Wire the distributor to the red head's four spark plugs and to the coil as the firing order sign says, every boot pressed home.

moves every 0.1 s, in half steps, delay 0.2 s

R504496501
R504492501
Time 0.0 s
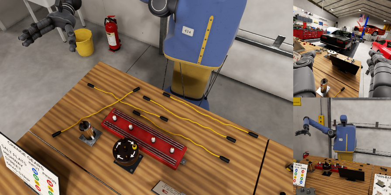C555 R404620397485508401402489514152t500408677i515590678m485590678e413593590

R504480501e501488504
R504464501e499470504
R504450501e501456503
R504442501e503454503
R504444501e503458505
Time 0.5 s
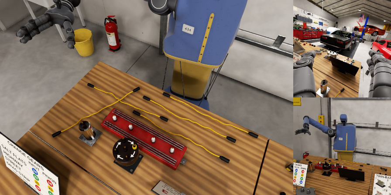C555 R404613397485508401402489514152t500408677i515590678m485590678e413587590

R504448501e501460504
R504454501e501460503
R504456501e501462503
R504458501e499464502
R504458501e499462504
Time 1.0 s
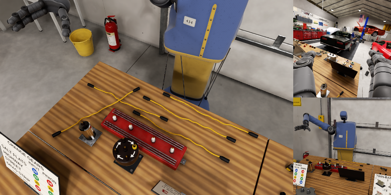C555 R404601397485508401402489514152t500408677i515590678m485590678e414575590

R504464501e497464501
R504478499e496480499
hold
hold
hold
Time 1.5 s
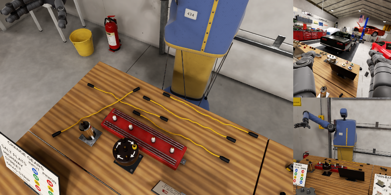C555 R405594397485508401402489514152t500408677i515590678m485590678e413568590

hold
hold
B497504500
B489513500
B480525500
B471535500
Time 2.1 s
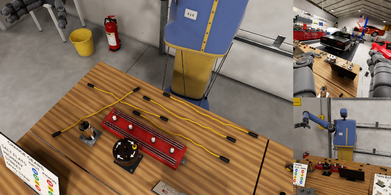C555 R405595397485508401402489514152t500408677i515590678m485590678e416568591

B466541500
B464544501
B466542500
B471535500
B480525500
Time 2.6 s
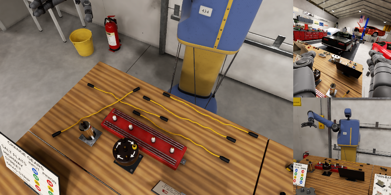C555 R434593406485507401402488514152t500408677i515590678m485590678e441568599

B490513500
R495502496
hold
hold
hold
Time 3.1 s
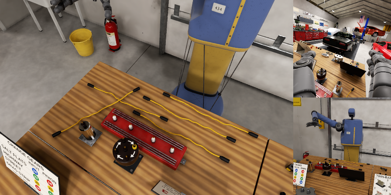C555 R440594409485508401402489514152t500408677i515590678m485590678e450568602

hold
hold
hold
hold
R508510502508500496500t500506500i500494500m500494500
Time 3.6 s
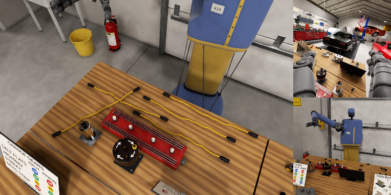C555 R441594409485508401402489514152t500408677i515590678m485590678e450568602

R515524505518500491500t500512500i500488500m500488500
R523540507529500488500t500511500i500489500m500489500
R527554506536500484500t500510499i500490499m500490499
R530562505539502481500t500507499i500490499m500490499e533418466
R530564505539504481500t500506500i500489500m500489500e531416455
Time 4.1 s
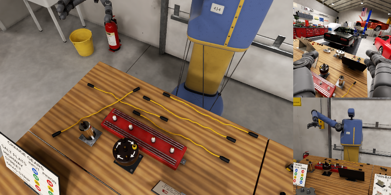C555 R443602409486523404401494513136t500420677i515578679m485578679e454557599

R530564505539506481500t500506500i500488500m500488500
R530562503538506480500t500507500i500487500m500487500
R529562503537506482500t500508500i500488500m500488500
R528564504536508484500t500508500i500488500m500488500
R528566504534508483500t500508500i500488500m500488500e505456428
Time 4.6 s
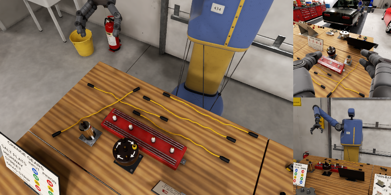C555 R451620411490556418402507517108t500430677i515561678m485561678e460537584

R530564503533510483500t500509500i500488500m500488500e481488433
R528564504533510483500t500509500i500488500m500488500e478492430
R526566504530510484500t500510500i500488500m500488500e484482422
R526568504529512486500t500510500i500488500m500488500e474498423
R528566504529512486500t500511500i500495500m500495500e467510425
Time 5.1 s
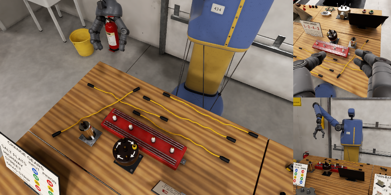C555 R457639412494579439406515529078t500443677i515544678m485544678e459528564

R525568506528512485500t500512500i500495500m500495500
R525568508527512487500t500512500e475506419
R525568508526514489500t500503500i500499500m500499500e463522424
R520568508524514489500t500508498i500492498m500492498
R520570508524516489500t500504500i500499500m500499500e476520423
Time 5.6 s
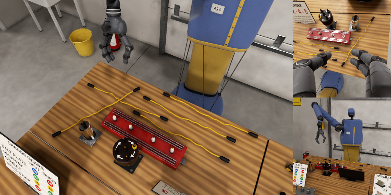C555 R464660414499593464413517546051t500460677i515534678m485534678e452530543

R520568508522516490500t500508499i500495499m500495499e466536429
R522570511521516492500t500516497i500490498m500490498e467538431
R519570514519516493500t500500501i500502501m500502501e478526430
R519570514518516495500i500505501m500505501e487520427
R517568514516518496500t500492502e475538438
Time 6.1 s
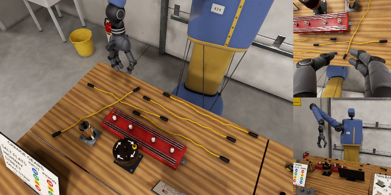C555 R468678417503598481421514560031t500472675i515526676m485526676e446536523

R516570515515518498500e464556447
R515570519513518500500e470550447
R519568519510518501500e484536443
R522564517510520503500e491528441
R524558518507518504500e491530447
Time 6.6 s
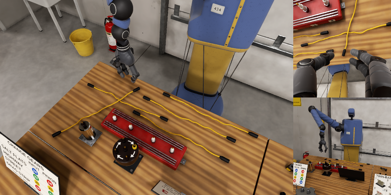C555 R472697421504600495433507574045t500465677i515533678m485533678e440545507

R521548515505514504500e482540463
R517536512503510503500e477546480
R514524509501508503500e478540489
R508510507e487524496
hold
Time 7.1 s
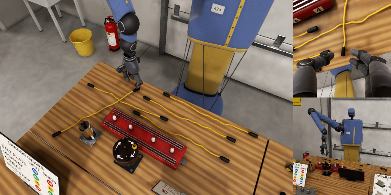C555 R476711425500600500443500582046t500465677i515533678m485533678e437554498

hold
hold
hold
hold
R504496501
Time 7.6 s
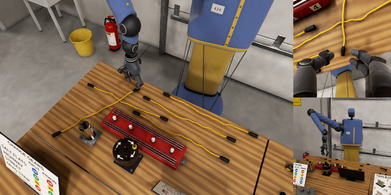C555 R477712425500600500444500583046t500465677i515533678m485533678e437554498

R506494502
hold
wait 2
R503520505t500505500i500495500m500495500
R503542509
R505554512t500505500
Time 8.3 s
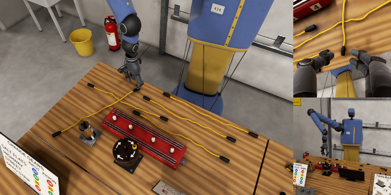C555 R477713425500600500444500583044t500466677i515533678m485533678e436555497

R505552510t500505500i500495500m500495500
R506548508t500508498i500495499m500495499
R505540504t500502500i500498500m500497500
R504530501t500508498i500495499m500495499
R501520503t500498501i500500501m500500501
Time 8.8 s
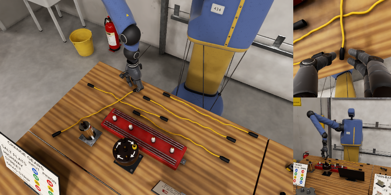C555 R478726427500600500444500583028t500474676i515526678m485526678e434563490

R501508503
hold
Rm500502500
R504500501500498500500m500502500
Ri500502500
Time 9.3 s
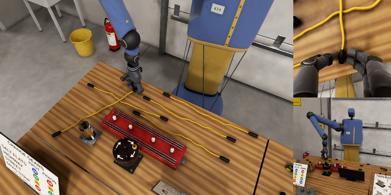C555 R478730427500600500444500583028t500474677i515525678m485524678e434565489

Rt500499500
Rt500504500i500496500m500496500
hold
Rt500505500
R502500501t500505500i500495500m500496500
Rt500505500i500495500m500496500
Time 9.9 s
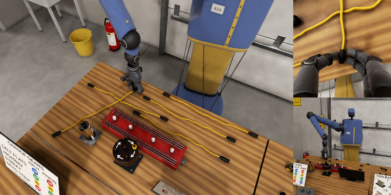C555 R478730427500600500443500582023t500476677i515522678m485523678e434565489

Rt500505500m500496500
Rt500505500i500495500m500496500
Rt500505500i500495500m500496500
Rt500501500i500499500m500499500
Rt500512495i500492497m500492497
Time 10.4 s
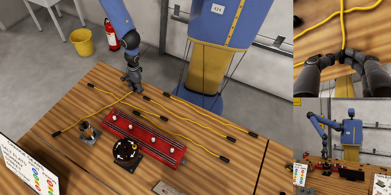C555 R478729427500600500443500582013t500482677i515517679m485518678e433565489

Rt500523488i500483492m500483492
Rt500530483i500477489m500477489
Rt500528485
Rt500528485i500477489m500477490
hold
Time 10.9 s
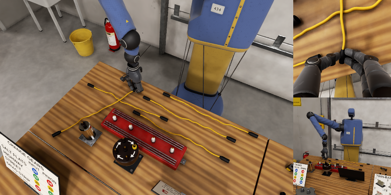C555 R478730427500600500443500582009t500484675i515516678m485517677e434565489

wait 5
R502476501498506499500
R502452501494514498500
R496436505487532496500
R491434510480550492500
R484436512476562490500e459536653
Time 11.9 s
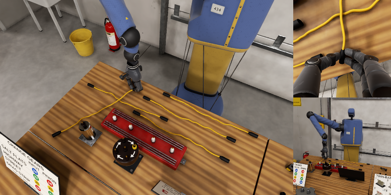C555 R477724427501600497449503586009t500484675i515516678m485516677e432562499

R478442510476564490500e465546646
R472446508478562489500
R468448509479562487500
R469454511481560486500
R469460511483556488500
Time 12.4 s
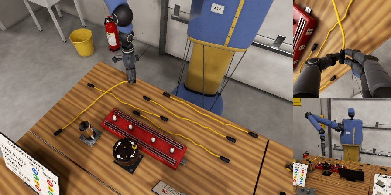C555 R471708429502597475503525597009t500484675i515516678m485516677e424573538

R470466508486548490500
R475474505488540490500
R477478506490534491500
R479478506490532493500e493598565
R482480505492528493500e494596555
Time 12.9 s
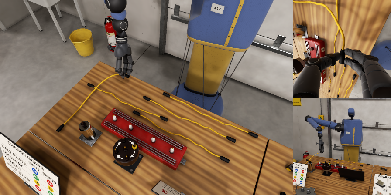C555 R463700431499592461548535581009t500485675i515516678m485516677e422591561

R486486504493522496500e495594536
R489488501495518496500e493616529
R494488498495518496500t500527486i500476489e492638519
R494490500495518496500e499636510
R489490503495518496500e503606509
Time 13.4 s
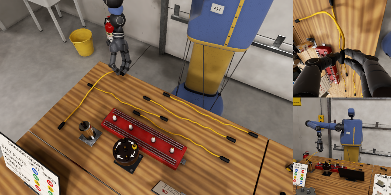C555 R458696432496589455566536566009t500485675i515516678m485516677e421619570

R485484502492524493500e510590516
R478482504489536488500e514602523
R466470502483548482500e523614522
R462474501479556479500e525620520
R460474500476560476500e528600517
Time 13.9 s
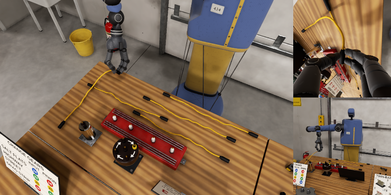C555 R453692432491585449583535544009t500484675i515516678m485516677e423644573

R463474497474558475500
R466476494474556475500
R469478491475552473500
R473480487473550473500e523548513
R475482486471550472500e521532525
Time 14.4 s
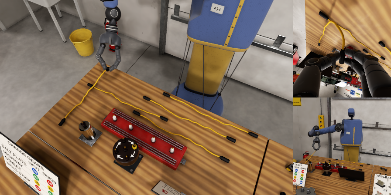C555 R442686431481576438598516490009t500484675i515516678m485516677e429665577

R479484485471548472500e518520529
R485486481468546467500e518516529
R487488475465544464500e523532522
R490488472464542462500e527556513
R495490469464542460500e526568504
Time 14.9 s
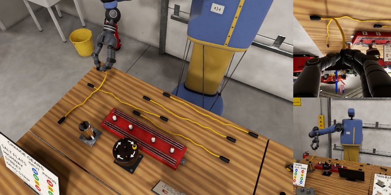C555 R435682426471565430584481448009t500484675i515516678m485516677e432667582

R502494467463540457500e528572496
R507496464463536457500
R510498461464532455500
R515500459462530453500
R519502458463528451500
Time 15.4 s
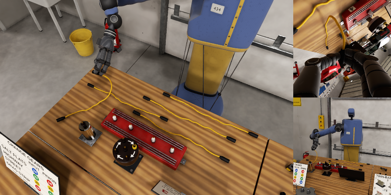C555 R434681417466553422545436438009t500484675i515516678m485516677e437681580

R522504456463526451500
R525506453463522449500
R527508454464520447500
R529510454464518447500t500526487i500475488
R531512453463516445500
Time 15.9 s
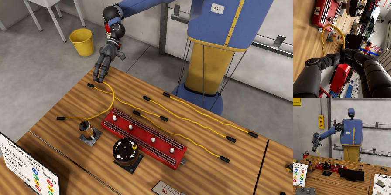C555 R439683403468540414490408461009t500484675i515516678m485516677e447704571

R531514453463514443500
R531516453465514443500
R531518455467512444500
R531522455465510443500
R528524458466508441500
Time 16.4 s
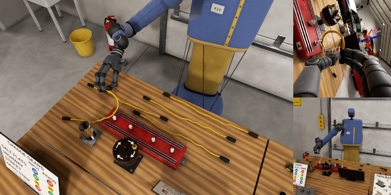C555 R446687392473528408444418491009t500484675i515516678m485516677e470732559

R529526461466506441500
R524528463466504441500
R521530465468502442500
R515530471470502447500
R511528478474502454500
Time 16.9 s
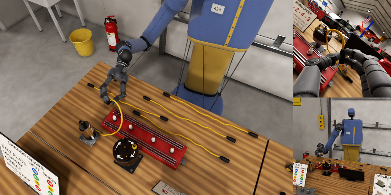C555 R452694380478513403410460515009t500484675i515516678m485516677e498752548

R506518487482500469500
R504506495
hold
hold
hold
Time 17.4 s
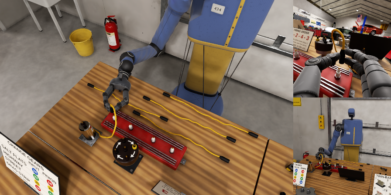C555 R454699376480503402402490519009t500484675i515516678m485516677e510757544

hold
hold
hold
R503502499494500492500
R504508495490500484500
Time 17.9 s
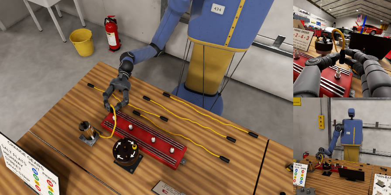C555 R454699376480503402402489519009t500484675i515516678m485516677e510757544

R504506495493500487500
R503500499
hold
hold
hold
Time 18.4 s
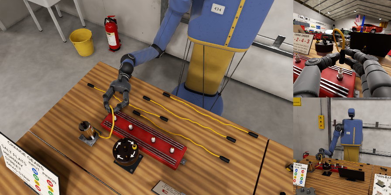C555 R454701375480501402402498520009t500484675i515516678m485516677e514758542

hold
R505508497503500499500
R504520495
R503520497503500499500
R504516499
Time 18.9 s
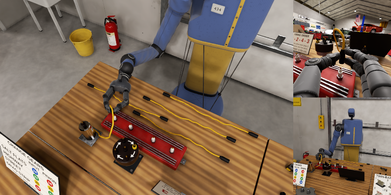C555 R454702375480502402402498520009t500484675i515516678m485516677e514758542

R504514501
R502518501
R502518501
R502520501
R502520501
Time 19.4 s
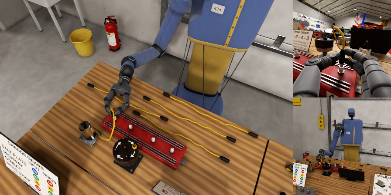C555 R454708374480503402402498520009t500484675i515516678m485516677e516759543

R502524501
R503528499
R503528499t500528485i500477489m500478490
R503522499
hold
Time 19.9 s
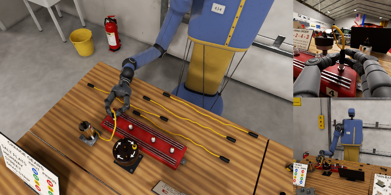C555 R454710374480501402402498520009t500484675i515516678m485516677e519759544

hold
R502510501
R502500501
R504496501
R504492501
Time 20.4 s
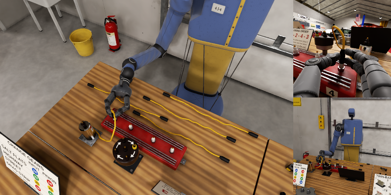C555 R454710374480502402402498520009t500484675i515516678m485516677e518759544

hold
R504492501
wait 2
Rt500515494i500488496m500488496
Rt500499500i500499500m500499500
Rt500498500i500501500m500501500
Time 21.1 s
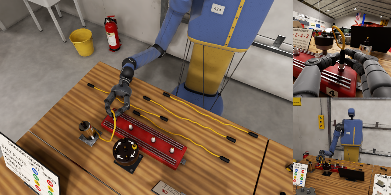C555 R454710374480503402402498520010t500484675i515516678m485517677e518759544

Rt500497500i500503500m500502500
Rt500497499i500504499m500503499
Rt500493500i500508500m500507500
Rt500493501m500508500
Rt500494501m500505500
Rm500502500
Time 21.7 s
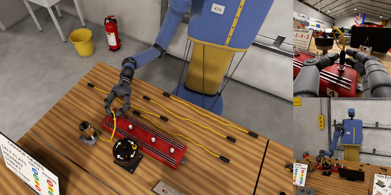C555 R454709374480503402402498520022t500478675i515522678m485522677e517759544

hold
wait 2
R503492509
R507486523
R511478539
R511474552
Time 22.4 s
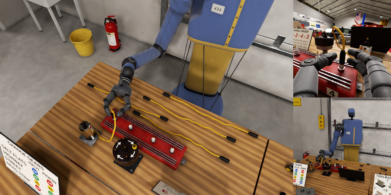C555 R455708376480503402402498520029t500474676i515525678m485526678e517759546

R510476543
R508488521
R503496505
hold
hold
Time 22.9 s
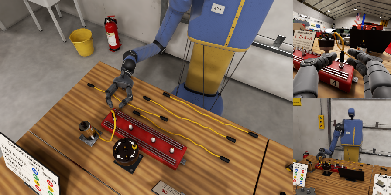C555 R456705384480503402402498520029t500474676i515525678m485526678e518758552

hold
hold
Re473486521
Re448474540
Re435468547
Re436466545
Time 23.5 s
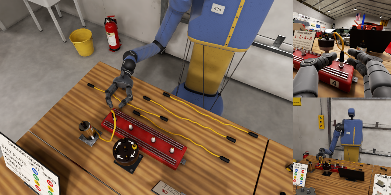C555 R456705384480503402402498520029t500474676i515525678m485526678e512755557

Re437464541
Re438462539
Re438460537
Re437458535
Re436454531
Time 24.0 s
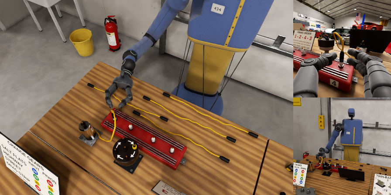C555 R456705384480503402402499520029t500473676i515525678m485526678e496746567

Re437452529
Re437452527
Re439450523
Re439448521
Re440446517
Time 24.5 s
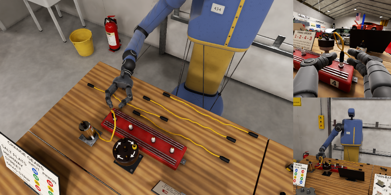C555 R456705384480503402402499520029t500473676i515525678m485526678e479734574

Re439446515
Re440446511
Re443444509
Re444442506
Re447442502
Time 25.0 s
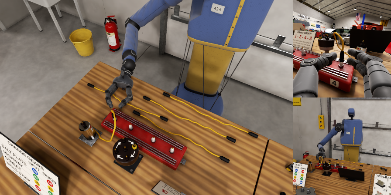C555 R456705384480503402402499520029t500473676i515525678m485526678e464720577

Re448442501
Re448440499
Re451442495
Re454442494
R501496503e455442490
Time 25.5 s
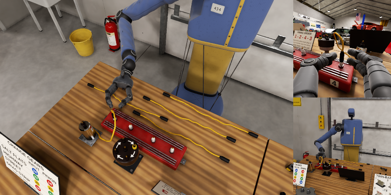C555 R456705384480503402402499520029t500473676i515525678m485526678e450705576

Re457444489
Re460446488
Re463446484
Re465448483
Re467450484
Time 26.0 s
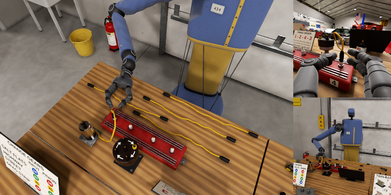C555 R456705384480503402402499520029t500473676i515525678m485526678e440691573

Re470454482
Re472454483
Re474456484
Re476458482
Re480464483
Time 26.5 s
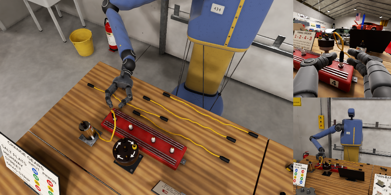C555 R456705384480503402402499520029t500473676i515525678m485526678e432680568

Re482466484
Re482466484
R501496503e484466485
Re486470485
Re487472488
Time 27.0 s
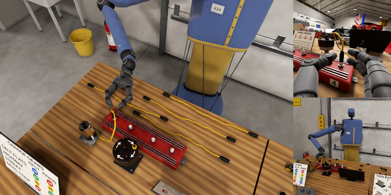C555 R456705384480503402402499520029t500473676i515525678m485526678e427671564

Re488474486
Re488474484
Re490476486
R502496501e490474486
Re491478487
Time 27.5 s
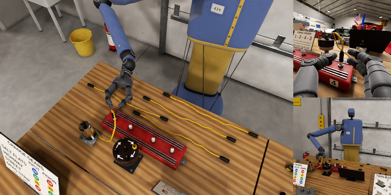C555 R456705384480503402402499520029t500473676i515525678m485526678e424665560

Re491480487
Re491480487
Re491478487
hold
Re495486494
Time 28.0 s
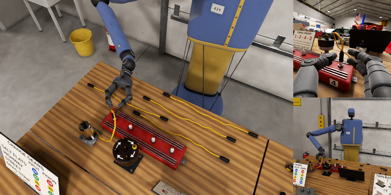C555 R456705384481503402402499519029t500473676i515525678m485526678e422660556

R501498503
R501496503499502502500
hold
hold
R496498499498488512500
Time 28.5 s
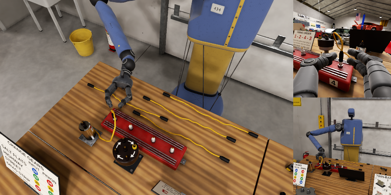C555 R456705384480503402402498520029t500473676i515525678m485526678e421659555

R488500498497476524500
R475500499495464538500
R470500497493454550500
R463498499491448556500
R460496502491446556500
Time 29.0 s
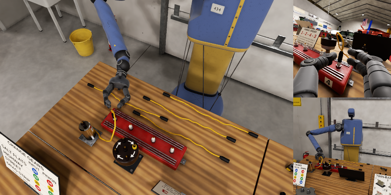C555 R452705383503497400404473498029t500473676i515525678m485526678e420652559

R455492503489446557500
R455490505488448559500
R455488505486450559500
R455486505487450557500
R461488503489458549500
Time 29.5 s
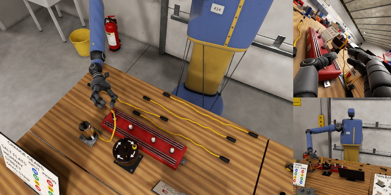C555 R443705384545500411435432467029t500473676i515525678m485526678e419646557

R468486503491466543500
R474488504492472539500
R476488503493474536500
R479490502492476531500
R481490500493478529500
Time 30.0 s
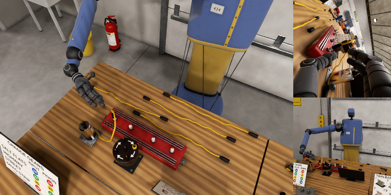C555 R433703386570517431483409461029t500473676i515525678m485526678e417644549

R483490501496480528500
R483490501496482528500
R484492499495482530500
R484492497495480530500
R486492498495480530500
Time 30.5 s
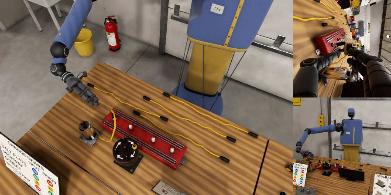C555 R427702386576531442513407467029t500473676i515525678m485526678e415638539

R486492498494480532500
R486494498496480534500
R485494495497478537500
R485496493496478539500
R486496491495474542500
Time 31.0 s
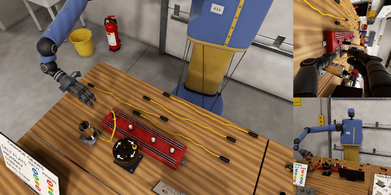C555 R422702386573550454544413477029t500473676i515525678m485526678e414629526

R485500487496468553500
R485502481496464560500
R489508476499462565500
R492514472503458566500
R498520466505454564500
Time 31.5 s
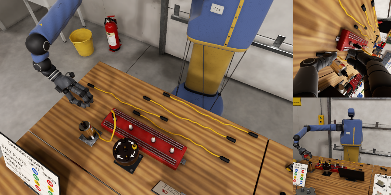C555 R417703383558575467578438496029t500473676i515525678m485526678e415616511

R504524461508452561500
R506530460511448558500
R508532461513444554500
R509534463514438548500
R509532471514438542500
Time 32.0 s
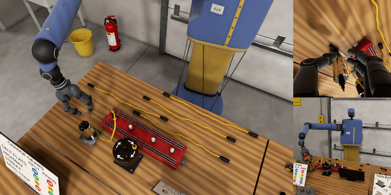C555 R415710375520597490593484534029t500473676i515525678m485526678e422604487

R505526476511444533500
R502520486509452524500
R502514492508462515500e521490458
R501508496505474510500
R503500497503486505500
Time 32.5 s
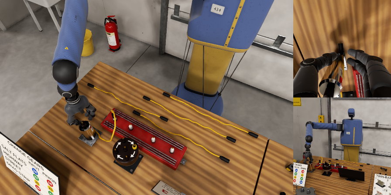C555 R415718369492600503564503577029t500473676i515525678m485526678e429598470

hold
R504498501
hold
hold
R501512503499498502500
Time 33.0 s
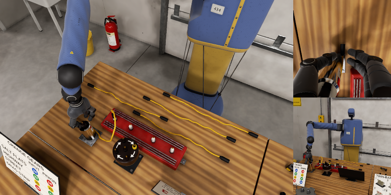C555 R415719368489599504559503581029t500473676i515525678m485526678e430598468

R501526504
R501532504501498503500
R499528502
R499524502
R499518504
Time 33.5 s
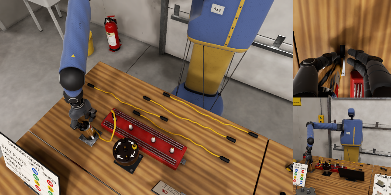C555 R414725369488599505558503582029t500473676i515525678m485526678e430601467

R501506503
hold
R504496501
hold
Rt500503500i500496500m500497500
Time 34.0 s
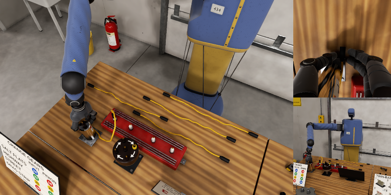C555 R414728369488599504558503582029t500473676i515525678m485526678e430602467

R504500501t500504500i500495500m500496500
R506502500i500495500
Rt500504500i500495500m500496500
Rt500504500i500495500m500496500
Rt500504501i500495500
Rt500504501i500495500m500496501
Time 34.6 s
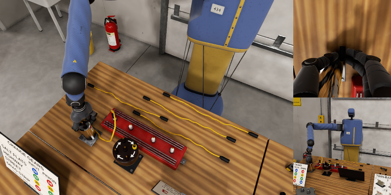C555 R414729369488599504558503582020t500478676i515520678m485521678e430603467

Rt500504500i500495500m500496501
Rt500500499i500500499
Rt500499499i500500499m500498500
Rt500509497i500493497m500495498
Rt500508498i500494498m500497498
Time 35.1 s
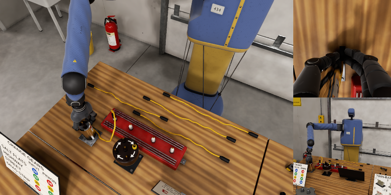C555 R414729369488599504558503582013t500481677i515517678m485517679e430603467

Ri500494499
R502498501t500505499m500497499
hold
Rm500496499
R502490501
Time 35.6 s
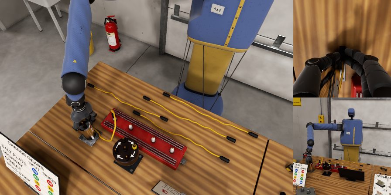C555 R414729369488599505558503582011t500483677i515516679m485517678e430603467

R504468501497504497500
R503440503492512491500
R503408509483528482500t500506498i500493498e474484565
R501390517475540473500t500507497i500492497m500495498e462486601
R501380525470548468500e457496625
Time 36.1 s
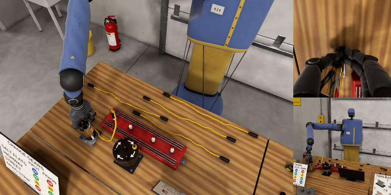C555 R414721369492600501563504578010t500483677i515516679m485516678e427600475

R503378530468550467500t500509496i500492497m500494498e459506638
R509376532468548469500
R513376531467548473500t500510496i500491497m500493498
R522376530466550475500
R532380525463550476500t500512495i500490496m500492497
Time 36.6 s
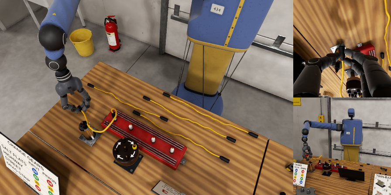C555 R416687375513594469592500539009t500484676i515515678m485516678e417601512

R544386514462548480500e493532624
R557394499461548484500t500513495i500488496m500491497e498530600
R577410476460548488500e500524567
R592432453459546491500t500514494i500487495m500490496e500518527
R601458431461540498500e498502485
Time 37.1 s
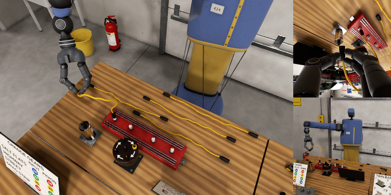C555 R428659376503576435600492496008t500484676i515515679m485516678e416607539

R601484418463536503500t500516493i500486494m500488495
R595508408469532505500
R590524406472530508500t500517492i500485493m500487495
R578536409476528509500e511490361
R569544412480528511500t500519491i500484493
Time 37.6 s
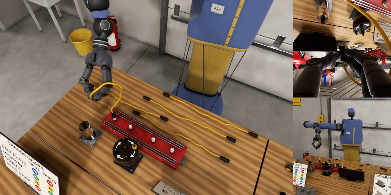C555 R449654356480555419594488469008t500484676i515515679m485515677e416605520

R558550420481528513500m500486494
R551558424483526514500
R538562430485528514500t500521491i500482493m500485494e546526343
R526568437487530515500e557540344
R517566445489528515500t500522489i500481492m500484493
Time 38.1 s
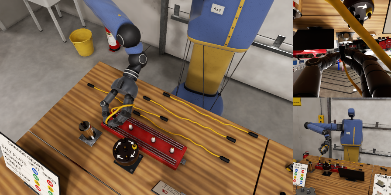C555 R463667334455538419585489448008t500485676i515515678m485515677e424606479

R507556463491524514500
R502540480495518511500t500523488i500480491m500482493
R500520492498512508500e522552456
R503504499t500524487i500479490m500481492e513522477
Re505506489
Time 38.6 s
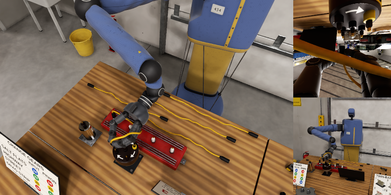C555 R465680324437525427574493433007t500485676i515515679m485515678e434622456

Rt500526486i500477489m500480491
hold
R506500500493500502500t500527486i500476489m500479491
R509504499481500507500
R506508502476502509500t500528485i500475488m500478490
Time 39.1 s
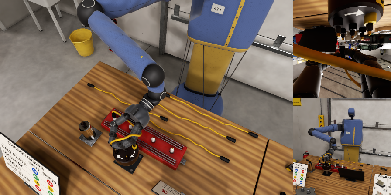C555 R465681323436524427574493433007t500485676i515515679m485515678e435621455

R503514503486502506500
R501516503t500529484i500474488m500477490
R503514503t500530483i500474487m500476489
R503512503
R504514501t500528485i500475488m500478490
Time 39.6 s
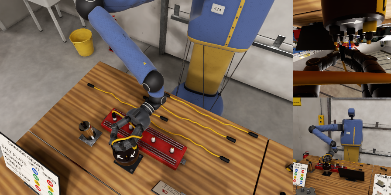C555 R465684323435512425574489434007t500486676i515515679m485515678e437612451

R504516501t500524488i500479491m500481492
R504520501
R506520502
R504522501t500526486i500477489m500479491
R502526501t500530483i500474487m500477489
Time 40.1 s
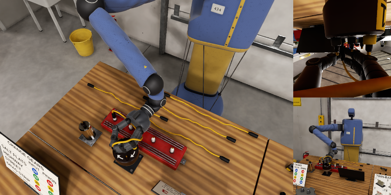C555 R465689323435512425574488434007t500485676i515515679m485515678e439612449

R502528501t500533481i500471486m500474488
R500526500m500474487
hold
hold
R502514501
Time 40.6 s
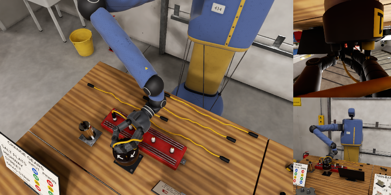C555 R465690323435512425574487434006t500486676i515514678m485515677e440611448

R502502501
R502498501
R504494501
R504494501
hold
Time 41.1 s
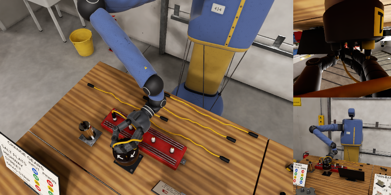C555 R465690323435514425574488434006t500486676i515514678m485515677e438613449

hold
Rt500529483i500475487m500477489
Rt500513492i500489494m500490495
Rt500494500i500505499m500505500
Rt500487501i500511500m500510501
Rt500486501i500512500m500511501
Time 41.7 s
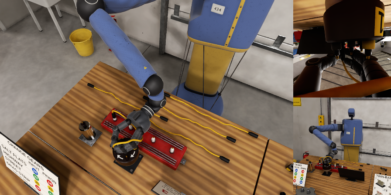C555 R465690323435513425574488434009t500484675i515516678m485516677e438613449

Rt500490502i500511501m500509501
R506496502499500502500t500497500i500507500m500503500
hold
Rt500501500
Ri500500501
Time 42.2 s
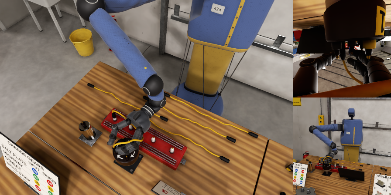C555 R465690323435512425574489434033t500472676i515530678m485526678e439612449

R514492510i500499500
R529480528i500498500
R542474547i500497500
R548474555i500497500
R553478558i500497500e474586551
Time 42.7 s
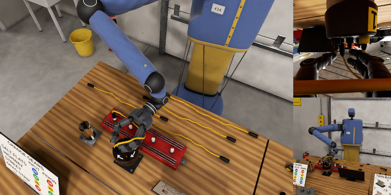C555 R470686328435513425574489434032t500472677i515528678m485526678e434624456

R559478558
R568474565i500498500
R582466573m500506501
R599458587495494503500m500510501
R618450599494486505500i500502500m500515502
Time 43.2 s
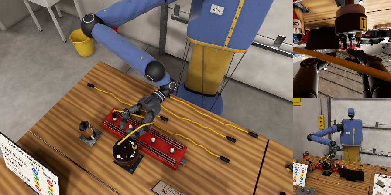C555 R478683344432517429571490430023t500472677i515523678m485513676e429654471

R629448603500472508500m500520503
R485498481499502502500t500503500i500507502m500507502 B500500500
R495498488493506496500i500518504m500497500
Ri500517503
Ri500511501m500495499
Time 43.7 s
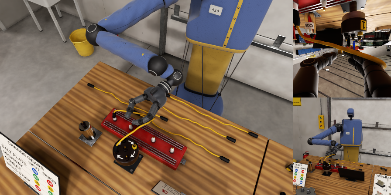C555 R482680349428518433566490426026t500474677i515519678m485528679e432666474

R504500499499492497500i500514502
R509498499i500513501
R511496499i500511501
R510494501
Ri500507500
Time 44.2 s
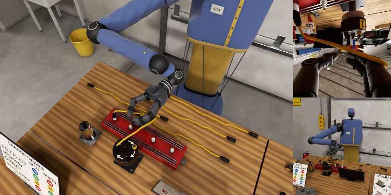C555 R482680351430517431568489428026t500475677i515525679m485523678e430664475

R505496504i500506500
Ri500505500
R506498502
R506498502i500503500
R504498501
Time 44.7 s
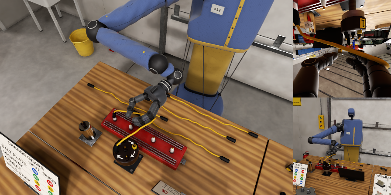C555 R482680351430517430569489428026t500475677i515526678m485523678e430663476

Ri500502500
R501494503i500502500
R487486502i500501500
R472474504
R461454505i500500501
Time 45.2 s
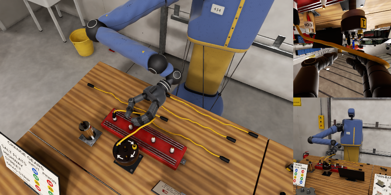C555 R479678351431517430569489429026t500475677i515526678m485523678e429662478

R460436508i500499500
R468422509i500497500
R482412511
R496410511
R510414514i500498500
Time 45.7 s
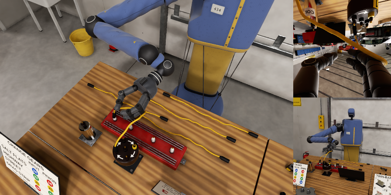C555 R470663353431518430569488429025t500475677i515524678m485523678e426666488

R521426515
R522442511
R515468507
hold
hold
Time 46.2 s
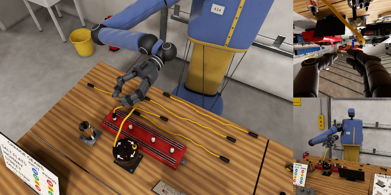C555 R473647355431518430569488429025t500475677i515523678m485523678e431676486

hold
hold
hold
R506496500
hold
hold
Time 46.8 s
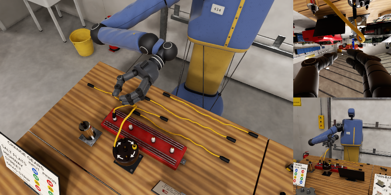C555 R473647356431517430569488429025t500475677i515523678m485523678e430675486

hold
R498498506502486507500t500498500i500503500m500503500
R494498513506472514500
R487498523511462520500t500498500
R485500527514454523500e460468645
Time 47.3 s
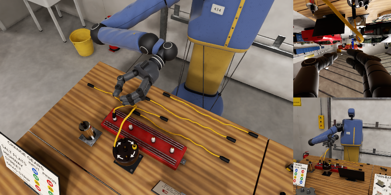C555 R472647356435516426574492433026t500475677i515524678m485524678e427672493

R482504530515450526500e463456660
R479506535515448526500e471446667
R477508539518448524500e479448663
R473516546519450520500e490442656
R471528554520458517500e493426644
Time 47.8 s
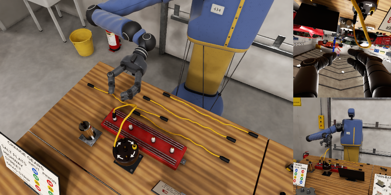C555 R468649362466516407594516468030t500473677i515526678m485526678e420663530

R469534560521464513500e495402630
R467550565522476505500
R467572572521490494500
R474592565519508481500
R483602555515524473500
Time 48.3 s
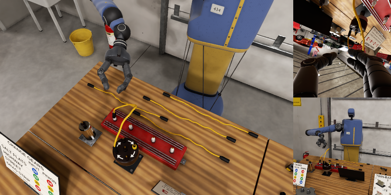C555 R460660377492531405596527501030t500473677i515526678m485526678e419640561

R494612532510536468500
R503618511507542464500
R508606488503540470500
R509586471501536477500
R507560464498528485500
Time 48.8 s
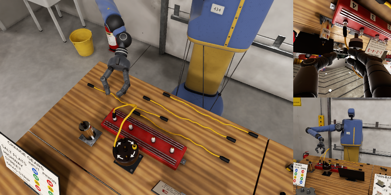C555 R457689387479544413597501477030t500473677i515526678m485526678e420649559

R502538467499518491500
R500518479499510496500
R502504492
hold
hold
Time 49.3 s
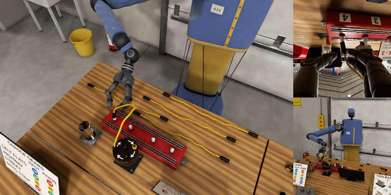C555 R456702380469546417591490460030t500473677i515526678m485526678e422666550

hold
R502496501
R499496502
hold
R502496501
hold
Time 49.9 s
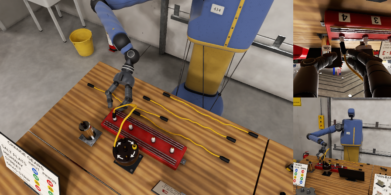C555 R456702380469546417591490460030t500473677i515526678m485526678e422666550

hold
R507500498501500517500e503508497
R511504493502500534500e504518489
R509510490501502532500e506524487
R502510488e509528492
R498512487e509528497
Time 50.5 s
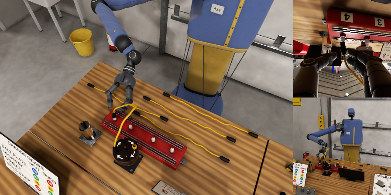C555 R457703378461541418592506460030t500473677i515526678m485526678e423670547

R495514484499500502500e508524494
R495512482
R499510483
R499506489
hold
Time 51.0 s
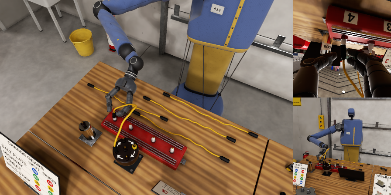C555 R456707374460540418591508460030t500473677i515526678m485526678e425676544

hold
hold
hold
Rt500504500i500495500m500496500
Rt500505500i500494500m500495500
Rt500505500i500494500
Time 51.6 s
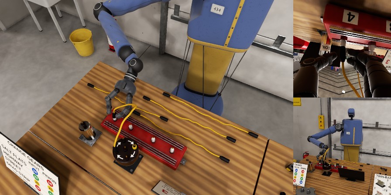C555 R455708373460540418591508460029t500474677i515525678m485525678e425677544

Rt500505500i500494500m500495500
Rt500505500i500494500m500495500
Rt500505500i500494500m500495500
Rt500505500i500499499m500495500
Rt500501500m500495500
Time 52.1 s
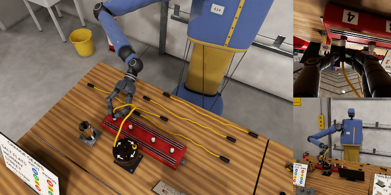C555 R455708373460540417591508460013t500482677i515517679m485517678e425677544

Rm500499500
Rt500513494i500486495m500491496
Rt500525487i500477491m500482491
Rt500526487i500477491m500481491
Rt500526487i500477491m500481492
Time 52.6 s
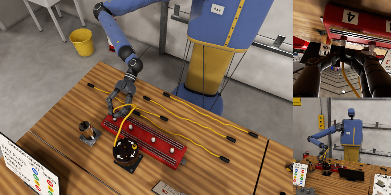C555 R455708373460540418591508460009t500484676i515516678m485515677e425677544

Rt500529484i500475489m500479490
Rt500532482i500472488m500477489
Rt500533481i500471487m500476488
hold
hold
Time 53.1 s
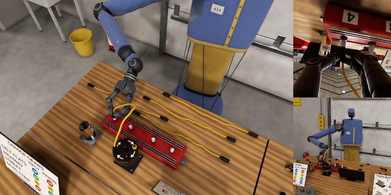C555 R455708373460540418591507460007t500485676i515516678m485514677e425677544

hold
hold
R498494499499500489500
R494492500500498479500
R492492500501492477500
R490492499500484481500
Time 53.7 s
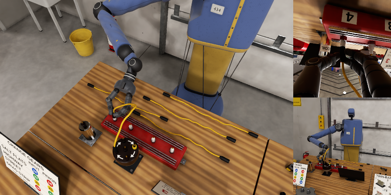C555 R455708373465544417592499461007t500485676i515515678m485514677e424674545

R490492499500472487500
R490492499499458496500
R490492499500446500500
R490494499499440502500
R489494496497436501500
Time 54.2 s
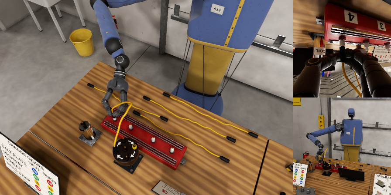C555 R453708373493547412599492488007t500485675i515516678m485514677e421660553

R489494495498432499500
R489494495500434500500
R492494493500438500500
R494494494497440501500
R494494494497448501500
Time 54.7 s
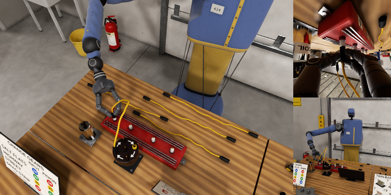C555 R452708373542547422590492544007t500486675i515516678m485514677e420658549

R496494492500454500500
R498494493500458500500
R498496493499460502500
R497496495499462502500
R500496494499462502500
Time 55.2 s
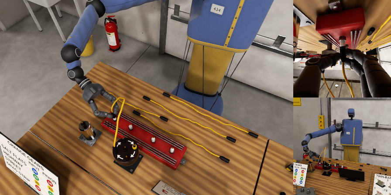C555 R452708372570546445565492576007t500486675i515517679m485515677e419662529

R500496494500464500500
R500496494500468500500
R501494496499478502500
hold
hold
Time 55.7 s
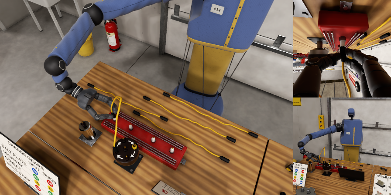C555 R451708372583545467541491591007t500486675i515517679m485515677e420657505

R504494499505500510500e498482485
R508494496510500516500e494462479
R508496496509500513500
R505500497e497482489
R505508497e500490494
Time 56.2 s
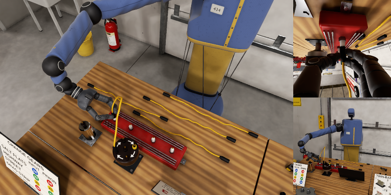C555 R452708371579553470541490591007t500486675i515517679m485515677e419652503

R504516499e499490496
R504522499e500496494
R504522499e500500494
Re501504496
R504522499
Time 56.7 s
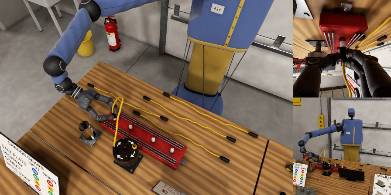C555 R452708371579553470541490591007t500486675i515517679m485515677e418648503

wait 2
R504512499
R504502499
R503496499
R503494499
hold
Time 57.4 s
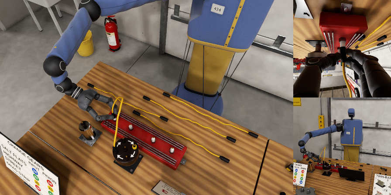C555 R452708371579553471541489591007t500487674i515517679m485515677e418648503

hold
R503494499t500516493i500484494m500486495
Rt500501500i500499500m500499500
Rt500499500i500501500m500501500
Rt500498500i500502500m500502500
Rt500497499i500503499m500503499
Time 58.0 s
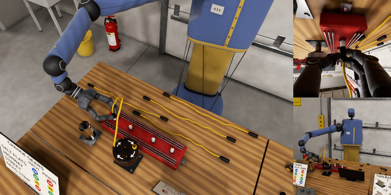C555 R452708371579554470541489591010t500485675i515519679m485517678e418648503

Rt500491500i500507499m500507499
R504496501t500491501i500507499m500508500
Rt500492501i500505499
Rt500496501i500501499m500503500
Rt500497501i500499500
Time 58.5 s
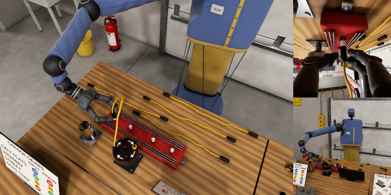C555 R452708371579554470541490591028t500475676i515527678m485526678e418648503

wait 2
R494488505e499486496
R477472512m500500501e494464498
R457450510491502495500e494468506
R442432497474508488500e492492525
R447430467469512484500
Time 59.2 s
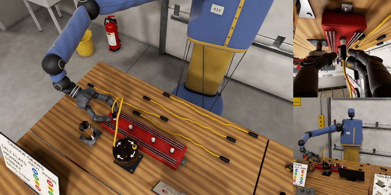C555 R448704372579553470541490591030t500473676i515526678m485526678e417643505

R467434429476512484500
R499446401487510488500
R520454387496510492500
R535458387503510497500
R546462391509508499500
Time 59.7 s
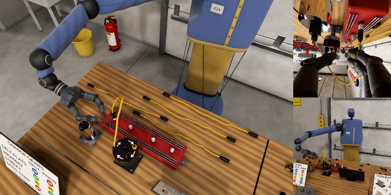C555 R439688355581537454548501587030t500473676i515526678m485526678e419645497

R551470403512508502500
R553482416515508505500
R549492438513506506500
R542502459510504507500
R527506479506504506500
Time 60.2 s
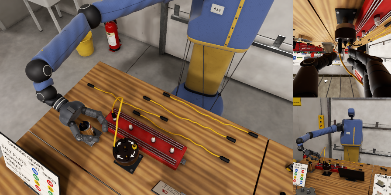C555 R451682328578542454554492584030t500473676i515526678m485526678e425642475

R515502492
hold
hold
hold
hold
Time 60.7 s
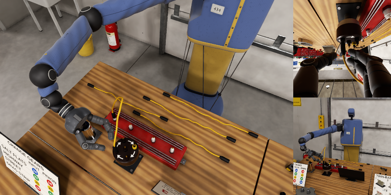C555 R455683325576546454556491583030t500473676i515526678m485526678e426642473

hold
R505498504
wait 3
R510498501497500501500
R516502501494500505500
R518506497
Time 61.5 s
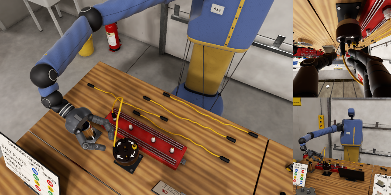C555 R455683325576546453556492583030t500473676i515526678m485526678e426643474

R517508493
R521512492
R522514490
R519512491
R516508495
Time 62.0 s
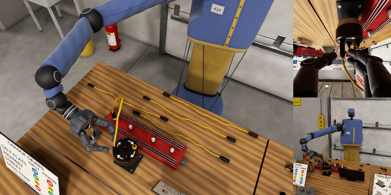C555 R459686324575546453556494583030t500473676i515526678m485526678e427646473

R511504499
hold
hold
hold
Rt500505500i500495500m500494500
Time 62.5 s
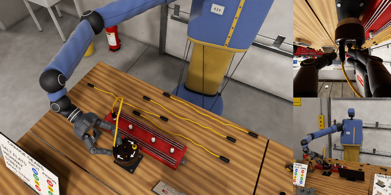C555 R461689322575546452556494583030t500473676i515526678m485526678e427647473

hold
R504496501t500505500i500495500m500494500
Rt500505500i500495500m500494500
Rt500505500i500495500m500494500
Rt500505500i500495500m500494500
Rt500505500i500494500m500494500
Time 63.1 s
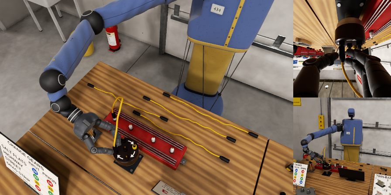C555 R461688322575546452556494583017t500480676i515520678m485519679e427647473

Rt500499500i500495500m500499499
Ri500494500
Rt500508497i500495498m500492497
Rt500523490i500486493m500482493
Rt500528486i500482490m500478491
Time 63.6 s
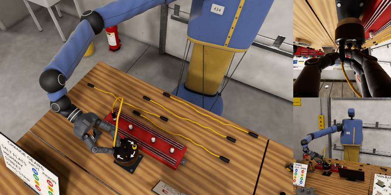C555 R461688322575546452556494583012t500480677i515514679m485516678e427647473

Rt500527487i500482491
hold
Rt500526487i500482492
Rt500527487m500478491
Rt500528486i500481491m500477490
hold
Rt500529485i500480490m500476489
Ri500479490
Rt500530484m500475489
hold
Rt500531483i500478489m500474488
R504496501501500498500t500532482i500477489
R502496501505500497500m500473487
R503500499506500495500t500533481i500476488
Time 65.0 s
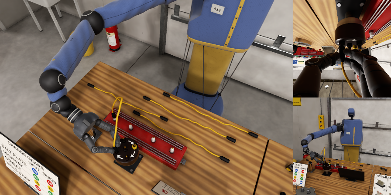C555 R461688322575546453556494583007t500484676i515513677m485514678e427647473

R504504499t500534481i500475488m500472487
R506512502502500501500m500471486
R506520502
R506526500
R506528500
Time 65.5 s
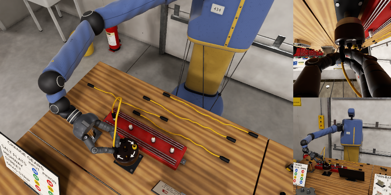C555 R461689322576546454556491583007t500484676i515513677m485514678e428647471

R506522500
hold
hold
R506512500
R506502502
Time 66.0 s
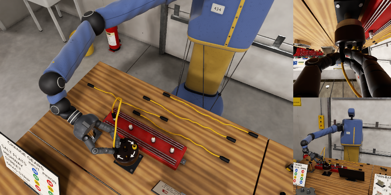C555 R461690322576545454555491583007t500484676i515513677m485514678e429647470

R506496502
R506492502
R506492502
hold
hold
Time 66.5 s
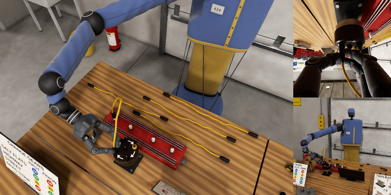C555 R461690322576546454556490583007t500484676i515513677m485514678e428647471

Rt500518492i500487494m500485494
Rt500501500i500499500m500499500
Rt500499500i500501500m500501500
Rt500498500i500503500m500503500
Rt500497499i500504499m500503499
Rt500493500i500509500m500509500
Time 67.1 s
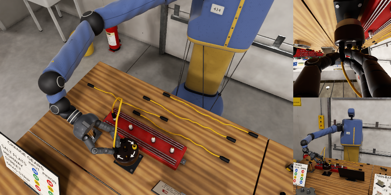C555 R461689322576546454556491583012t500481677i515515678m485516679e428647471

Rt500490500i500510501m500509500
Rt500493500i500508501m500507500
Rt500498500
hold
hold
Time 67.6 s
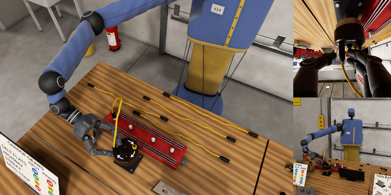C555 R461689322576546454556491583030t500473676i515526678m485526678e428647471

hold
R493486508
R476470518
R455444530504506501500
R440416538509512505500
R445390529514518509500
R470374510519522512500
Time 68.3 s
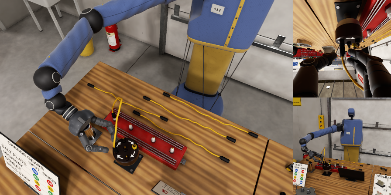C555 R452679327573548452559489580030t500473676i515526678m485526678e425641476

R512376487524522511500
R555384471526520512500
R593410464526514512500e525418441
R618436465524508511500e527404446
R629462475519504512500e527420454
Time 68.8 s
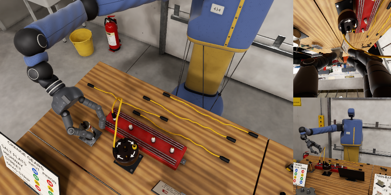C555 R454652324560563451573482566030t500473676i515526678m485526678e426622470

R634484485517502512500e529438454
R636504492516498509500e530464451
R637514496514496509500e534480444
R634528501514496510500e534494444
R634532508512494510500e531482453
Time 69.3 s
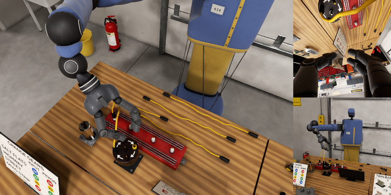C555 R491648319551577462577479561030t500473676i515526678m485526678e434607458

R630538513510492509500e533478454
R626544520509490511500e533488454
R625552522509490511500
R623554523509490511500
R620560526509490513500
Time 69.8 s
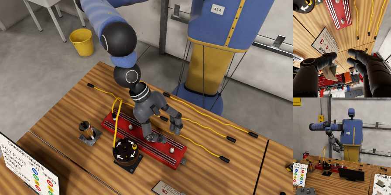C555 R521659322546584472575481563030t500473676i515526678m485526678e443603445

R618562530509490513500
R616564532509488513500e553486443
R613566533508488515500e559472443
R610568536507488517500e568484437
R610574538507488517500e571506434
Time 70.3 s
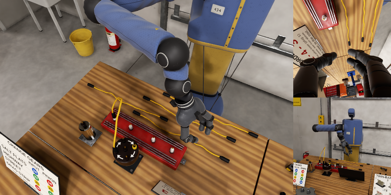C555 R551676330537591483571484569030t500473676i515526678m485526678e456601430

R604576536507486517500
R603576538507486517500e585496434
R603580540506486521500e600478433
R601582540506484523500e614484430
R591580537506482523500e617498434
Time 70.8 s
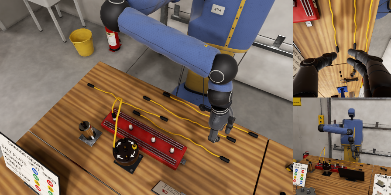C555 R579697339524597493564490576030t500473676i515526678m485526678e478599412

R578574531506484523500e620482443
R560558523504486520500e610478455
R541544517503488518500e592488466
R524530511502492513500e561502477
R511512504e529508488
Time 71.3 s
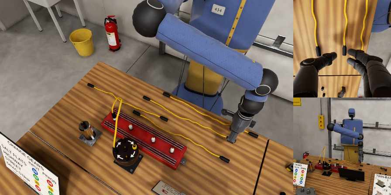C555 R598716347504600500554498584030t500473676i515526678m485526678e507595398

R504500501
hold
hold
hold
hold
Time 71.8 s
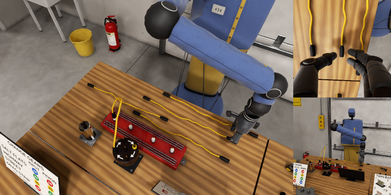C555 R600719348500600500552500586030t500473676i515526678m485526678e510596397

R502500501
hold
R502498501
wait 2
R501516503500498500500
R501534503
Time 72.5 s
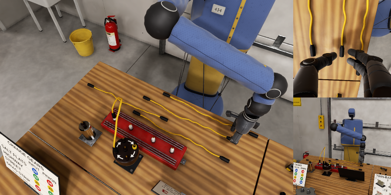C555 R600719348500600500552500586030t500473676i515526678m485526678e510596397

R501542503
R502536501499500502500
R502528501
R501522503
R501512503
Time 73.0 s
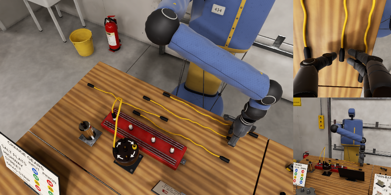C555 R600728348500600500551500586030t500473676i515526678m485526678e511602396

hold
hold
Rt500504500i500495500m500495500
hold
Rt500504500
Rt500504500i500495500m500495500
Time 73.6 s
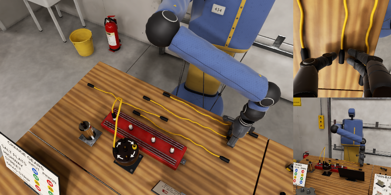C555 R600730348500600500551500586025t500475676i515523678m485523678e511603395

Rt500504500i500495500m500495500
Rt500504500
Rt500504500i500495500m500495500
Rt500504500i500495500m500495500
Rt500499500m500500501
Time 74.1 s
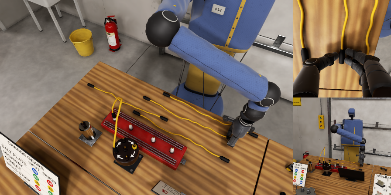C555 R600730348500600500551500586015t500480676i515517678m485517678e511603395

Rt500505499i500497499m500496499
Rt500517493i500489495m500488495
Rt500528487i500481491m500480491
Rt500530484i500478489m500477489
Rt500530484m500477489
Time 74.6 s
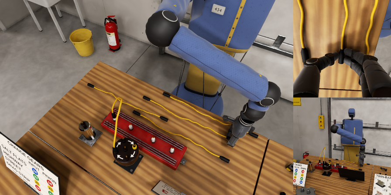C555 R600730348500600500551500586010t500482676i515514677m485515678e511603395

Rt500529485i500478490
hold
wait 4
R504478501496498499500
R501454503490494497500
R488440505474482496500
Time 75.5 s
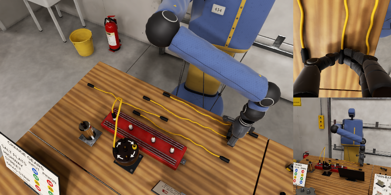C555 R600729348500600499550501586009t500482676i515514677m485514677e511602396

R472444510459470498500e424446542
R448452513453462504500
R425464512455458511500
R405476510461454519500
R389482508467454525500e413470559
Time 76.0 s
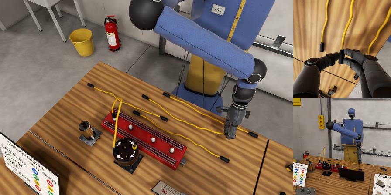C555 R589716349503594466525532591009t500482676i515514677m485514677e493589406

R383484508470458530500e418472561
R380480509470460535500e417480564
R378478508474462538500e416486568
R377474506475466540500e415488572
R379470505474468542500e421492574
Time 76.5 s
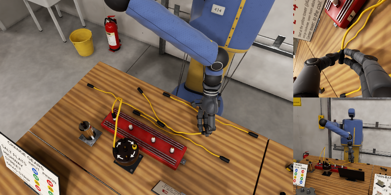C555 R558711350497581442477556579009t500482676i515514677m485514677e471582423

R384468504474470544500e414506580
R389464501475472549500e405540584
R396464499473476552500e408556582
R409468497473482552500e420572569
R426472494474488551500e447548551
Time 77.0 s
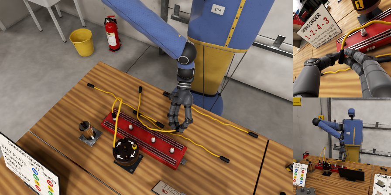C555 R526702350485561422435553554009t500482676i515514677m485514677e448586444

R438480491475494553500e486516512
R449486488474498557500e520488477
R464496489477504556500e528520458
R474504490480510550500e512572462
R482510490482512545500e510588459
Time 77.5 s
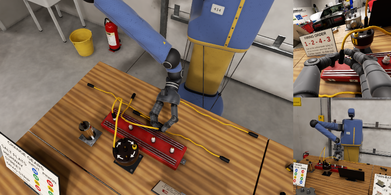C555 R509697347467532411413525541009t500482676i515514677m485514677e444593446

R488516492483512543500e519594453
R497518489483514541500e528592450
R503516490488514532500e522576463
R504514495491510522500e521552471
R505506497494504513500e517526480
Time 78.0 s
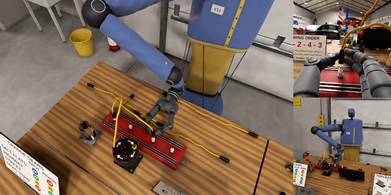C555 R504701345449504414414498551009t500482676i515514677m485514677e446617438

hold
hold
hold
hold
hold
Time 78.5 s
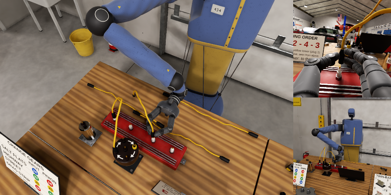C555 R504702344448500414415496552009t500482676i515514677m485514677e448621436

hold
hold
R506504500502500501500
R506512500
R506514500
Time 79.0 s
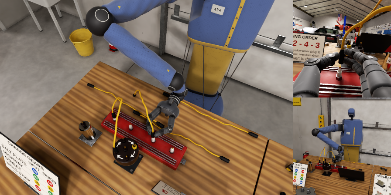C555 R504702344448501414415496552009t500482676i515514677m485514677e448622436

R504514501
R504514501e510498486
R504516501e512500487
R502518501e512502487
R501520503e510506488
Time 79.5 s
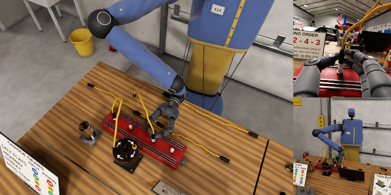C555 R505707344448501414414495552009t500482676i515514677m485514677e450623433

R502520501e512506489
R502524501502500501500e512506489
R502524501e509508490
R502522501e509506492
Re505504491
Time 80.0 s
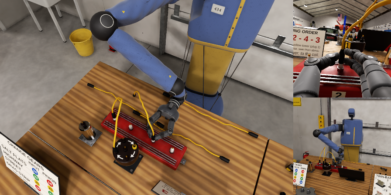C555 R504710344448500415415495552009t500482676i515514677m485514677e452625431

hold
hold
R502510501
R502502501
R502496501
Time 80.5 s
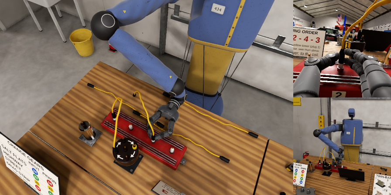C555 R505710344448500415415495552009t500483675i515514678m485514677e452624431

R504494501
R504494501
hold
hold
Rt500515494i500488496m500488496
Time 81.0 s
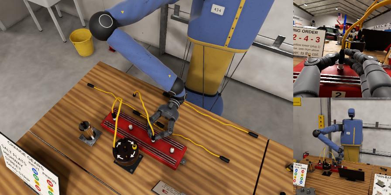C555 R505710344448501414415495552010t500482676i515515678m485515678e451625432

Rt500499500i500499500m500499500
Rt500498500i500501500m500501500
R503494499t500497500i500503500m500502500
Rt500497499i500504499m500503499
Rt500493500i500509500m500508500
Rm500510500
Rt500496501m500507501
Ri500503500m500503500
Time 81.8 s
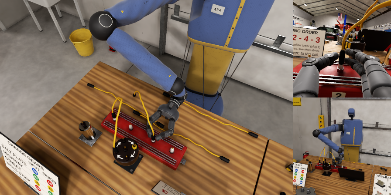C555 R505710344448501414415495552025t500475676i515523678m485523678e451624433

hold
hold
hold
R510492514508500496500
R523480532518500489500
R522476538524498484500
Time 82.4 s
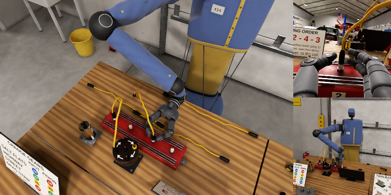C555 R505709345448503415415495552029t500473676i515525678m485525678e449625434

R513482527517494484500
R509490513510490486500
R509492505508488488500
R507490504509490486500
R508490509510490486500
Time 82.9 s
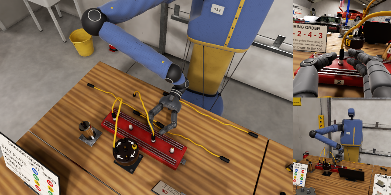C555 R508706350454522414412499547029t500473676i515525678m485525678e439627448

R505492512510490486500
R505490510509490486500
R507488511514488483500e512368502
R507482519525484472500e483380555
R505478531535482463500e455414605
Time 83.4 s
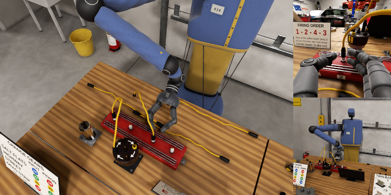C555 R509705353466535413408507538029t500473676i515525678m485525678e439605450

R507472544542482459500e443454623
R507470550548486458500e438500625
R504468562553494458500e450510608
R497468577558508461500e474490571
R489466591561520466500e492466546
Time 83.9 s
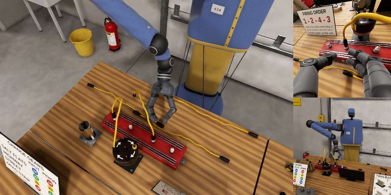C555 R510700367497575434411528536029t500473676i515525678m485525678e427595477

R478468600559536472500
R468476605555548477500
R456488602550560480500
R447498590541566481500e490492539
R437508581534570483500e483510549
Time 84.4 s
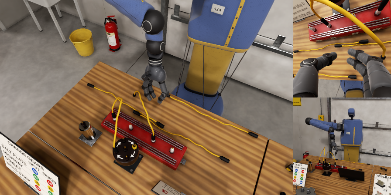C555 R503695392501596471437523574029t500473676i515526678m485525678e426585487

R434516570528570484500e475526561
R431524560523572480500e471542575
R430530550517572478500e466554590
R433536542510572474500e468568603
R436538532507570471500e472572613
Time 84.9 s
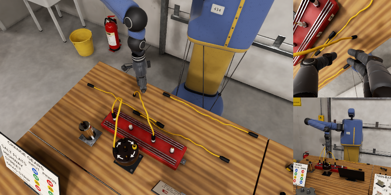C555 R486700410509599491498509600029t500473676i515526678m485525678e420592505

R439542527503566463500e479576621
R445544521500562458500
R452546519498556451500
R464544514498548445500
R478536510498534445500
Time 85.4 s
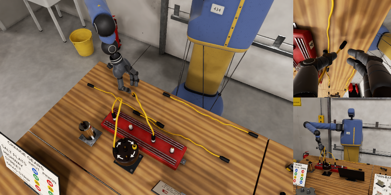C555 R471712416536592483555494583029t500473676i515526678m485525678e415612535

R489526507500520452500
R496516505502510461500
R501510504500504473500
R503504503500502485500
hold
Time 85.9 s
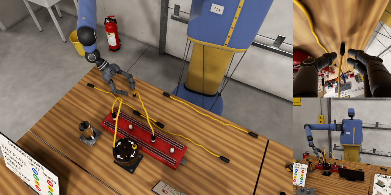C555 R468719418566571475562468572029t500473676i515526678m485525678e416621547

hold
R511508497497496501500
R523520493496494501500
R528524490
R528522492
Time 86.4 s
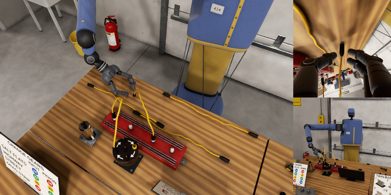C555 R471722417567570475560468573029t500473676i515526678m485525678e415622545

R523518494
R518514497
R511506497
hold
hold
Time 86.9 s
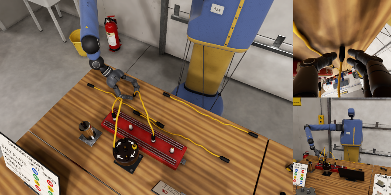C555 R475726415567570475560468573029t500473676i515526678m485525678e415623542

hold
Rt500505500i500495500m500496500
hold
Rm500496500
Rt500505500i500495500m500496500
Rt500504500i500495500m500496500
Rt500504500m500496500
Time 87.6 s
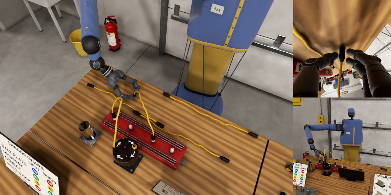C555 R475726415567570475560469573020t500478676i515521678m485522678e415623541

Rt500505500i500495500m500496500
Ri500501500m500496500
Rt500499500i500501500m500495500
Rt500506497i500494497m500495498
Rt500520491i500483494m500486494
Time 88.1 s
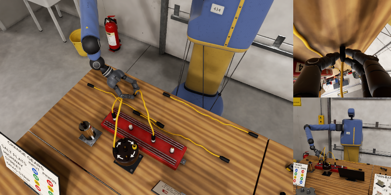C555 R475726415567570475560469573012t500483677i515519678m485517678e415623541

Rt500531483i500475489m500479489
Ri500477490m500479490
Rt500530484i500476490m500478490
Rt500530484i500476489m500477490
Rt500530483i500475489m500477489
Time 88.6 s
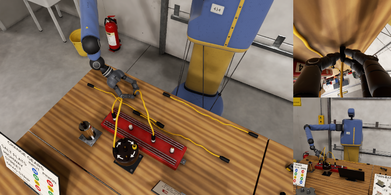C555 R475726415567570475560469573008t500485676i515516677m485515677e415623541

Rt500531483m500476489
Rt500531482i500474488
Rt500532482m500475488
Rt500532481i500473487
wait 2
R497470503501504503500
R493438502501510504500
R501408482501530509500
R515394457502552513500
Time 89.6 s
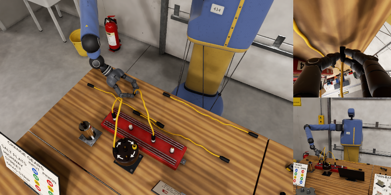C555 R474720415565571473563469571007t500485675i515515677m485515677e415622545

R534394431501562517500
R547404416497564516500e499474477
R556414406493564515500e493464441
R557418404491564514500e493454408
R554426412488558513500e497458386
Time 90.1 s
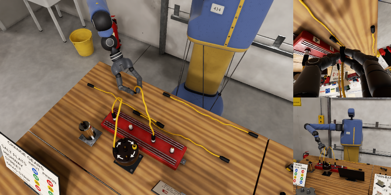C555 R483693394529578444596482523007t500485675i515515677m485515677e415616544

R548434419486550512500e502476373
R541442427486544512500e505492368
R534452431484540512500e512492366
R531458434481536513500
R528460435481534513500
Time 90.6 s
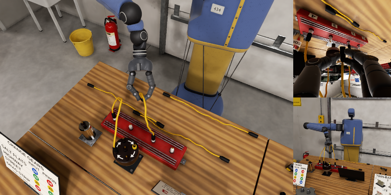C555 R491678373494570429598492483007t500485675i515515677m485515677e416609510

R519466431477532514500
R511472424472532515500
R502480419469532513500
R484498403469526511500e543506394
R463520388474520511500e524538436
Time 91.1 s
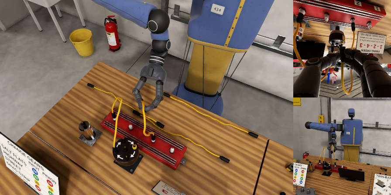C555 R494670353466550420591494458007t500485675i515515677m485515677e427601474

R446532385e502550480
R441536387494504505500
R447528400
R459526416
R471518437
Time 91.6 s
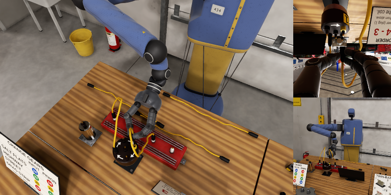C555 R481677326459541419587493452007t500485675i515515677m485515677e430610464

R482516457
R490508478
hold
hold
hold
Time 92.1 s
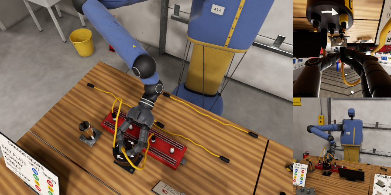C555 R476680315459541419588493452007t500485675i515515677m485515677e431612463

hold
hold
R504512501495500503500
R503524503491500503500
R503524505
R503516503
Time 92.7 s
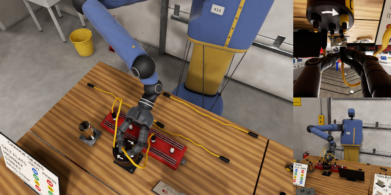C555 R476682315459539418588493453007t500485675i515515677m485515677e430614464

R504512501
R504516501
R504520501e501500496
R502520501e501500496
R503520499
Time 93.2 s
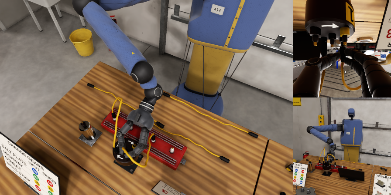C555 R476688316459537417588493453007t500485675i515515677m485515677e430616463

R501528498
R501528498
R501530498
hold
R501522498502500501500
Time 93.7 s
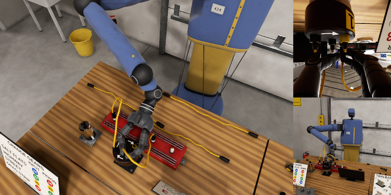C555 R476690316459536417588492453007t500485675i515515677m485516677e430617463

hold
hold
R503512499
R502502501
R502496501
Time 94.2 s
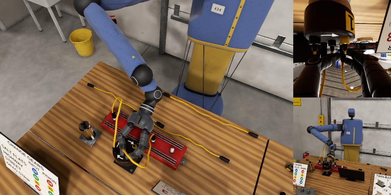C555 R476690316458536417588492453007t500485675i515515677m485516677e430617463

R502492501
hold
hold
Rt500525487i500480491m500481491
R503492499t500509497i500493498m500493498
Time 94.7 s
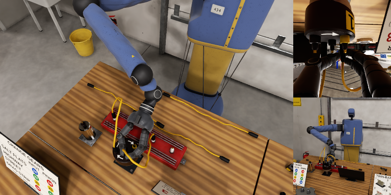C555 R476690316459537417588493453007t500485675i515515677m485516677e430617463

Rt500499500i500501500m500501500
Rt500498500i500502500m500502500
R503494499t500497500i500503500m500503500
Rt500496500i500503500m500504500
Rt500491500i500507500m500507500
Ri500507500
Ri500505500
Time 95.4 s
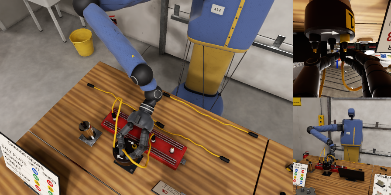C555 R476689315458537417588493453017t500480676i515520678m485520678e430617463

Rt500498500m500502500
Rt500499501
hold
R505494506
R514480521e496492507
R524466543e492492519
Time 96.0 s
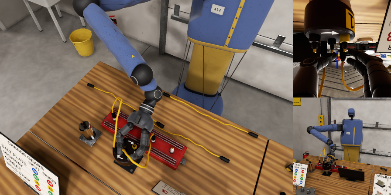C555 R476689316458537417588493453030t500473677i515525678m485525678e430617464

R540460573505500497500e495476517
R550464595509500497500e500468508
R555464601512500495500e504466495
R552466598514502494500e510470486
R548466596521502488500e508460494
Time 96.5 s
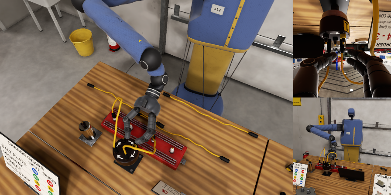C555 R486681335461541418588493454030t500473677i515525678m485525678e429610466

R543468599532498477500e497446524
R530474606544502467500e484444552
R504492616550512459500e479456567
R476510618548526458500e479474567
R451526611540538464500e475492568
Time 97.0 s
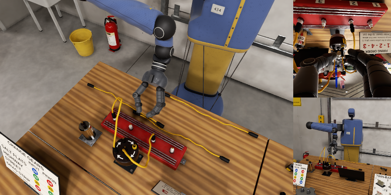C555 R494676363473571435585486450030t500473677i515525678m485525678e427598474

R431538600532544472500e477500566
R417544592525548479500e476498572
R411544585518548483500e480488578
R409542579513546485500e485472583
R406540574511546485500e491460585
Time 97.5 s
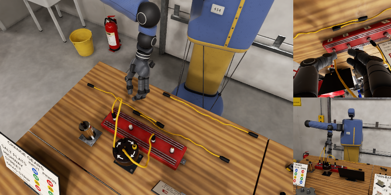C555 R473688391474591467552484416030t500473677i515525678m485525678e422595493

R405538571510546486500e487482582
R401538570508544488500e483518583
R399540569506544487500e479544588
R395540568504544487500e480554592
R393540569502544486500e484558591
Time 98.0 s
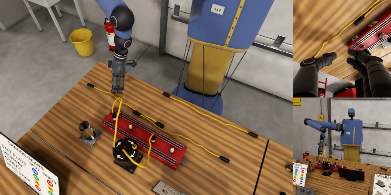C555 R446699410476596483512486402030t500473677i515525678m485525678e418595515

R393540568503546484500e489550591
R395540568503546482500
R398542565503544482500
R410542560503540482500
R430540552506534481500
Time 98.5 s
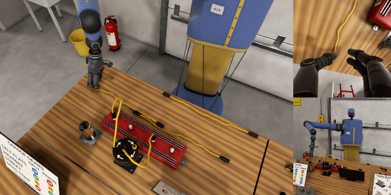C555 R420710426487599493474489404030t500473677i515525678m485525678e416608538

R453534536507524483500e500510506
R473528525509516486500
R490512512
R498502506503502499500
hold
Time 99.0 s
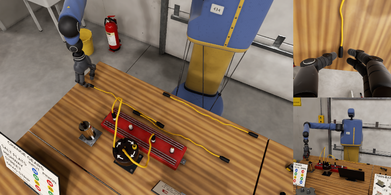C555 R409719435500600500454500411030t500473677i515525678m485525678e416611542

R504496501
hold
hold
hold
hold
R504514501
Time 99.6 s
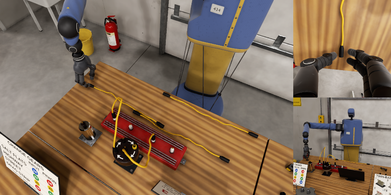C555 R409719435500600500454500411030t500473677i515525678m485525678e416611541

R505530504500498500500
R503536503
R504532501
R504526501
R504520501
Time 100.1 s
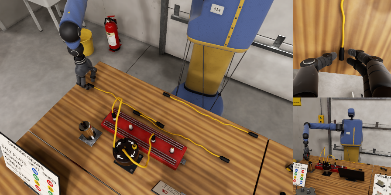C555 R409727436500600500455501411030t500473677i515525678m485525678e415613540

hold
R502500501
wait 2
Rt500505500i500496500m500496500
hold
Rm500496500
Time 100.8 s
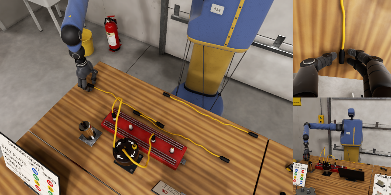C555 R409729436500600501455501411029t500473677i515525678m485525678e415614539

Rt500505500i500496500m500496500
Rt500505500i500496500m500496500
Rt500505500i500496500m500496500
Rt500505500i500496500m500496500
Rt500505500i500496500m500496500
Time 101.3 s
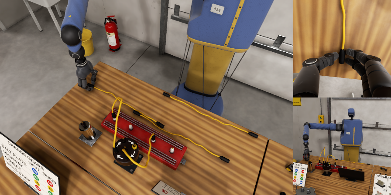C555 R409729436500600501455501411017t500479677i515519678m485519678e415614539

Rt500501500i500496500m500501500
Rt500501499i500501500m500499500
R502500501t500512495i500493497m500491497
Rt500524489i500484493m500481492
Rt500531484i500477490m500475489
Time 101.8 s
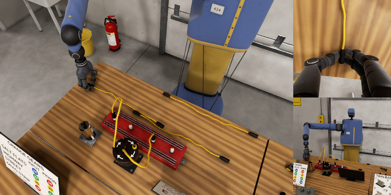C555 R409729436500600500455501411013t500482676i515517678m485517678e415614539

Rt500528485i500477489
Ri500476489m500475489
hold
Rt500526487
hold
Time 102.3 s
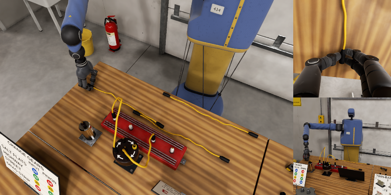C555 R409729436500600500455500411008t500486675i515516678m485517678e415614540

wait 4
R503478503494500500500
R503458505487500500500
R498454512475500499500e511520585
R497462518465500498500
R495468522459500498500
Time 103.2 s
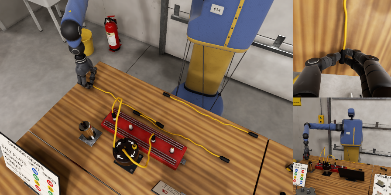C555 R408723437500599488455489411008t500485675i515516678m485516678e416616551

R492470527459498498500
R487466534461496496500
R482462538462494495500
R480458546461492492500e562552626
R471448560457490489500e569544624
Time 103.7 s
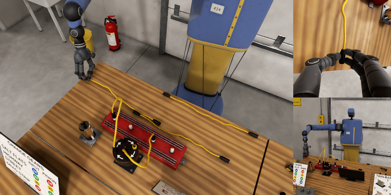C555 R406715443504590457457463418008t500485675i515516678m485516678e427633585

R462438576455486488500
R454426582455482484500
R447416582455476478500
R449412564461470471500e501504503
R455408532467464465500t500525487i500476488m500475488e456470447
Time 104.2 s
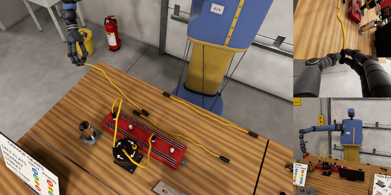C555 R395698461523566428461439431008t500485675i515516677m485516678e443644611

R469416484476464461500e424444399
R492438439490468464500e414430371
R508456413499472468500e421432356
R522470394506476468500
R530474377508480469500
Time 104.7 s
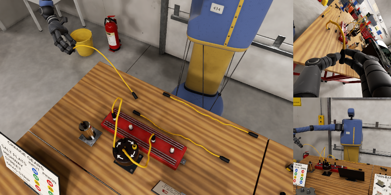C555 R390679453562539432460441430008t500485675i515516677m485516678e429633589

R538486369511486472500
R541494368513490473500
R539498380511494476500
R536500392511498478500
R534502404510500480500
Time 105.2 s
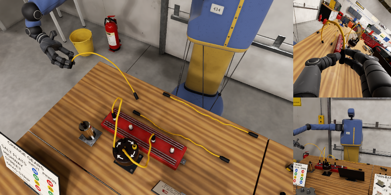C555 R398676423577529443457457421008t500485675i515516677m485516678e417622556

R531500413509502484500
R529502421509506486500
R526502429509508486500
R526502430509508486500
R524502430508510488500
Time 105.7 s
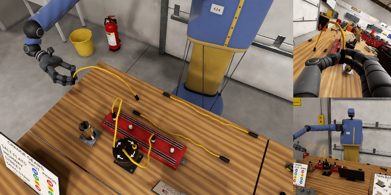C555 R406678400580522445451472417008t500485675i515516677m485516678e415628541

R526504430506510487500
R524504434506512487500
R526506437506516487500t500524488i500475488m500474488
R525506439506518487500e505548491
R522504442504520487500e502542494
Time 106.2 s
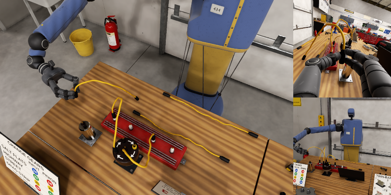C555 R413681380577516439440485421008t500485675i515516677m485516678e415638534

R522504442504520489500e506544494
R522506448501524490500e506546506
R522508455499530491500
R519506460497532491500
R518502462497532491500
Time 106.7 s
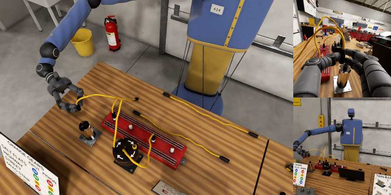C555 R418683366567511426427493432008t500485675i515515677m485516678e416648535

R517504465494536492500
R516506474491544495500
R513504485489542496500
R509500497488534498500
R504498499492522500500
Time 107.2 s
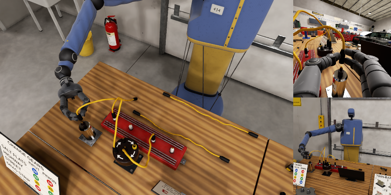C555 R421686357541504409409494459008t500485675i515515677m485516678e418654543

hold
hold
hold
hold
hold
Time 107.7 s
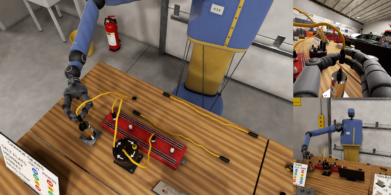C555 R421686357532500405405493468008t500485675i515515677m485516678e419656545

hold
R501494503
hold
hold
R504496501
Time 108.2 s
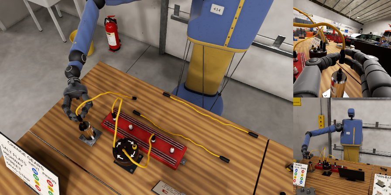C555 R421686357532500405405493468008t500485675i515515677m485516678e419655546

hold
R504504501
R504516501503500499500
R504520501
R504514501
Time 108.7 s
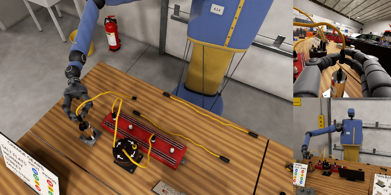C555 R421687357532501405405494468008t500485675i515515677m485516678e419656545

R504514501
R504516501
R504518501
R504518501
R504520501
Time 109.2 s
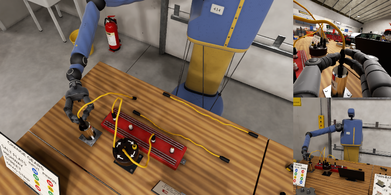C555 R421693357532501405405494468008t500485675i515515677m485516678e419658545

R504524501
R504526501t500524489i500475487m500474487e501508490
R502528501t500527485i500478490m500477489
R502520501
R504520501
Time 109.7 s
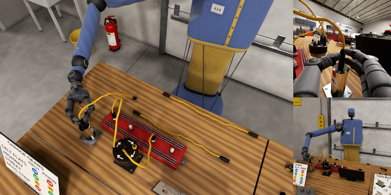C555 R421695357532500405405494468008t500485675i515515677m485515677e420659543

hold
hold
R504510501
R504500501
R504494501
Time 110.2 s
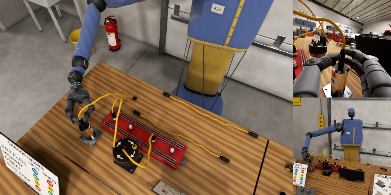C555 R421695357532500405405494469008t500485675i515516677m485515677e420660543

R504490501
hold
hold
Rt500514494i500489496m500488496
Rt500499500i500499500m500499500
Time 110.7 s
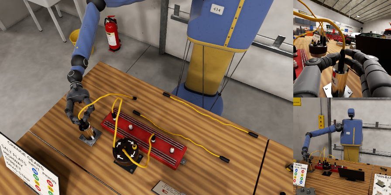C555 R421695357532501405405494468008t500485675i515516677m485516677e419658544

Rt500498500i500501500m500501500
Rt500498500i500503500m500503500
Rt500497500i500504500m500503500
Rt500493500i500508500m500507500
Rt500492500m500508499
Rt500494501m500506500
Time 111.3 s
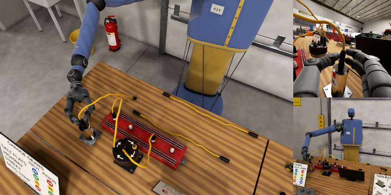C555 R421694357532501405405494468017t500480676i515520678m485520678e419658544

Rm500503500
Rt500498501
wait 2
R498490514
R491480537
R487470561497492518500
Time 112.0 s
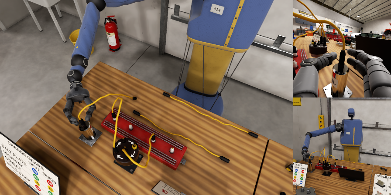C555 R420694359531501405405494469029t500473677i515525678m485526678e419658545

R492468575490480545500
R502474580488472565500
R521484582486468573500
R540496579488466574500
R554504577488464574500
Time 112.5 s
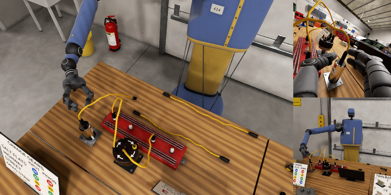C555 R422689379547511412427450454029t500473677i515525678m485526678e419643557

R564512576488464572500
R574518573488464572500
R579524570488462574500
R582528567490462574500
R585530564490462572500
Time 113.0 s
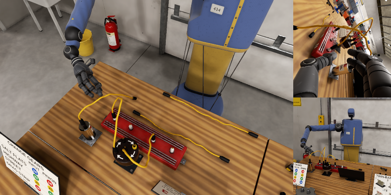C555 R439695398556537426489415449029t500473677i515525678m485526678e420630568

R586532560490462572500
R584536553490462572500
R580538548488464574500
R576540540488464572500
R572542533488466572500
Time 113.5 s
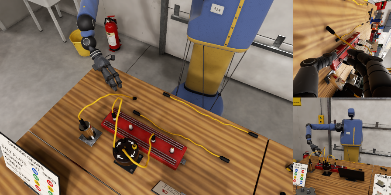C555 R460705413544564437558426466029t500473677i515525678m485526678e422623574

R562542521489470568500
R553538512492474560500
R541530504493480548500
R529522501495486536500
R519514500497490522500
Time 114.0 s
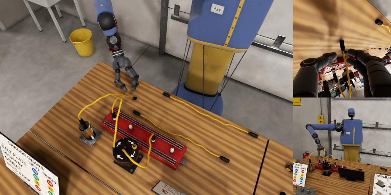C555 R472716417521576439594466490029t500473677i515525678m485526678e421627571

hold
R504498501499500502500
hold
hold
R505510491500498500500
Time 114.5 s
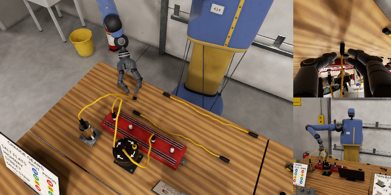C555 R474718416517577439596473493029t500473677i515525678m485526678e421629569

R509524484499494502500
R511530478
R510528476
R508522480
R508514488
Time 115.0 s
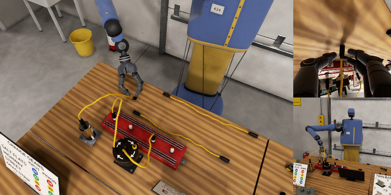C555 R475724412519577439596473496029t500473677i515525678m485526678e419635563

R506506495
hold
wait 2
Rt500505500i500496500m500496500
hold
Rt500505500i500496500m500496500
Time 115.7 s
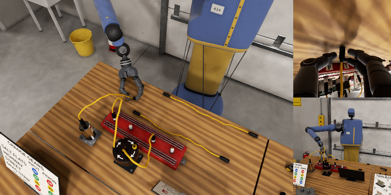C555 R476726410518577439596473495028t500474677i515525678m485525678e419637561

Rt500505500i500496500m500496500
Rt500505500i500496500m500496500
Rt500505500i500496500m500496500
Rt500505500i500496500m500496500
Rt500505500i500501500m500496500
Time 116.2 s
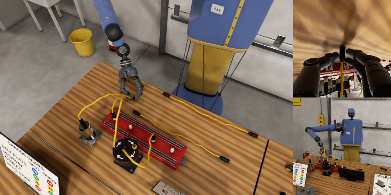C555 R476726410518577439596473495015t500481677i515519678m485519678e419637561

Rt500501499i500499500m500501500
Rt500513494i500489496m500490496
Rt500525486i500478491m500480491
Rt500533480i500472487m500472487
Rt500532481
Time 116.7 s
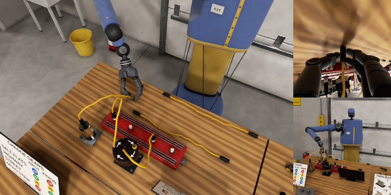C555 R476726410518577439596473495010t500485676i515517678m485518678e419637561

Rm500474488
hold
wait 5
R501474504503498497500
R500448506506496494500
R497412495517492486500e494486479
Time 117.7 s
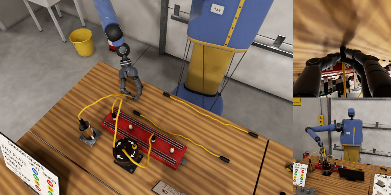C555 R476725410520577440596472496007t500487675i515516677m485517677e419637562

R498386480525490479500e488500450
R501366463524496478500e486506431
R503364455515504484500e488506425
R511376451507510490500e490504432
R515376446502512494500e491500428
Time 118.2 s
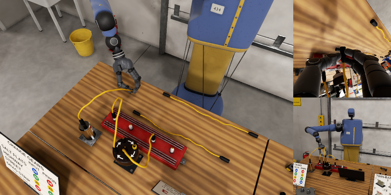C555 R475701406532581451592460495007t500487675i515516677m485517677e417636550

R518382441496514499500
R522384436493518502500
R529392432492520504500
R536396425489522507500
R547412416485524514500
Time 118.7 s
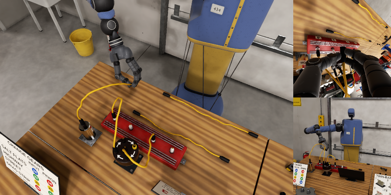C555 R479668389526579445589458482007t500487675i515516677m485517677e415636527

R556432413481526521500e514482368
R566474416477526526500
R570514421473526532500e529500371
R561554431472522537500e530508388
R544580440471518541500e533512406
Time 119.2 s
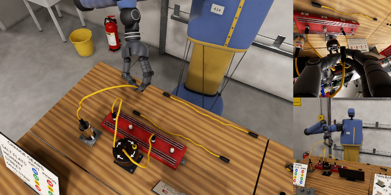C555 R491655368502572431590468469007t500487675i515516677m485517677e419633491

R513586439476520539500e527498420
R474566427480526531500e527460427
R446544416485532522500e531424426
R435542413488536513500e540408418
R434534415491536508500e552402412
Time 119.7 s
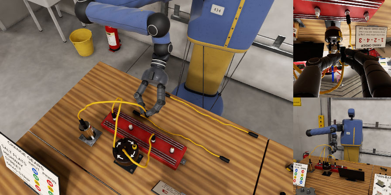C555 R492672348467551421589488456007t500487675i515516677m485517677e428624467

R439528425494534505500e560406414
R450522438497526503500e555420431
R461514457e531444468
R472510475499504502500e510468495
R486504491
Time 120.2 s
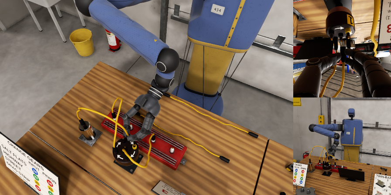C555 R476680327444544430574489434007t500487675i515516677m485517677e441602448

hold
hold
R504498501
hold
R503502503
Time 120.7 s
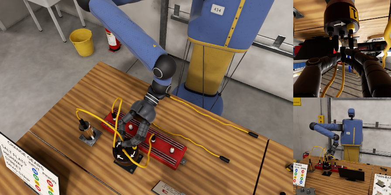C555 R474681325444543430574489434007t500487675i515516677m485517677e442600448

R503514503
R501522503
R501518503
R504514501
R506512502
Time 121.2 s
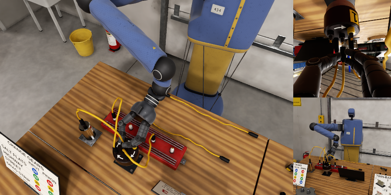C555 R473684325443543430574490434007t500487675i515516677m485517677e441602448

R506512502
R503508503
R503504503
hold
hold
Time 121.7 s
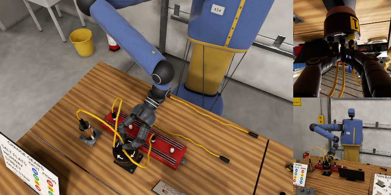C555 R474688326444544430574489434007t500487675i515516677m485517677e441604447

hold
hold
R502498501503500499500
hold
R502504501503500499500e497502503
R502512501e497506501
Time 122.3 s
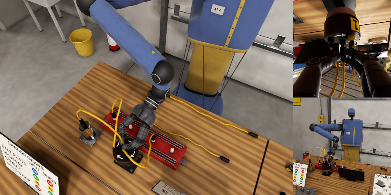C555 R474688326444545430574490434007t500487675i515516677m485517677e441604447

R503520499e498512499
R503524499e497514501
R500526500
R500522500
hold
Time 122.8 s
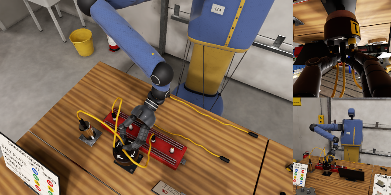C555 R474690325444544430574489434007t500487674i515516677m485518677e441605447

R501522498
hold
hold
R500512500
R502502501
R502496501
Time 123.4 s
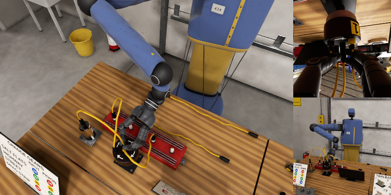C555 R474690325444545430574489434007t500487674i515516677m485518677e441605447

R502492501
hold
hold
Rt500527485i500477489m500476489
Rt500512494i500490495m500489495
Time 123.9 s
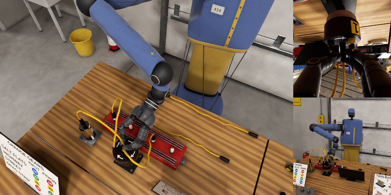C555 R473690325444546431574490434007t500487674i515516677m485518677e441605447

Rt500493501i500504500m500503500
Rt500486502i500509501m500508501
Rt500485502i500510501m500509501
Ri500508501
Rt500496500i500503500m500502500
Rt500501500
Rt500501500i500499500
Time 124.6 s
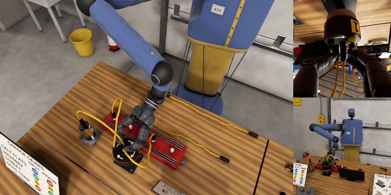C555 R473689325444545431574490434032t500472676i515526678m485526678e441605447

hold
R512488510
R525472527e508476496
R542460547506500495500e519436493
R554460563517500486500e516426503
R562464571525502480500e504442514
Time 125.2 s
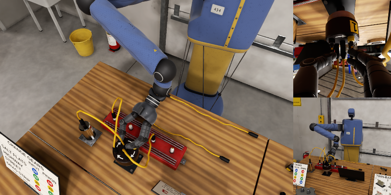C555 R477685330445547431574489434030t500473676i515526678m485526678e443598446

R564466578536502471500e494454527
R566464579547502464500e489458534
R575466576550490465500e492446539
R593476566546472472500e503424539
R606496535537456482500e526410518
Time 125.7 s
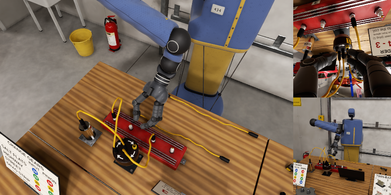C555 R496677352465581452575494434030t500473676i515526678m485526678e443583453

R613522493531444495500e542440479
R612542457527438502500e547490441
R609552439524438503500e548520425
R607550437524438505500e557526417
R609548439524438505500e569526412
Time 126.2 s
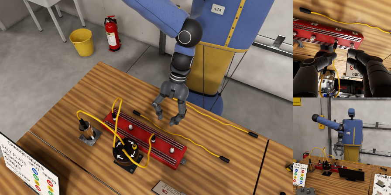C555 R522685348486592463596504473030t500473676i515526678m485526678e455571444

R612544442521440506500e580524410
R616546444521440506500e593524407
R617546446523438507500e598540407
R617546448524438505500
R617546454522438505500
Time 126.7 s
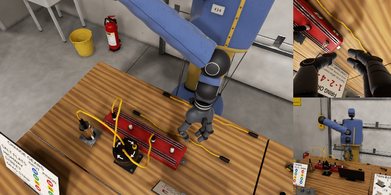C555 R551699333496598479595510530030t500473676i515526678m485526678e479577419

R616548463520438504500
R609550473518440503500
R592550480514448502500e608528448
R571546488508458500500
R547540496504468499500
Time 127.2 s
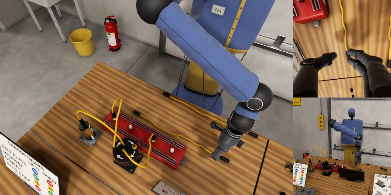C555 R582714323500600499562501578030t500473676i515526678m485526678e510585400

R525528499503480499500
hold
R504500501
hold
hold
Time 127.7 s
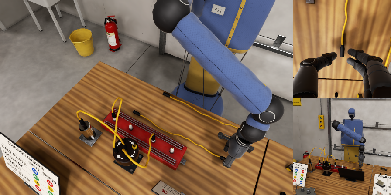C555 R586719323500600500552499585030t500473676i515526678m485526678e517588397

hold
hold
R502500501
hold
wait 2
R501514503
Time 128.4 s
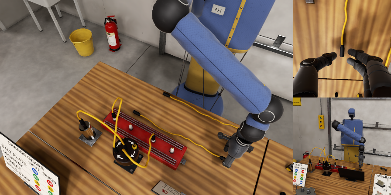C555 R586719323501600500552500585030t500473676i515526678m485526678e517589397

R499532504499498502500
R501542504
R501540503
R502530501
R501522503
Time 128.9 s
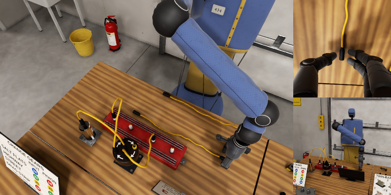C555 R586728323500600500551500586030t500473676i515526678m485526678e517594395

R501510503
hold
hold
Rt500504500i500496500m500496500
Rm500495500
Rt500505500i500495500
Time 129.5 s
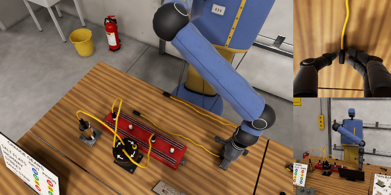C555 R586730323500600500551500586029t500473676i515525678m485525678e517596395

Rt500504500i500495500m500495500
Rt500504500i500496500m500495500
Rt500504500i500496500
Rt500504500i500496500m500495500
Rt500504500i500496500m500495500
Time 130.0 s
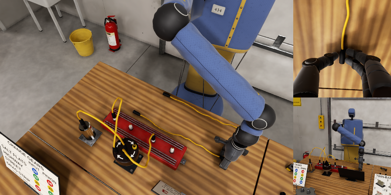C555 R586730323500600500551500586018t500478676i515519678m485518678e517596395

Rt500505500i500496500m500501500
Rt500499500i500495500m500501500
Rt500506497i500496498m500495498
Rt500517492i500488494m500484494
Rt500529486i500480491m500477491
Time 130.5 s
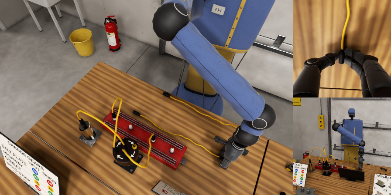C555 R586730323500600500551500586013t500480677i515515678m485517678e517596395

Rt500530485i500478490m500477490
hold
hold
hold
hold
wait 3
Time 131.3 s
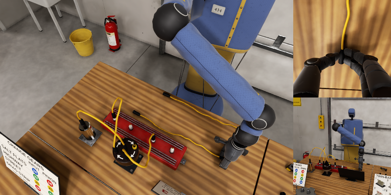C555 R586730323500600500551500586009t500483676i515514677m485514677e517596395

hold
R503476503498496499500
R499452502494490498500e486464512
R479432500481474500500
R456430501470458501500
R437432501463452505500
R429438501459454510500
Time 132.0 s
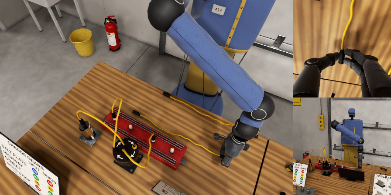C555 R579717322501599484531515594009t500483676i515514677m485514677e508584401

R426444502457458516500
R424450504456460522500e432446558
R427454507454464526500e444452554
R427458511455468530500e432482550
R431464512456472535500e422520541
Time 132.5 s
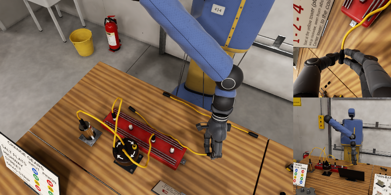C555 R559703322497584446490553584009t500483676i515514677m485514677e489567417

R431470514455476536500e414548536
R436472516456478541500e417560531
R440476517457482545500e428570524
R449480518460486548500e438578517
R454484519461490551500e465554506
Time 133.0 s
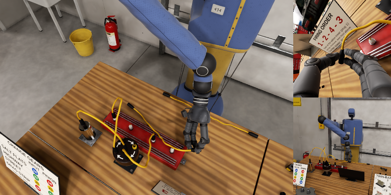C555 R541695325486554417451569553009t500483676i515514677m485514677e469577427

R457490522465492554500e505522485
R463494524470496558500
R471500520477500556500
R480506517482502551500
R481514515488506553500e456632499
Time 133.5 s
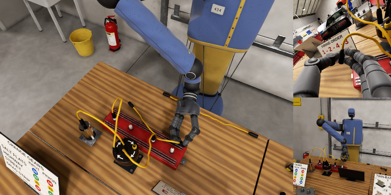C555 R531692330474521406419548533009t500483676i515514677m485514677e468586424

R483520516493510556500e453638511
R483530514497512556500e474628502
R494532505501512551500e499602489
R503532497503510543500e509584486
R502532494505508531500e512562489
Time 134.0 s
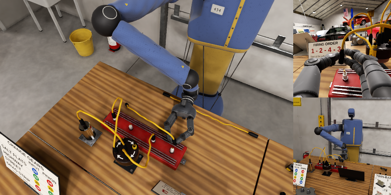C555 R526697333460503408409507540009t500483676i515514677m485514677e458619425

R500524494504506520500e512534489
Re509510492
hold
hold
hold
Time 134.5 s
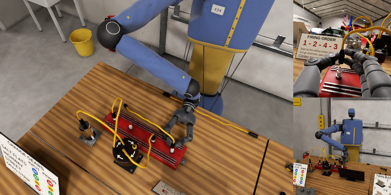C555 R525702332457500410410495543009t500483676i515514677m485514677e459629424

hold
hold
hold
hold
hold
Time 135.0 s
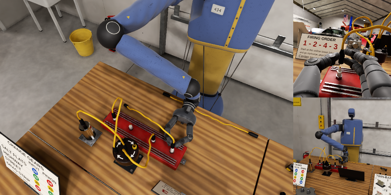C555 R525702332457500410410495543009t500483676i515514677m485514677e459629424

hold
R504506499502500501500
R504512499504500501500
R504514499
R504512501
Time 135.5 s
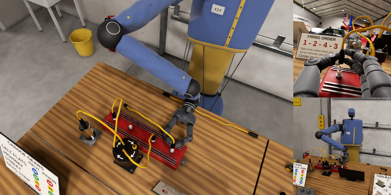C555 R525703331457501410410495543009t500483676i515514677m485514677e460630424

R504514501
R503516503
R503518503
R504520501
R502522501
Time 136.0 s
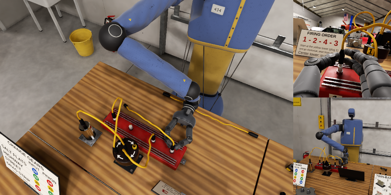C555 R526708331457502410410495543008t500483676i515514677m485514677e462631422

R502524501
R502524501
R502522501
R500522500
hold
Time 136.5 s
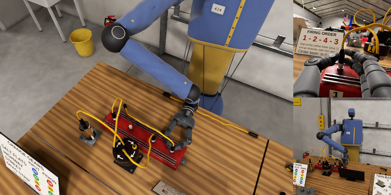C555 R526710331457500410410495543008t500483676i515514677m485514677e464632420

hold
R500520500
R502510501
R502502501
R502496501
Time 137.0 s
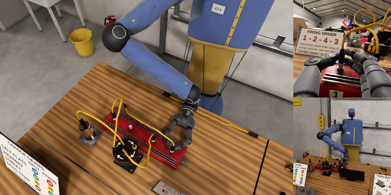C555 R526710331457501410410495543008t500483675i515514677m485514677e464632420

R502494501
R502494501
hold
hold
Rt500515494i500489496m500488496
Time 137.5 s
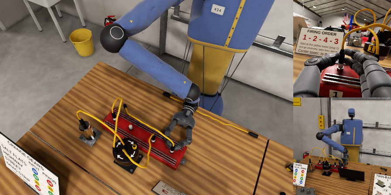C555 R526710332457502410410494543009t500483676i515514677m485514678e462632422

Rt500500499i500499500m500499500
Rt500499500i500501500m500501500
Rt500498500i500503500m500503500
Rt500497500i500504500m500504500
Rt500493500i500509500m500509500
Rt500491500i500508500m500508500
Rt500495500
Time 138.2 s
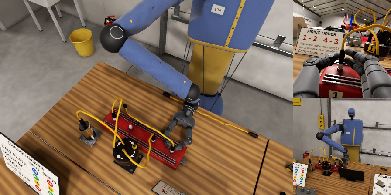C555 R526710331457502410410494543018t500478676i515519678m485519678e462632422

hold
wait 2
Rt500500501
R509492513
R519482533
R521474546498498485500
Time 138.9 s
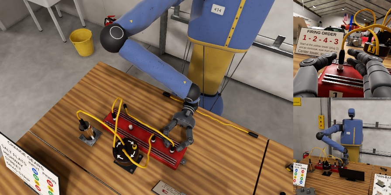C555 R526709332457502410410494543030t500473677i515525678m485525678e462633422

R517472547495496456500e465478533
R510468543493496435500e457448539
R500464540495496427500e449428549
R486462538500496427500e443412562
R472458537504498426500e438392577
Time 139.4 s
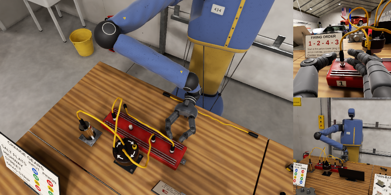C555 R529703343462515409414532541030t500473677i515525678m485525678e450628433

R461460538508502427500e436406591
R452460540512506433500e434426605
R447462542515510438500e436442618
R437462548519516439500e437450629
R428466555523520438500e437462636
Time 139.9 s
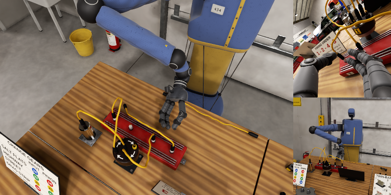C555 R517694354477541412451574547030t500473677i515525678m485525678e433609458

R420472563529528440500
R416484570530536442500
R417496573530544449500e472476598
R419508571531550453500e483478576
R425520567530556457500e486488559
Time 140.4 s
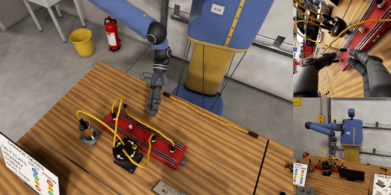C555 R498690369484567428502574568030t500473677i515525678m485525678e422600490

R432532565529558461500e488502545
R437542560526560464500e493508529
R441550555523564465500e492516525
R446556546520566469500e493520515
R450560539520564470500e496524507
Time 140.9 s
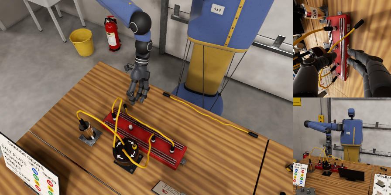C555 R478700389484589457567541562030t500473677i515525678m485525678e419600501

R460558529516558474500e496524505
R468552523513550479500
R476538516507538485500
R486526510505528489500
R494512505
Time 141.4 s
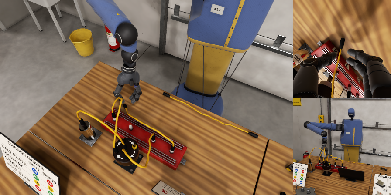C555 R468714396489596475595518527030t500473677i515525678m485525678e418606504

R500502500501504498500
hold
hold
R499512502497496501500
R496528499494494500500
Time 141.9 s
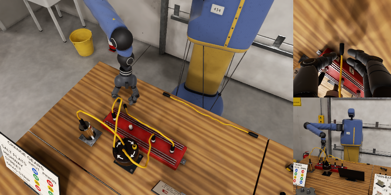C555 R466716397491597478597514518030t500473677i515525678m485525678e417607504

R495536496
R496534492498498499500
R500528492
R501518496
R503506499
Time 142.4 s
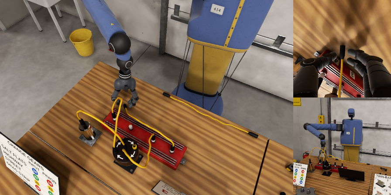C555 R465725395492597475597514521030t500473677i515525678m485525678e417612504

hold
hold
hold
R502498501t500506500i500496500m500495500
hold
Rt500506500i500496500m500495500
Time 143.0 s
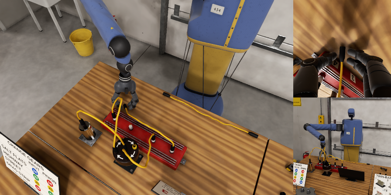C555 R465727395492596475597514521028t500474677i515525678m485525678e417613504

Rt500506500i500496500m500495500
Rt500506500i500496500m500495500
Rt500506500i500496500m500495500
Rt500506500i500496500m500495500
Rt500502499i500499500m500499499
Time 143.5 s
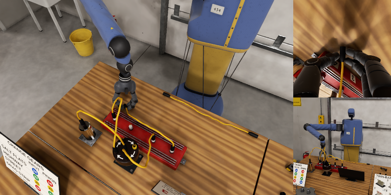C555 R465727395492596475597514521013t500483677i515519678m485518678e417613504

Rt500514493i500491496m500489495
Rt500526485i500481491m500479490
Rt500535479i500473487m500472486
Ri500474488m500473487
Rt500532481
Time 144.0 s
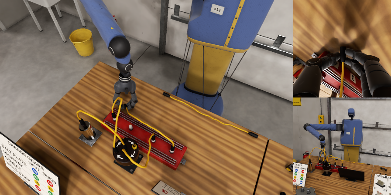C555 R465727395492596475597514521009t500485676i515517677m485516677e417613504

hold
hold
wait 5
R505470504496502499500e500486515
R508440502492506498500e497482530
R520410489479516494500e496484547
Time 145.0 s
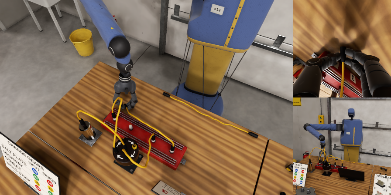C555 R465725395492596474597514520008t500486675i515517677m485516677e417611505

R536398471468528490500
R552396453464534489500
R563404440466534489500
R571412434467532492500e510470453
R574414437469530492500
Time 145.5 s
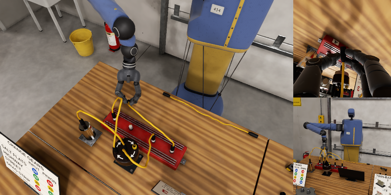C555 R475700386490587452599508494008t500486675i515517677m485516677e417606509

R577410442468528494500
R573410445467528498500
R566412443460528502500e536452404
R553426437455526505500e541460402
R522464423458518506500e527502425
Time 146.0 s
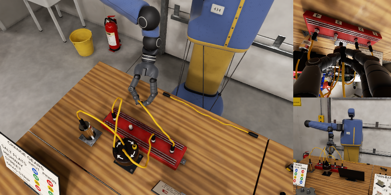C555 R492677369477569432594498467008t500486675i515517677m485516677e424594486

R489502407467510506500e504550461
R461526396475504507500e485578493
R451532393481502509500e482582505
R456530405485500508500e484568510
R467524419488498505500e487550509
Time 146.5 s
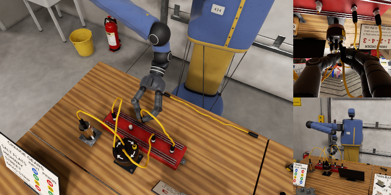C555 R489676343467547418591493459008t500486675i515517677m485516677e427601473

R475518438492498504500e492536506
R482512457e496522507
R490506478e496512507
hold
hold
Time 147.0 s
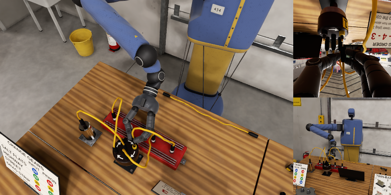C555 R483681328466542416591493460008t500486675i515517677m485516677e427608471

hold
R502498501498500499500
R502500501
R502510501
R502518501499500502500
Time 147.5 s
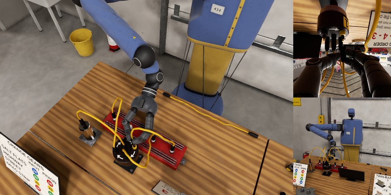C555 R482681328466542415591492460008t500486675i515517677m485516677e427609472

R504520499
R504514501
R504510501
R503510503
R504510501
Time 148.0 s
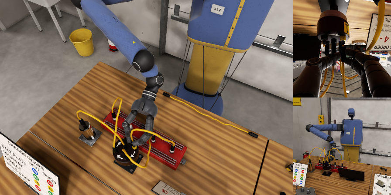C555 R482686327466541415591493460008t500486675i515517677m485516677e426611471

R504508501
hold
R502500501
hold
hold
R504500501497500501500
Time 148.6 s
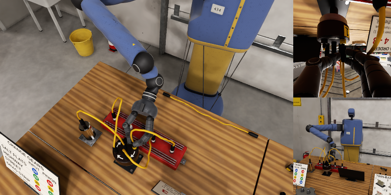C555 R482688328466541415591493460008t500486675i515517677m485516677e426613471

R504500501497500503500e500496500
R504508501
R504516501
R502522501499500502500
R503526499
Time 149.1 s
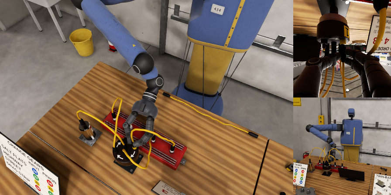C555 R482689328466539415591493460008t500486675i515517677m485516677e426613471

R503530499
R501532498
hold
hold
R503514499
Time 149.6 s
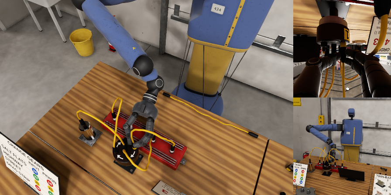C555 R482690328465538414591493460008t500486675i515517677m485517677e426614471

R502502501
R502498501
R504494501
R504494501
hold
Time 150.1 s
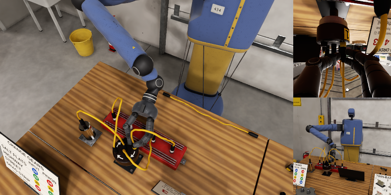C555 R482690328466539415592493460008t500486675i515517677m485516677e426614471

hold
Rt500528484i500477490m500476489
Rt500513493i500489496m500489495
Rt500494500i500503500m500504500
Rt500487501i500508501m500509501
R502494501t500486502i500509501m500510501
Ri500509501
Rt500497501m500503500
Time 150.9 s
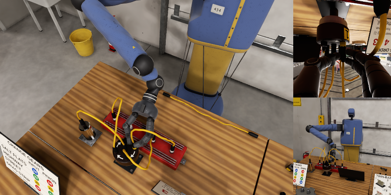C555 R482690328466539415592494460025t500476676i515523678m485523678e426614471

Ri500504501
hold
hold
R509490511i500499500e500492506
R516476530e495490515
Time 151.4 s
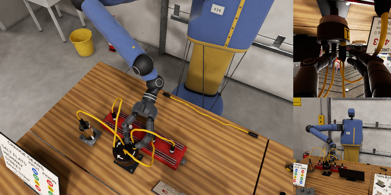C555 R482690328466539415592494460032t500472677i515529679m485526678e426614471

R525466554504500499500e493490523
R535466578510500495500i500498499e494484521
R539464590514500494500e500468508
R541466590521500492500e508452494
R540468588526502491500i500499500e514440488
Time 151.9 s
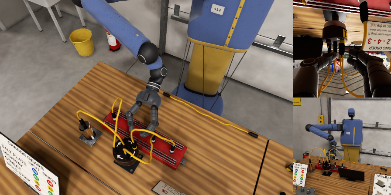C555 R489683343468544416592493461031t500472677i515527678m485526678e425609475

R537470591532498491500e508436507
R539470598538490491500e498442535
R540486600546474493500e482466566
R540512594550458494500e470498585
R540536586549446496500e469520580
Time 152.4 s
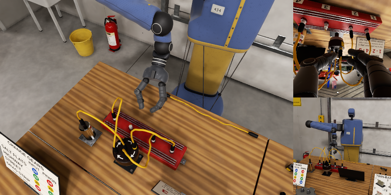C555 R500678371482572433596498472031t500473677i515526678m485526678e425595481

R540554579547440498500e478528558
R543564576544438501500e486526531
R544568574541436504500e493522508
R546570575537434507500e500518485
R545570577535434509500e508512467
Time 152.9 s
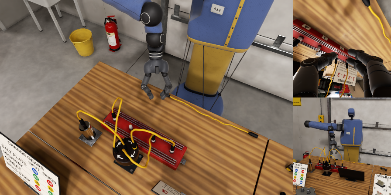C555 R511694392509593463597501526031t500473677i515526678m485526678e421599491

R547570579534434513500
R545570577530434518500
R542564567523438520500e532498416
R535558555517446518500e540476418
R525546541514458517500e539472426
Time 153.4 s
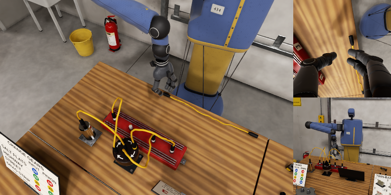C555 R521712412507600493567500575031t500473677i515526678m485526678e427600475

R518536531509470513500e532488443
R511520518506482508500
hold
R501498503
hold
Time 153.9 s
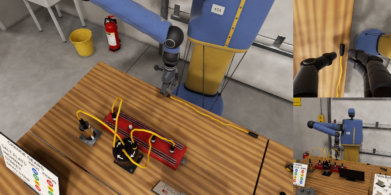C555 R524719417500600500551500586031t500473677i515526678m485526678e434596462

R504498501
R504510499
R502528501
R499538502
R499538502
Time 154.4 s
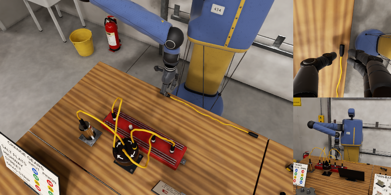C555 R524723417500600500551500586031t500473677i515526678m485526678e434598461

R501530503
R503524503
R504514501
hold
hold
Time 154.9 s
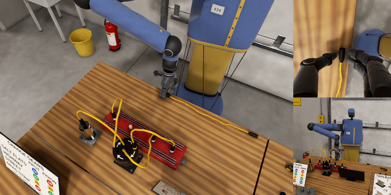C555 R523729417500600500551500586030t500473677i515526678m485526678e434604459

Rt500505500i500495500m500495500
hold
Rt500505500
Rt500505500i500496500m500495500
R503502503t500505500i500496500m500495500
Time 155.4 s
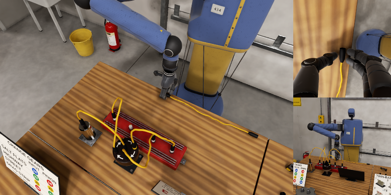C555 R523729417500600499551501586023t500476677i515521678m485521678e434604459

Rt500505500i500496500
Rt500506500i500496500m500495500
Rt500506500i500496500m500495500
Rt500506500i500496500m500495500
Rt500508497i500495498m500495498
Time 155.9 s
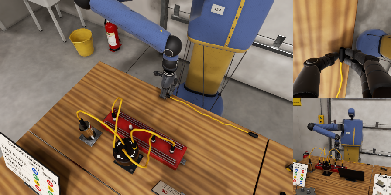C555 R523729417500600499551501586013t500480677i515517678m485516678e434603459

Rt500520491i500487494m500486494
Rt500530484i500479490m500478489
Rt500530484i500478490m500477489
Rt500530484i500478490m500477489
hold
Ri500478490
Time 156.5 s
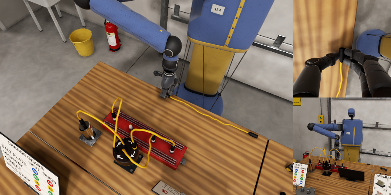C555 R523730417500600500551500586009t500483676i515515677m485514678e434604459

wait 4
R502476501499504497500e492486520
R501452490496508492500e483476541
R489444453482520484500e457492585
R477454418468532475500e444522614
R462464405458536474500
R457472409450534478500
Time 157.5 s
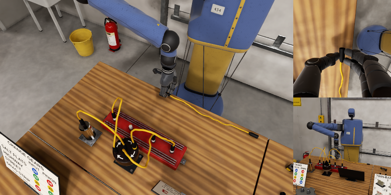C555 R522721410507599491560503580009t500483676i515515677m485514678e427602474

R454474419445532481500
R452472426443532480500e458572644
R449472436443530482500e467576647
R446472444443528482500e477578643
R445472454445526483500
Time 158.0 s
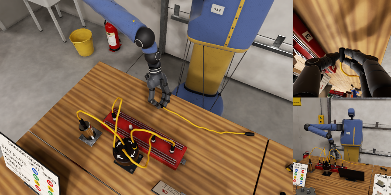C555 R510714386516583446582519554009t500483676i515515677m485514678e416617505

R445472460448524484500
R448474465450522485500
R447474467453520483500
R446474471453520483500
R442472472451522481500
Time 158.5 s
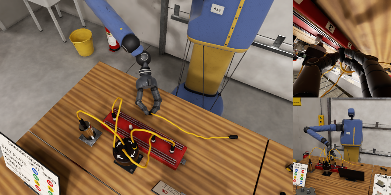C555 R495706373509546412595523522009t500483676i515515677m485514678e414633528

R441474473452522479500
R441478473455522478500e506552473
R447486475459522477500e509556459
R461498477467520479500
R478512483476518482500
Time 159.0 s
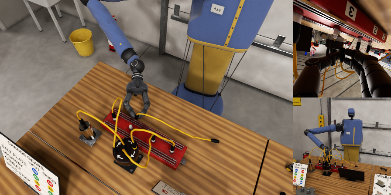C555 R481700365498513401599510500009t500483676i515515677m485514678e416645526

R491514489485512487500
hold
hold
R504496501498502499500
hold
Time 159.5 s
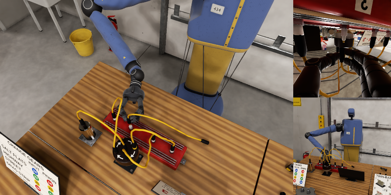C555 R475702362489500401599498489009t500483676i515515677m485514678e418654520

hold
hold
R504506499m500476489
R506516500501500498500
R506518500
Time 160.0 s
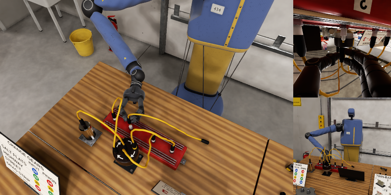C555 R476702362488499401599498488009t500483676i515515677m485514678e418655519

R504514501
R502514501
R502516501
R504520501
R504522501e503510490
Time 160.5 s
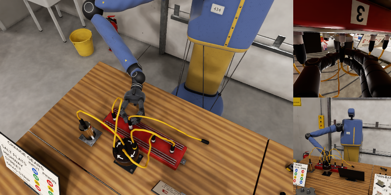C555 R476707361488500401599497488009t500483676i515515677m485514678e419657517

R504522501e501504490
R503524503
R501528503
R501528503
R501522503
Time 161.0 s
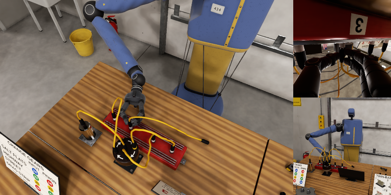C555 R476711361488498401599497488008t500483676i515515677m485514678e419659515

hold
hold
R500500500500500500500
hold
hold
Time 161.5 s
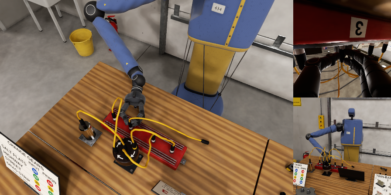C555 R476711361488498401599497488008t500483676i515515677m485514678e419660515

hold
hold
R501496498
hold
R503494499
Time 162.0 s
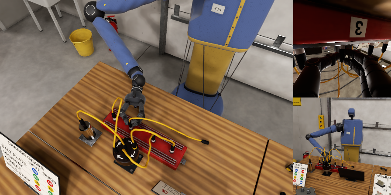C555 R476711361488498401599497488008t500484676i515515677m485515678e419660515

R503492499
hold
hold
Rt500515493i500488495m500488495
Rt500501500i500499500m500499500
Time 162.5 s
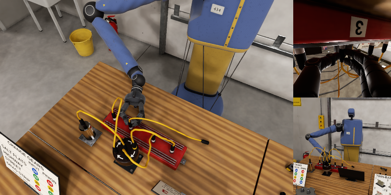C555 R476711361488498401599497488010t500483676i515515677m485515678e419659516

Rt500499500i500501500m500501500
Rt500497500i500502500m500502500
Rt500497500i500503500m500503500
Rt500492500i500508500m500509500
Rt500491500i500509500m500509500
Rt500494500i500507500
Rt500498500i500503500m500503500
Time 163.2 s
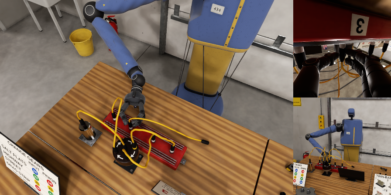C555 R476710361488498401599497488025t500475676i515523677m485523678e419659515

hold
Ri500500501
hold
R504492516
R507482540
R518470556503488503500
R538462560512470508500
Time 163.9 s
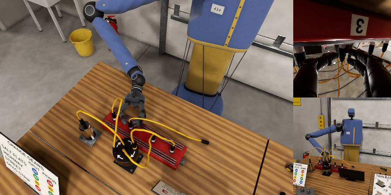C555 R476709364488498401599497488030t500473676i515526678m485526678e419658519

R549460559519456512500
R568464544524448518500
R590468521528446523500e495424557
R604474501532446531500e495436509
R614480485532446537500e493446460
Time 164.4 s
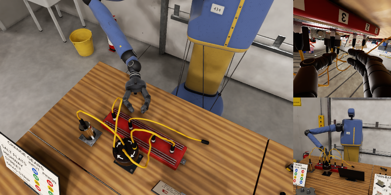C555 R489701376519512402598507519030t500473676i515526678m485526678e416640540

R616482475534448540500e492446418
R611486467533454542500e497452380
R604490463531458541500e504464359
R594496460530464539500e512468345
R581496462527470535500
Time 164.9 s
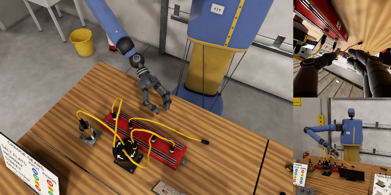C555 R520698371548551428571526565030t500473676i515526678m485526678e415628517

R572496464523474534500
R569498465521476534500
R566502464522480532500
R561506464520482531500e563436356
R559508466520482531500e575434360
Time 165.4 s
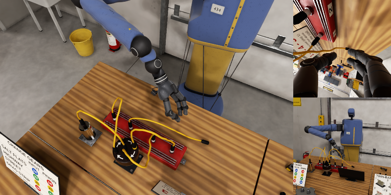C555 R537699363544575450547528584030t500473676i515526678m485526678e424615476

R559506466520482531500e584434365
R554510467520484531500
R552514468520486531500
R550518467520486531500
R550520467520486531500
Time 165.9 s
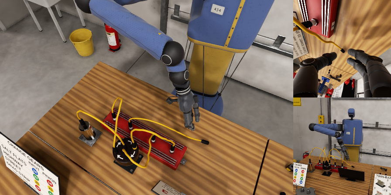C555 R551703354528592471526522594030t500473676i515526678m485526678e447599441

R547524469520488531500
R544528474519490533500
R541534477519492533500e638476406
R538534480518492531500e641478416
R532534485516494528500e638470432
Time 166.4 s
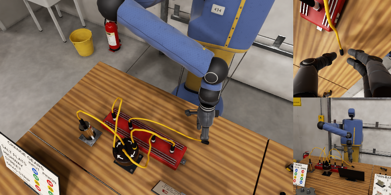C555 R562710346503599490511509599030t500473676i515526678m485526678e480591413

R522526490512496521500e604476455
Re553490479
hold
hold
hold
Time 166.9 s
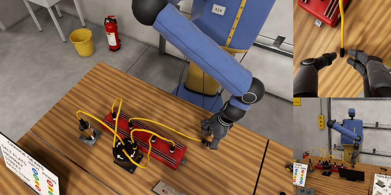C555 R566717343486599501506500600030t500473676i515526678m485526678e500586404

R501514503499498502500
R497528501
R495536503499498502500
R496532501
R497528503
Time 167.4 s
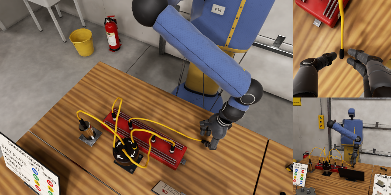C555 R566721343486599501505500600030t500473676i515526678m485526678e500589403

R499520502
hold
R502500501
hold
hold
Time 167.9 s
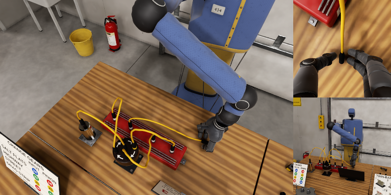C555 R565727343485599501505500600030t500473676i515526678m485526678e500592402

Rt500504501i500494500m500495500
hold
Rt500505500i500494500m500495500
Rt500506500i500494500m500495500
Rt500506500i500494500m500495500
Rt500505500i500494500m500495500
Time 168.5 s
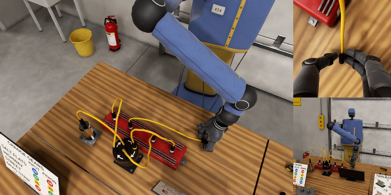C555 R564727343485599501505500600019t500478677i515519679m485520678e500592402

Rt500506500i500494500m500495500
Rt500501500i500494500m500499500
Rt500508497i500494498m500494498
Rt500521490i500485492m500484493
Rt500533482i500476487m500475488
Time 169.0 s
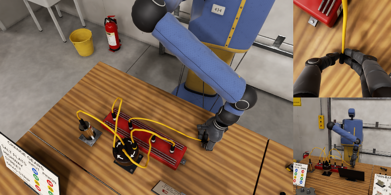C555 R564726343485599501505500600011t500481678i515514679m485517679e500592402

Rt500530485i500477489m500477490
Rt500526487i500480491m500479491
hold
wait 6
R504472501498496499500
R499446504497492501500
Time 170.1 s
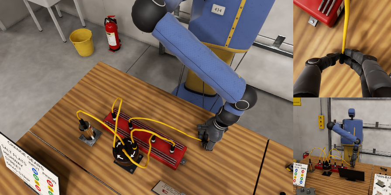C555 R565727343485599501505500600008t500484676i515513678m485516678e500592402

R472420510492478506500t500527486i500478490m500478490e478434531
R442414520487464509500e455418551
R416414527486458510500t500529485i500477489m500477490
R406426532488458513500t500530484i500476489m500475489
R401432534490460514500t500532483i500475488m500474488
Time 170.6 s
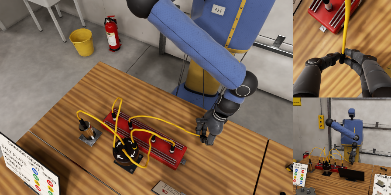C555 R554708346482598488481508598008t500484676i515513678m485516678e491574413

R403434537491460514500t500533481i500473487m500473487
R407434538493462515500t500534480i500472486m500472487e425448588
R406432540493462515500e425450594
R408430541493464515500t500532482i500474487m500473488e423458602
R408430541493464517500t500532482e423468606
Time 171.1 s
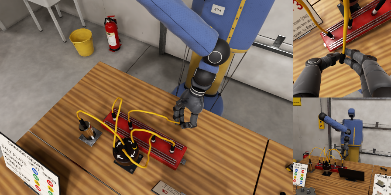C555 R530693354478594474449512585007t500485676i515513678m485516678e470559436

R408430539493464517500t500534480i500472486m500471486e426474611
R408428534494466519500t500534481e433478609
R406432519497468524500t500531483i500475488m500474488e448482595
R406446498497472529500t500533481i500472486m500471486e467490567
R418480460486484533500e487508515
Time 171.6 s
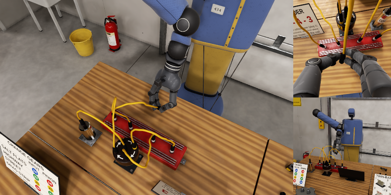C555 R501673364474587459421505561007t500485676i515513678m485516678e452551465

R428512429468496536500e502526465
R437534413455502538500e509544436
R439534412451502537500e505560428
R446532425456500533500e485590441
R454524438465500525500e461612463
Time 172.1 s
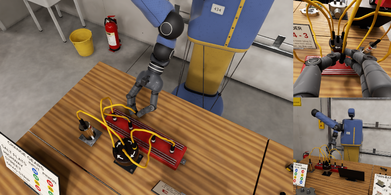C555 R482674348455566439417494555007t500485676i515513678m485516678e453558458

R465520451479500514500e451608489
R475512465e457584503
R491504481e473552506
Rt500532482i500474487m500473487
Rt500529485i500476489m500475489
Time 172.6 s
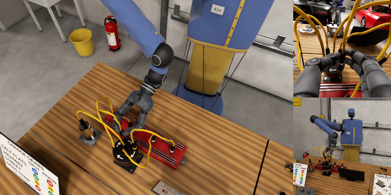C555 R471679334447546429418493557007t500485676i515513678m485516678e444578454

R506498502498500499500t500524488i500480491m500479491
R502498501498500499500
R501500503
R503508503502500501500e491520501
R507514504e487532500
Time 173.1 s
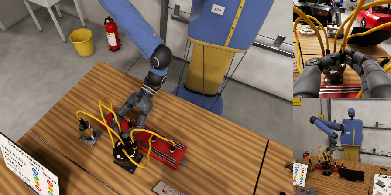C555 R471679334447545428418494557007t500485676i515513678m485517678e444579454

R505518504502500501500e482540503
R504516501e482540505
R501516503
R504512501
R506514502
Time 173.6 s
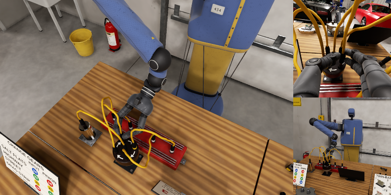C555 R471683334447546429418493557007t500485676i515513678m485517678e441586454

R506516502
R502518501
R502520501
R500524500t500528486i500477490m500476490
R500526500t500531483i500474488m500474488
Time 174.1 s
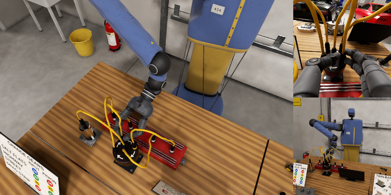C555 R472688334447546429418493557007t500485676i515513678m485517678e441589452

R498528499t500534481i500472486m500471487
R498526499m500471486
R498526499503500499500
Rt500533481
hold
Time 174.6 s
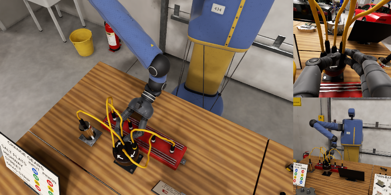C555 R472689334446545428418493557007t500486675i515513678m485517678e441591452

hold
R498514499
R500504500
R500498500
R502494501
R502494501
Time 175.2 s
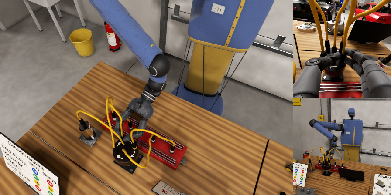C555 R472689334447546429418493557007t500486675i515513678m485517678e441590452

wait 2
Rt500529484i500475488m500474488
Rt500514493i500490494m500487494
Rt500495500i500506499m500503499
Rt500488501i500512500m500509500
Rt500487501i500513500m500509500
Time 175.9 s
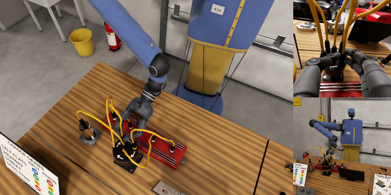C555 R472689334447546429418493557008t500485675i515514678m485517678e441590452

Ri500510501m500509501
Rt500496500i500503500m500503500
Rt500500501m500501500
Ri500499500
Rt500501500
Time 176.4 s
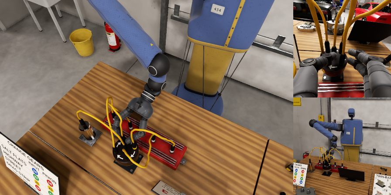C555 R472689334447546429418493557031t500472677i515526678m485527678e441590452

R510490509
R522474524m500499500
R548462542505500497500e511470497
R576460559514500490500e524452489
R591458570524500482500e527444494
R590458576534502477500e515442511
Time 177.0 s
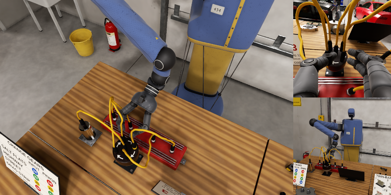C555 R483682343450553431417494555030t500473676i515526678m485526678e444583452

R583458582538502472500e504446528
R578456587537502474500e498452533
R570460584527500481500e510442528
R561466573516500490500e531418522
R546476554e535424515
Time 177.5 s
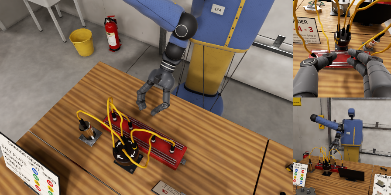C555 R501673363462576448416495554030t500473676i515526678m485526678e448567457

R525488527e518462510
hold
hold
hold
hold
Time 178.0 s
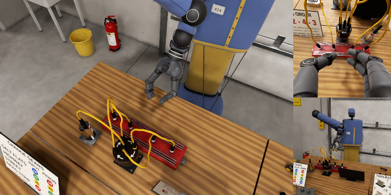C555 R506671370463578450416495554030t500473676i515526678m485526678e453557458

hold
hold
hold
hold
hold
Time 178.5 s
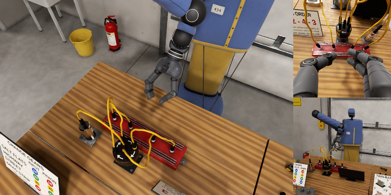C555 R506671370463578450416495554030t500473676i515526678m485526678e453556458

hold
hold
hold
hold
hold
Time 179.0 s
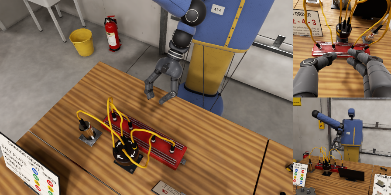C555 R506671370463578450416495554030t500473676i515526678m485526678e453556458

hold
hold
hold
hold
hold
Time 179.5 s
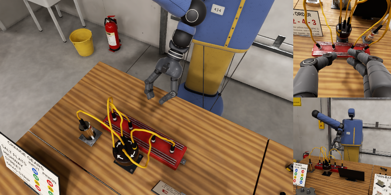C555 R506671370463578450416495554030t500473676i515526678m485526678e453556458

done
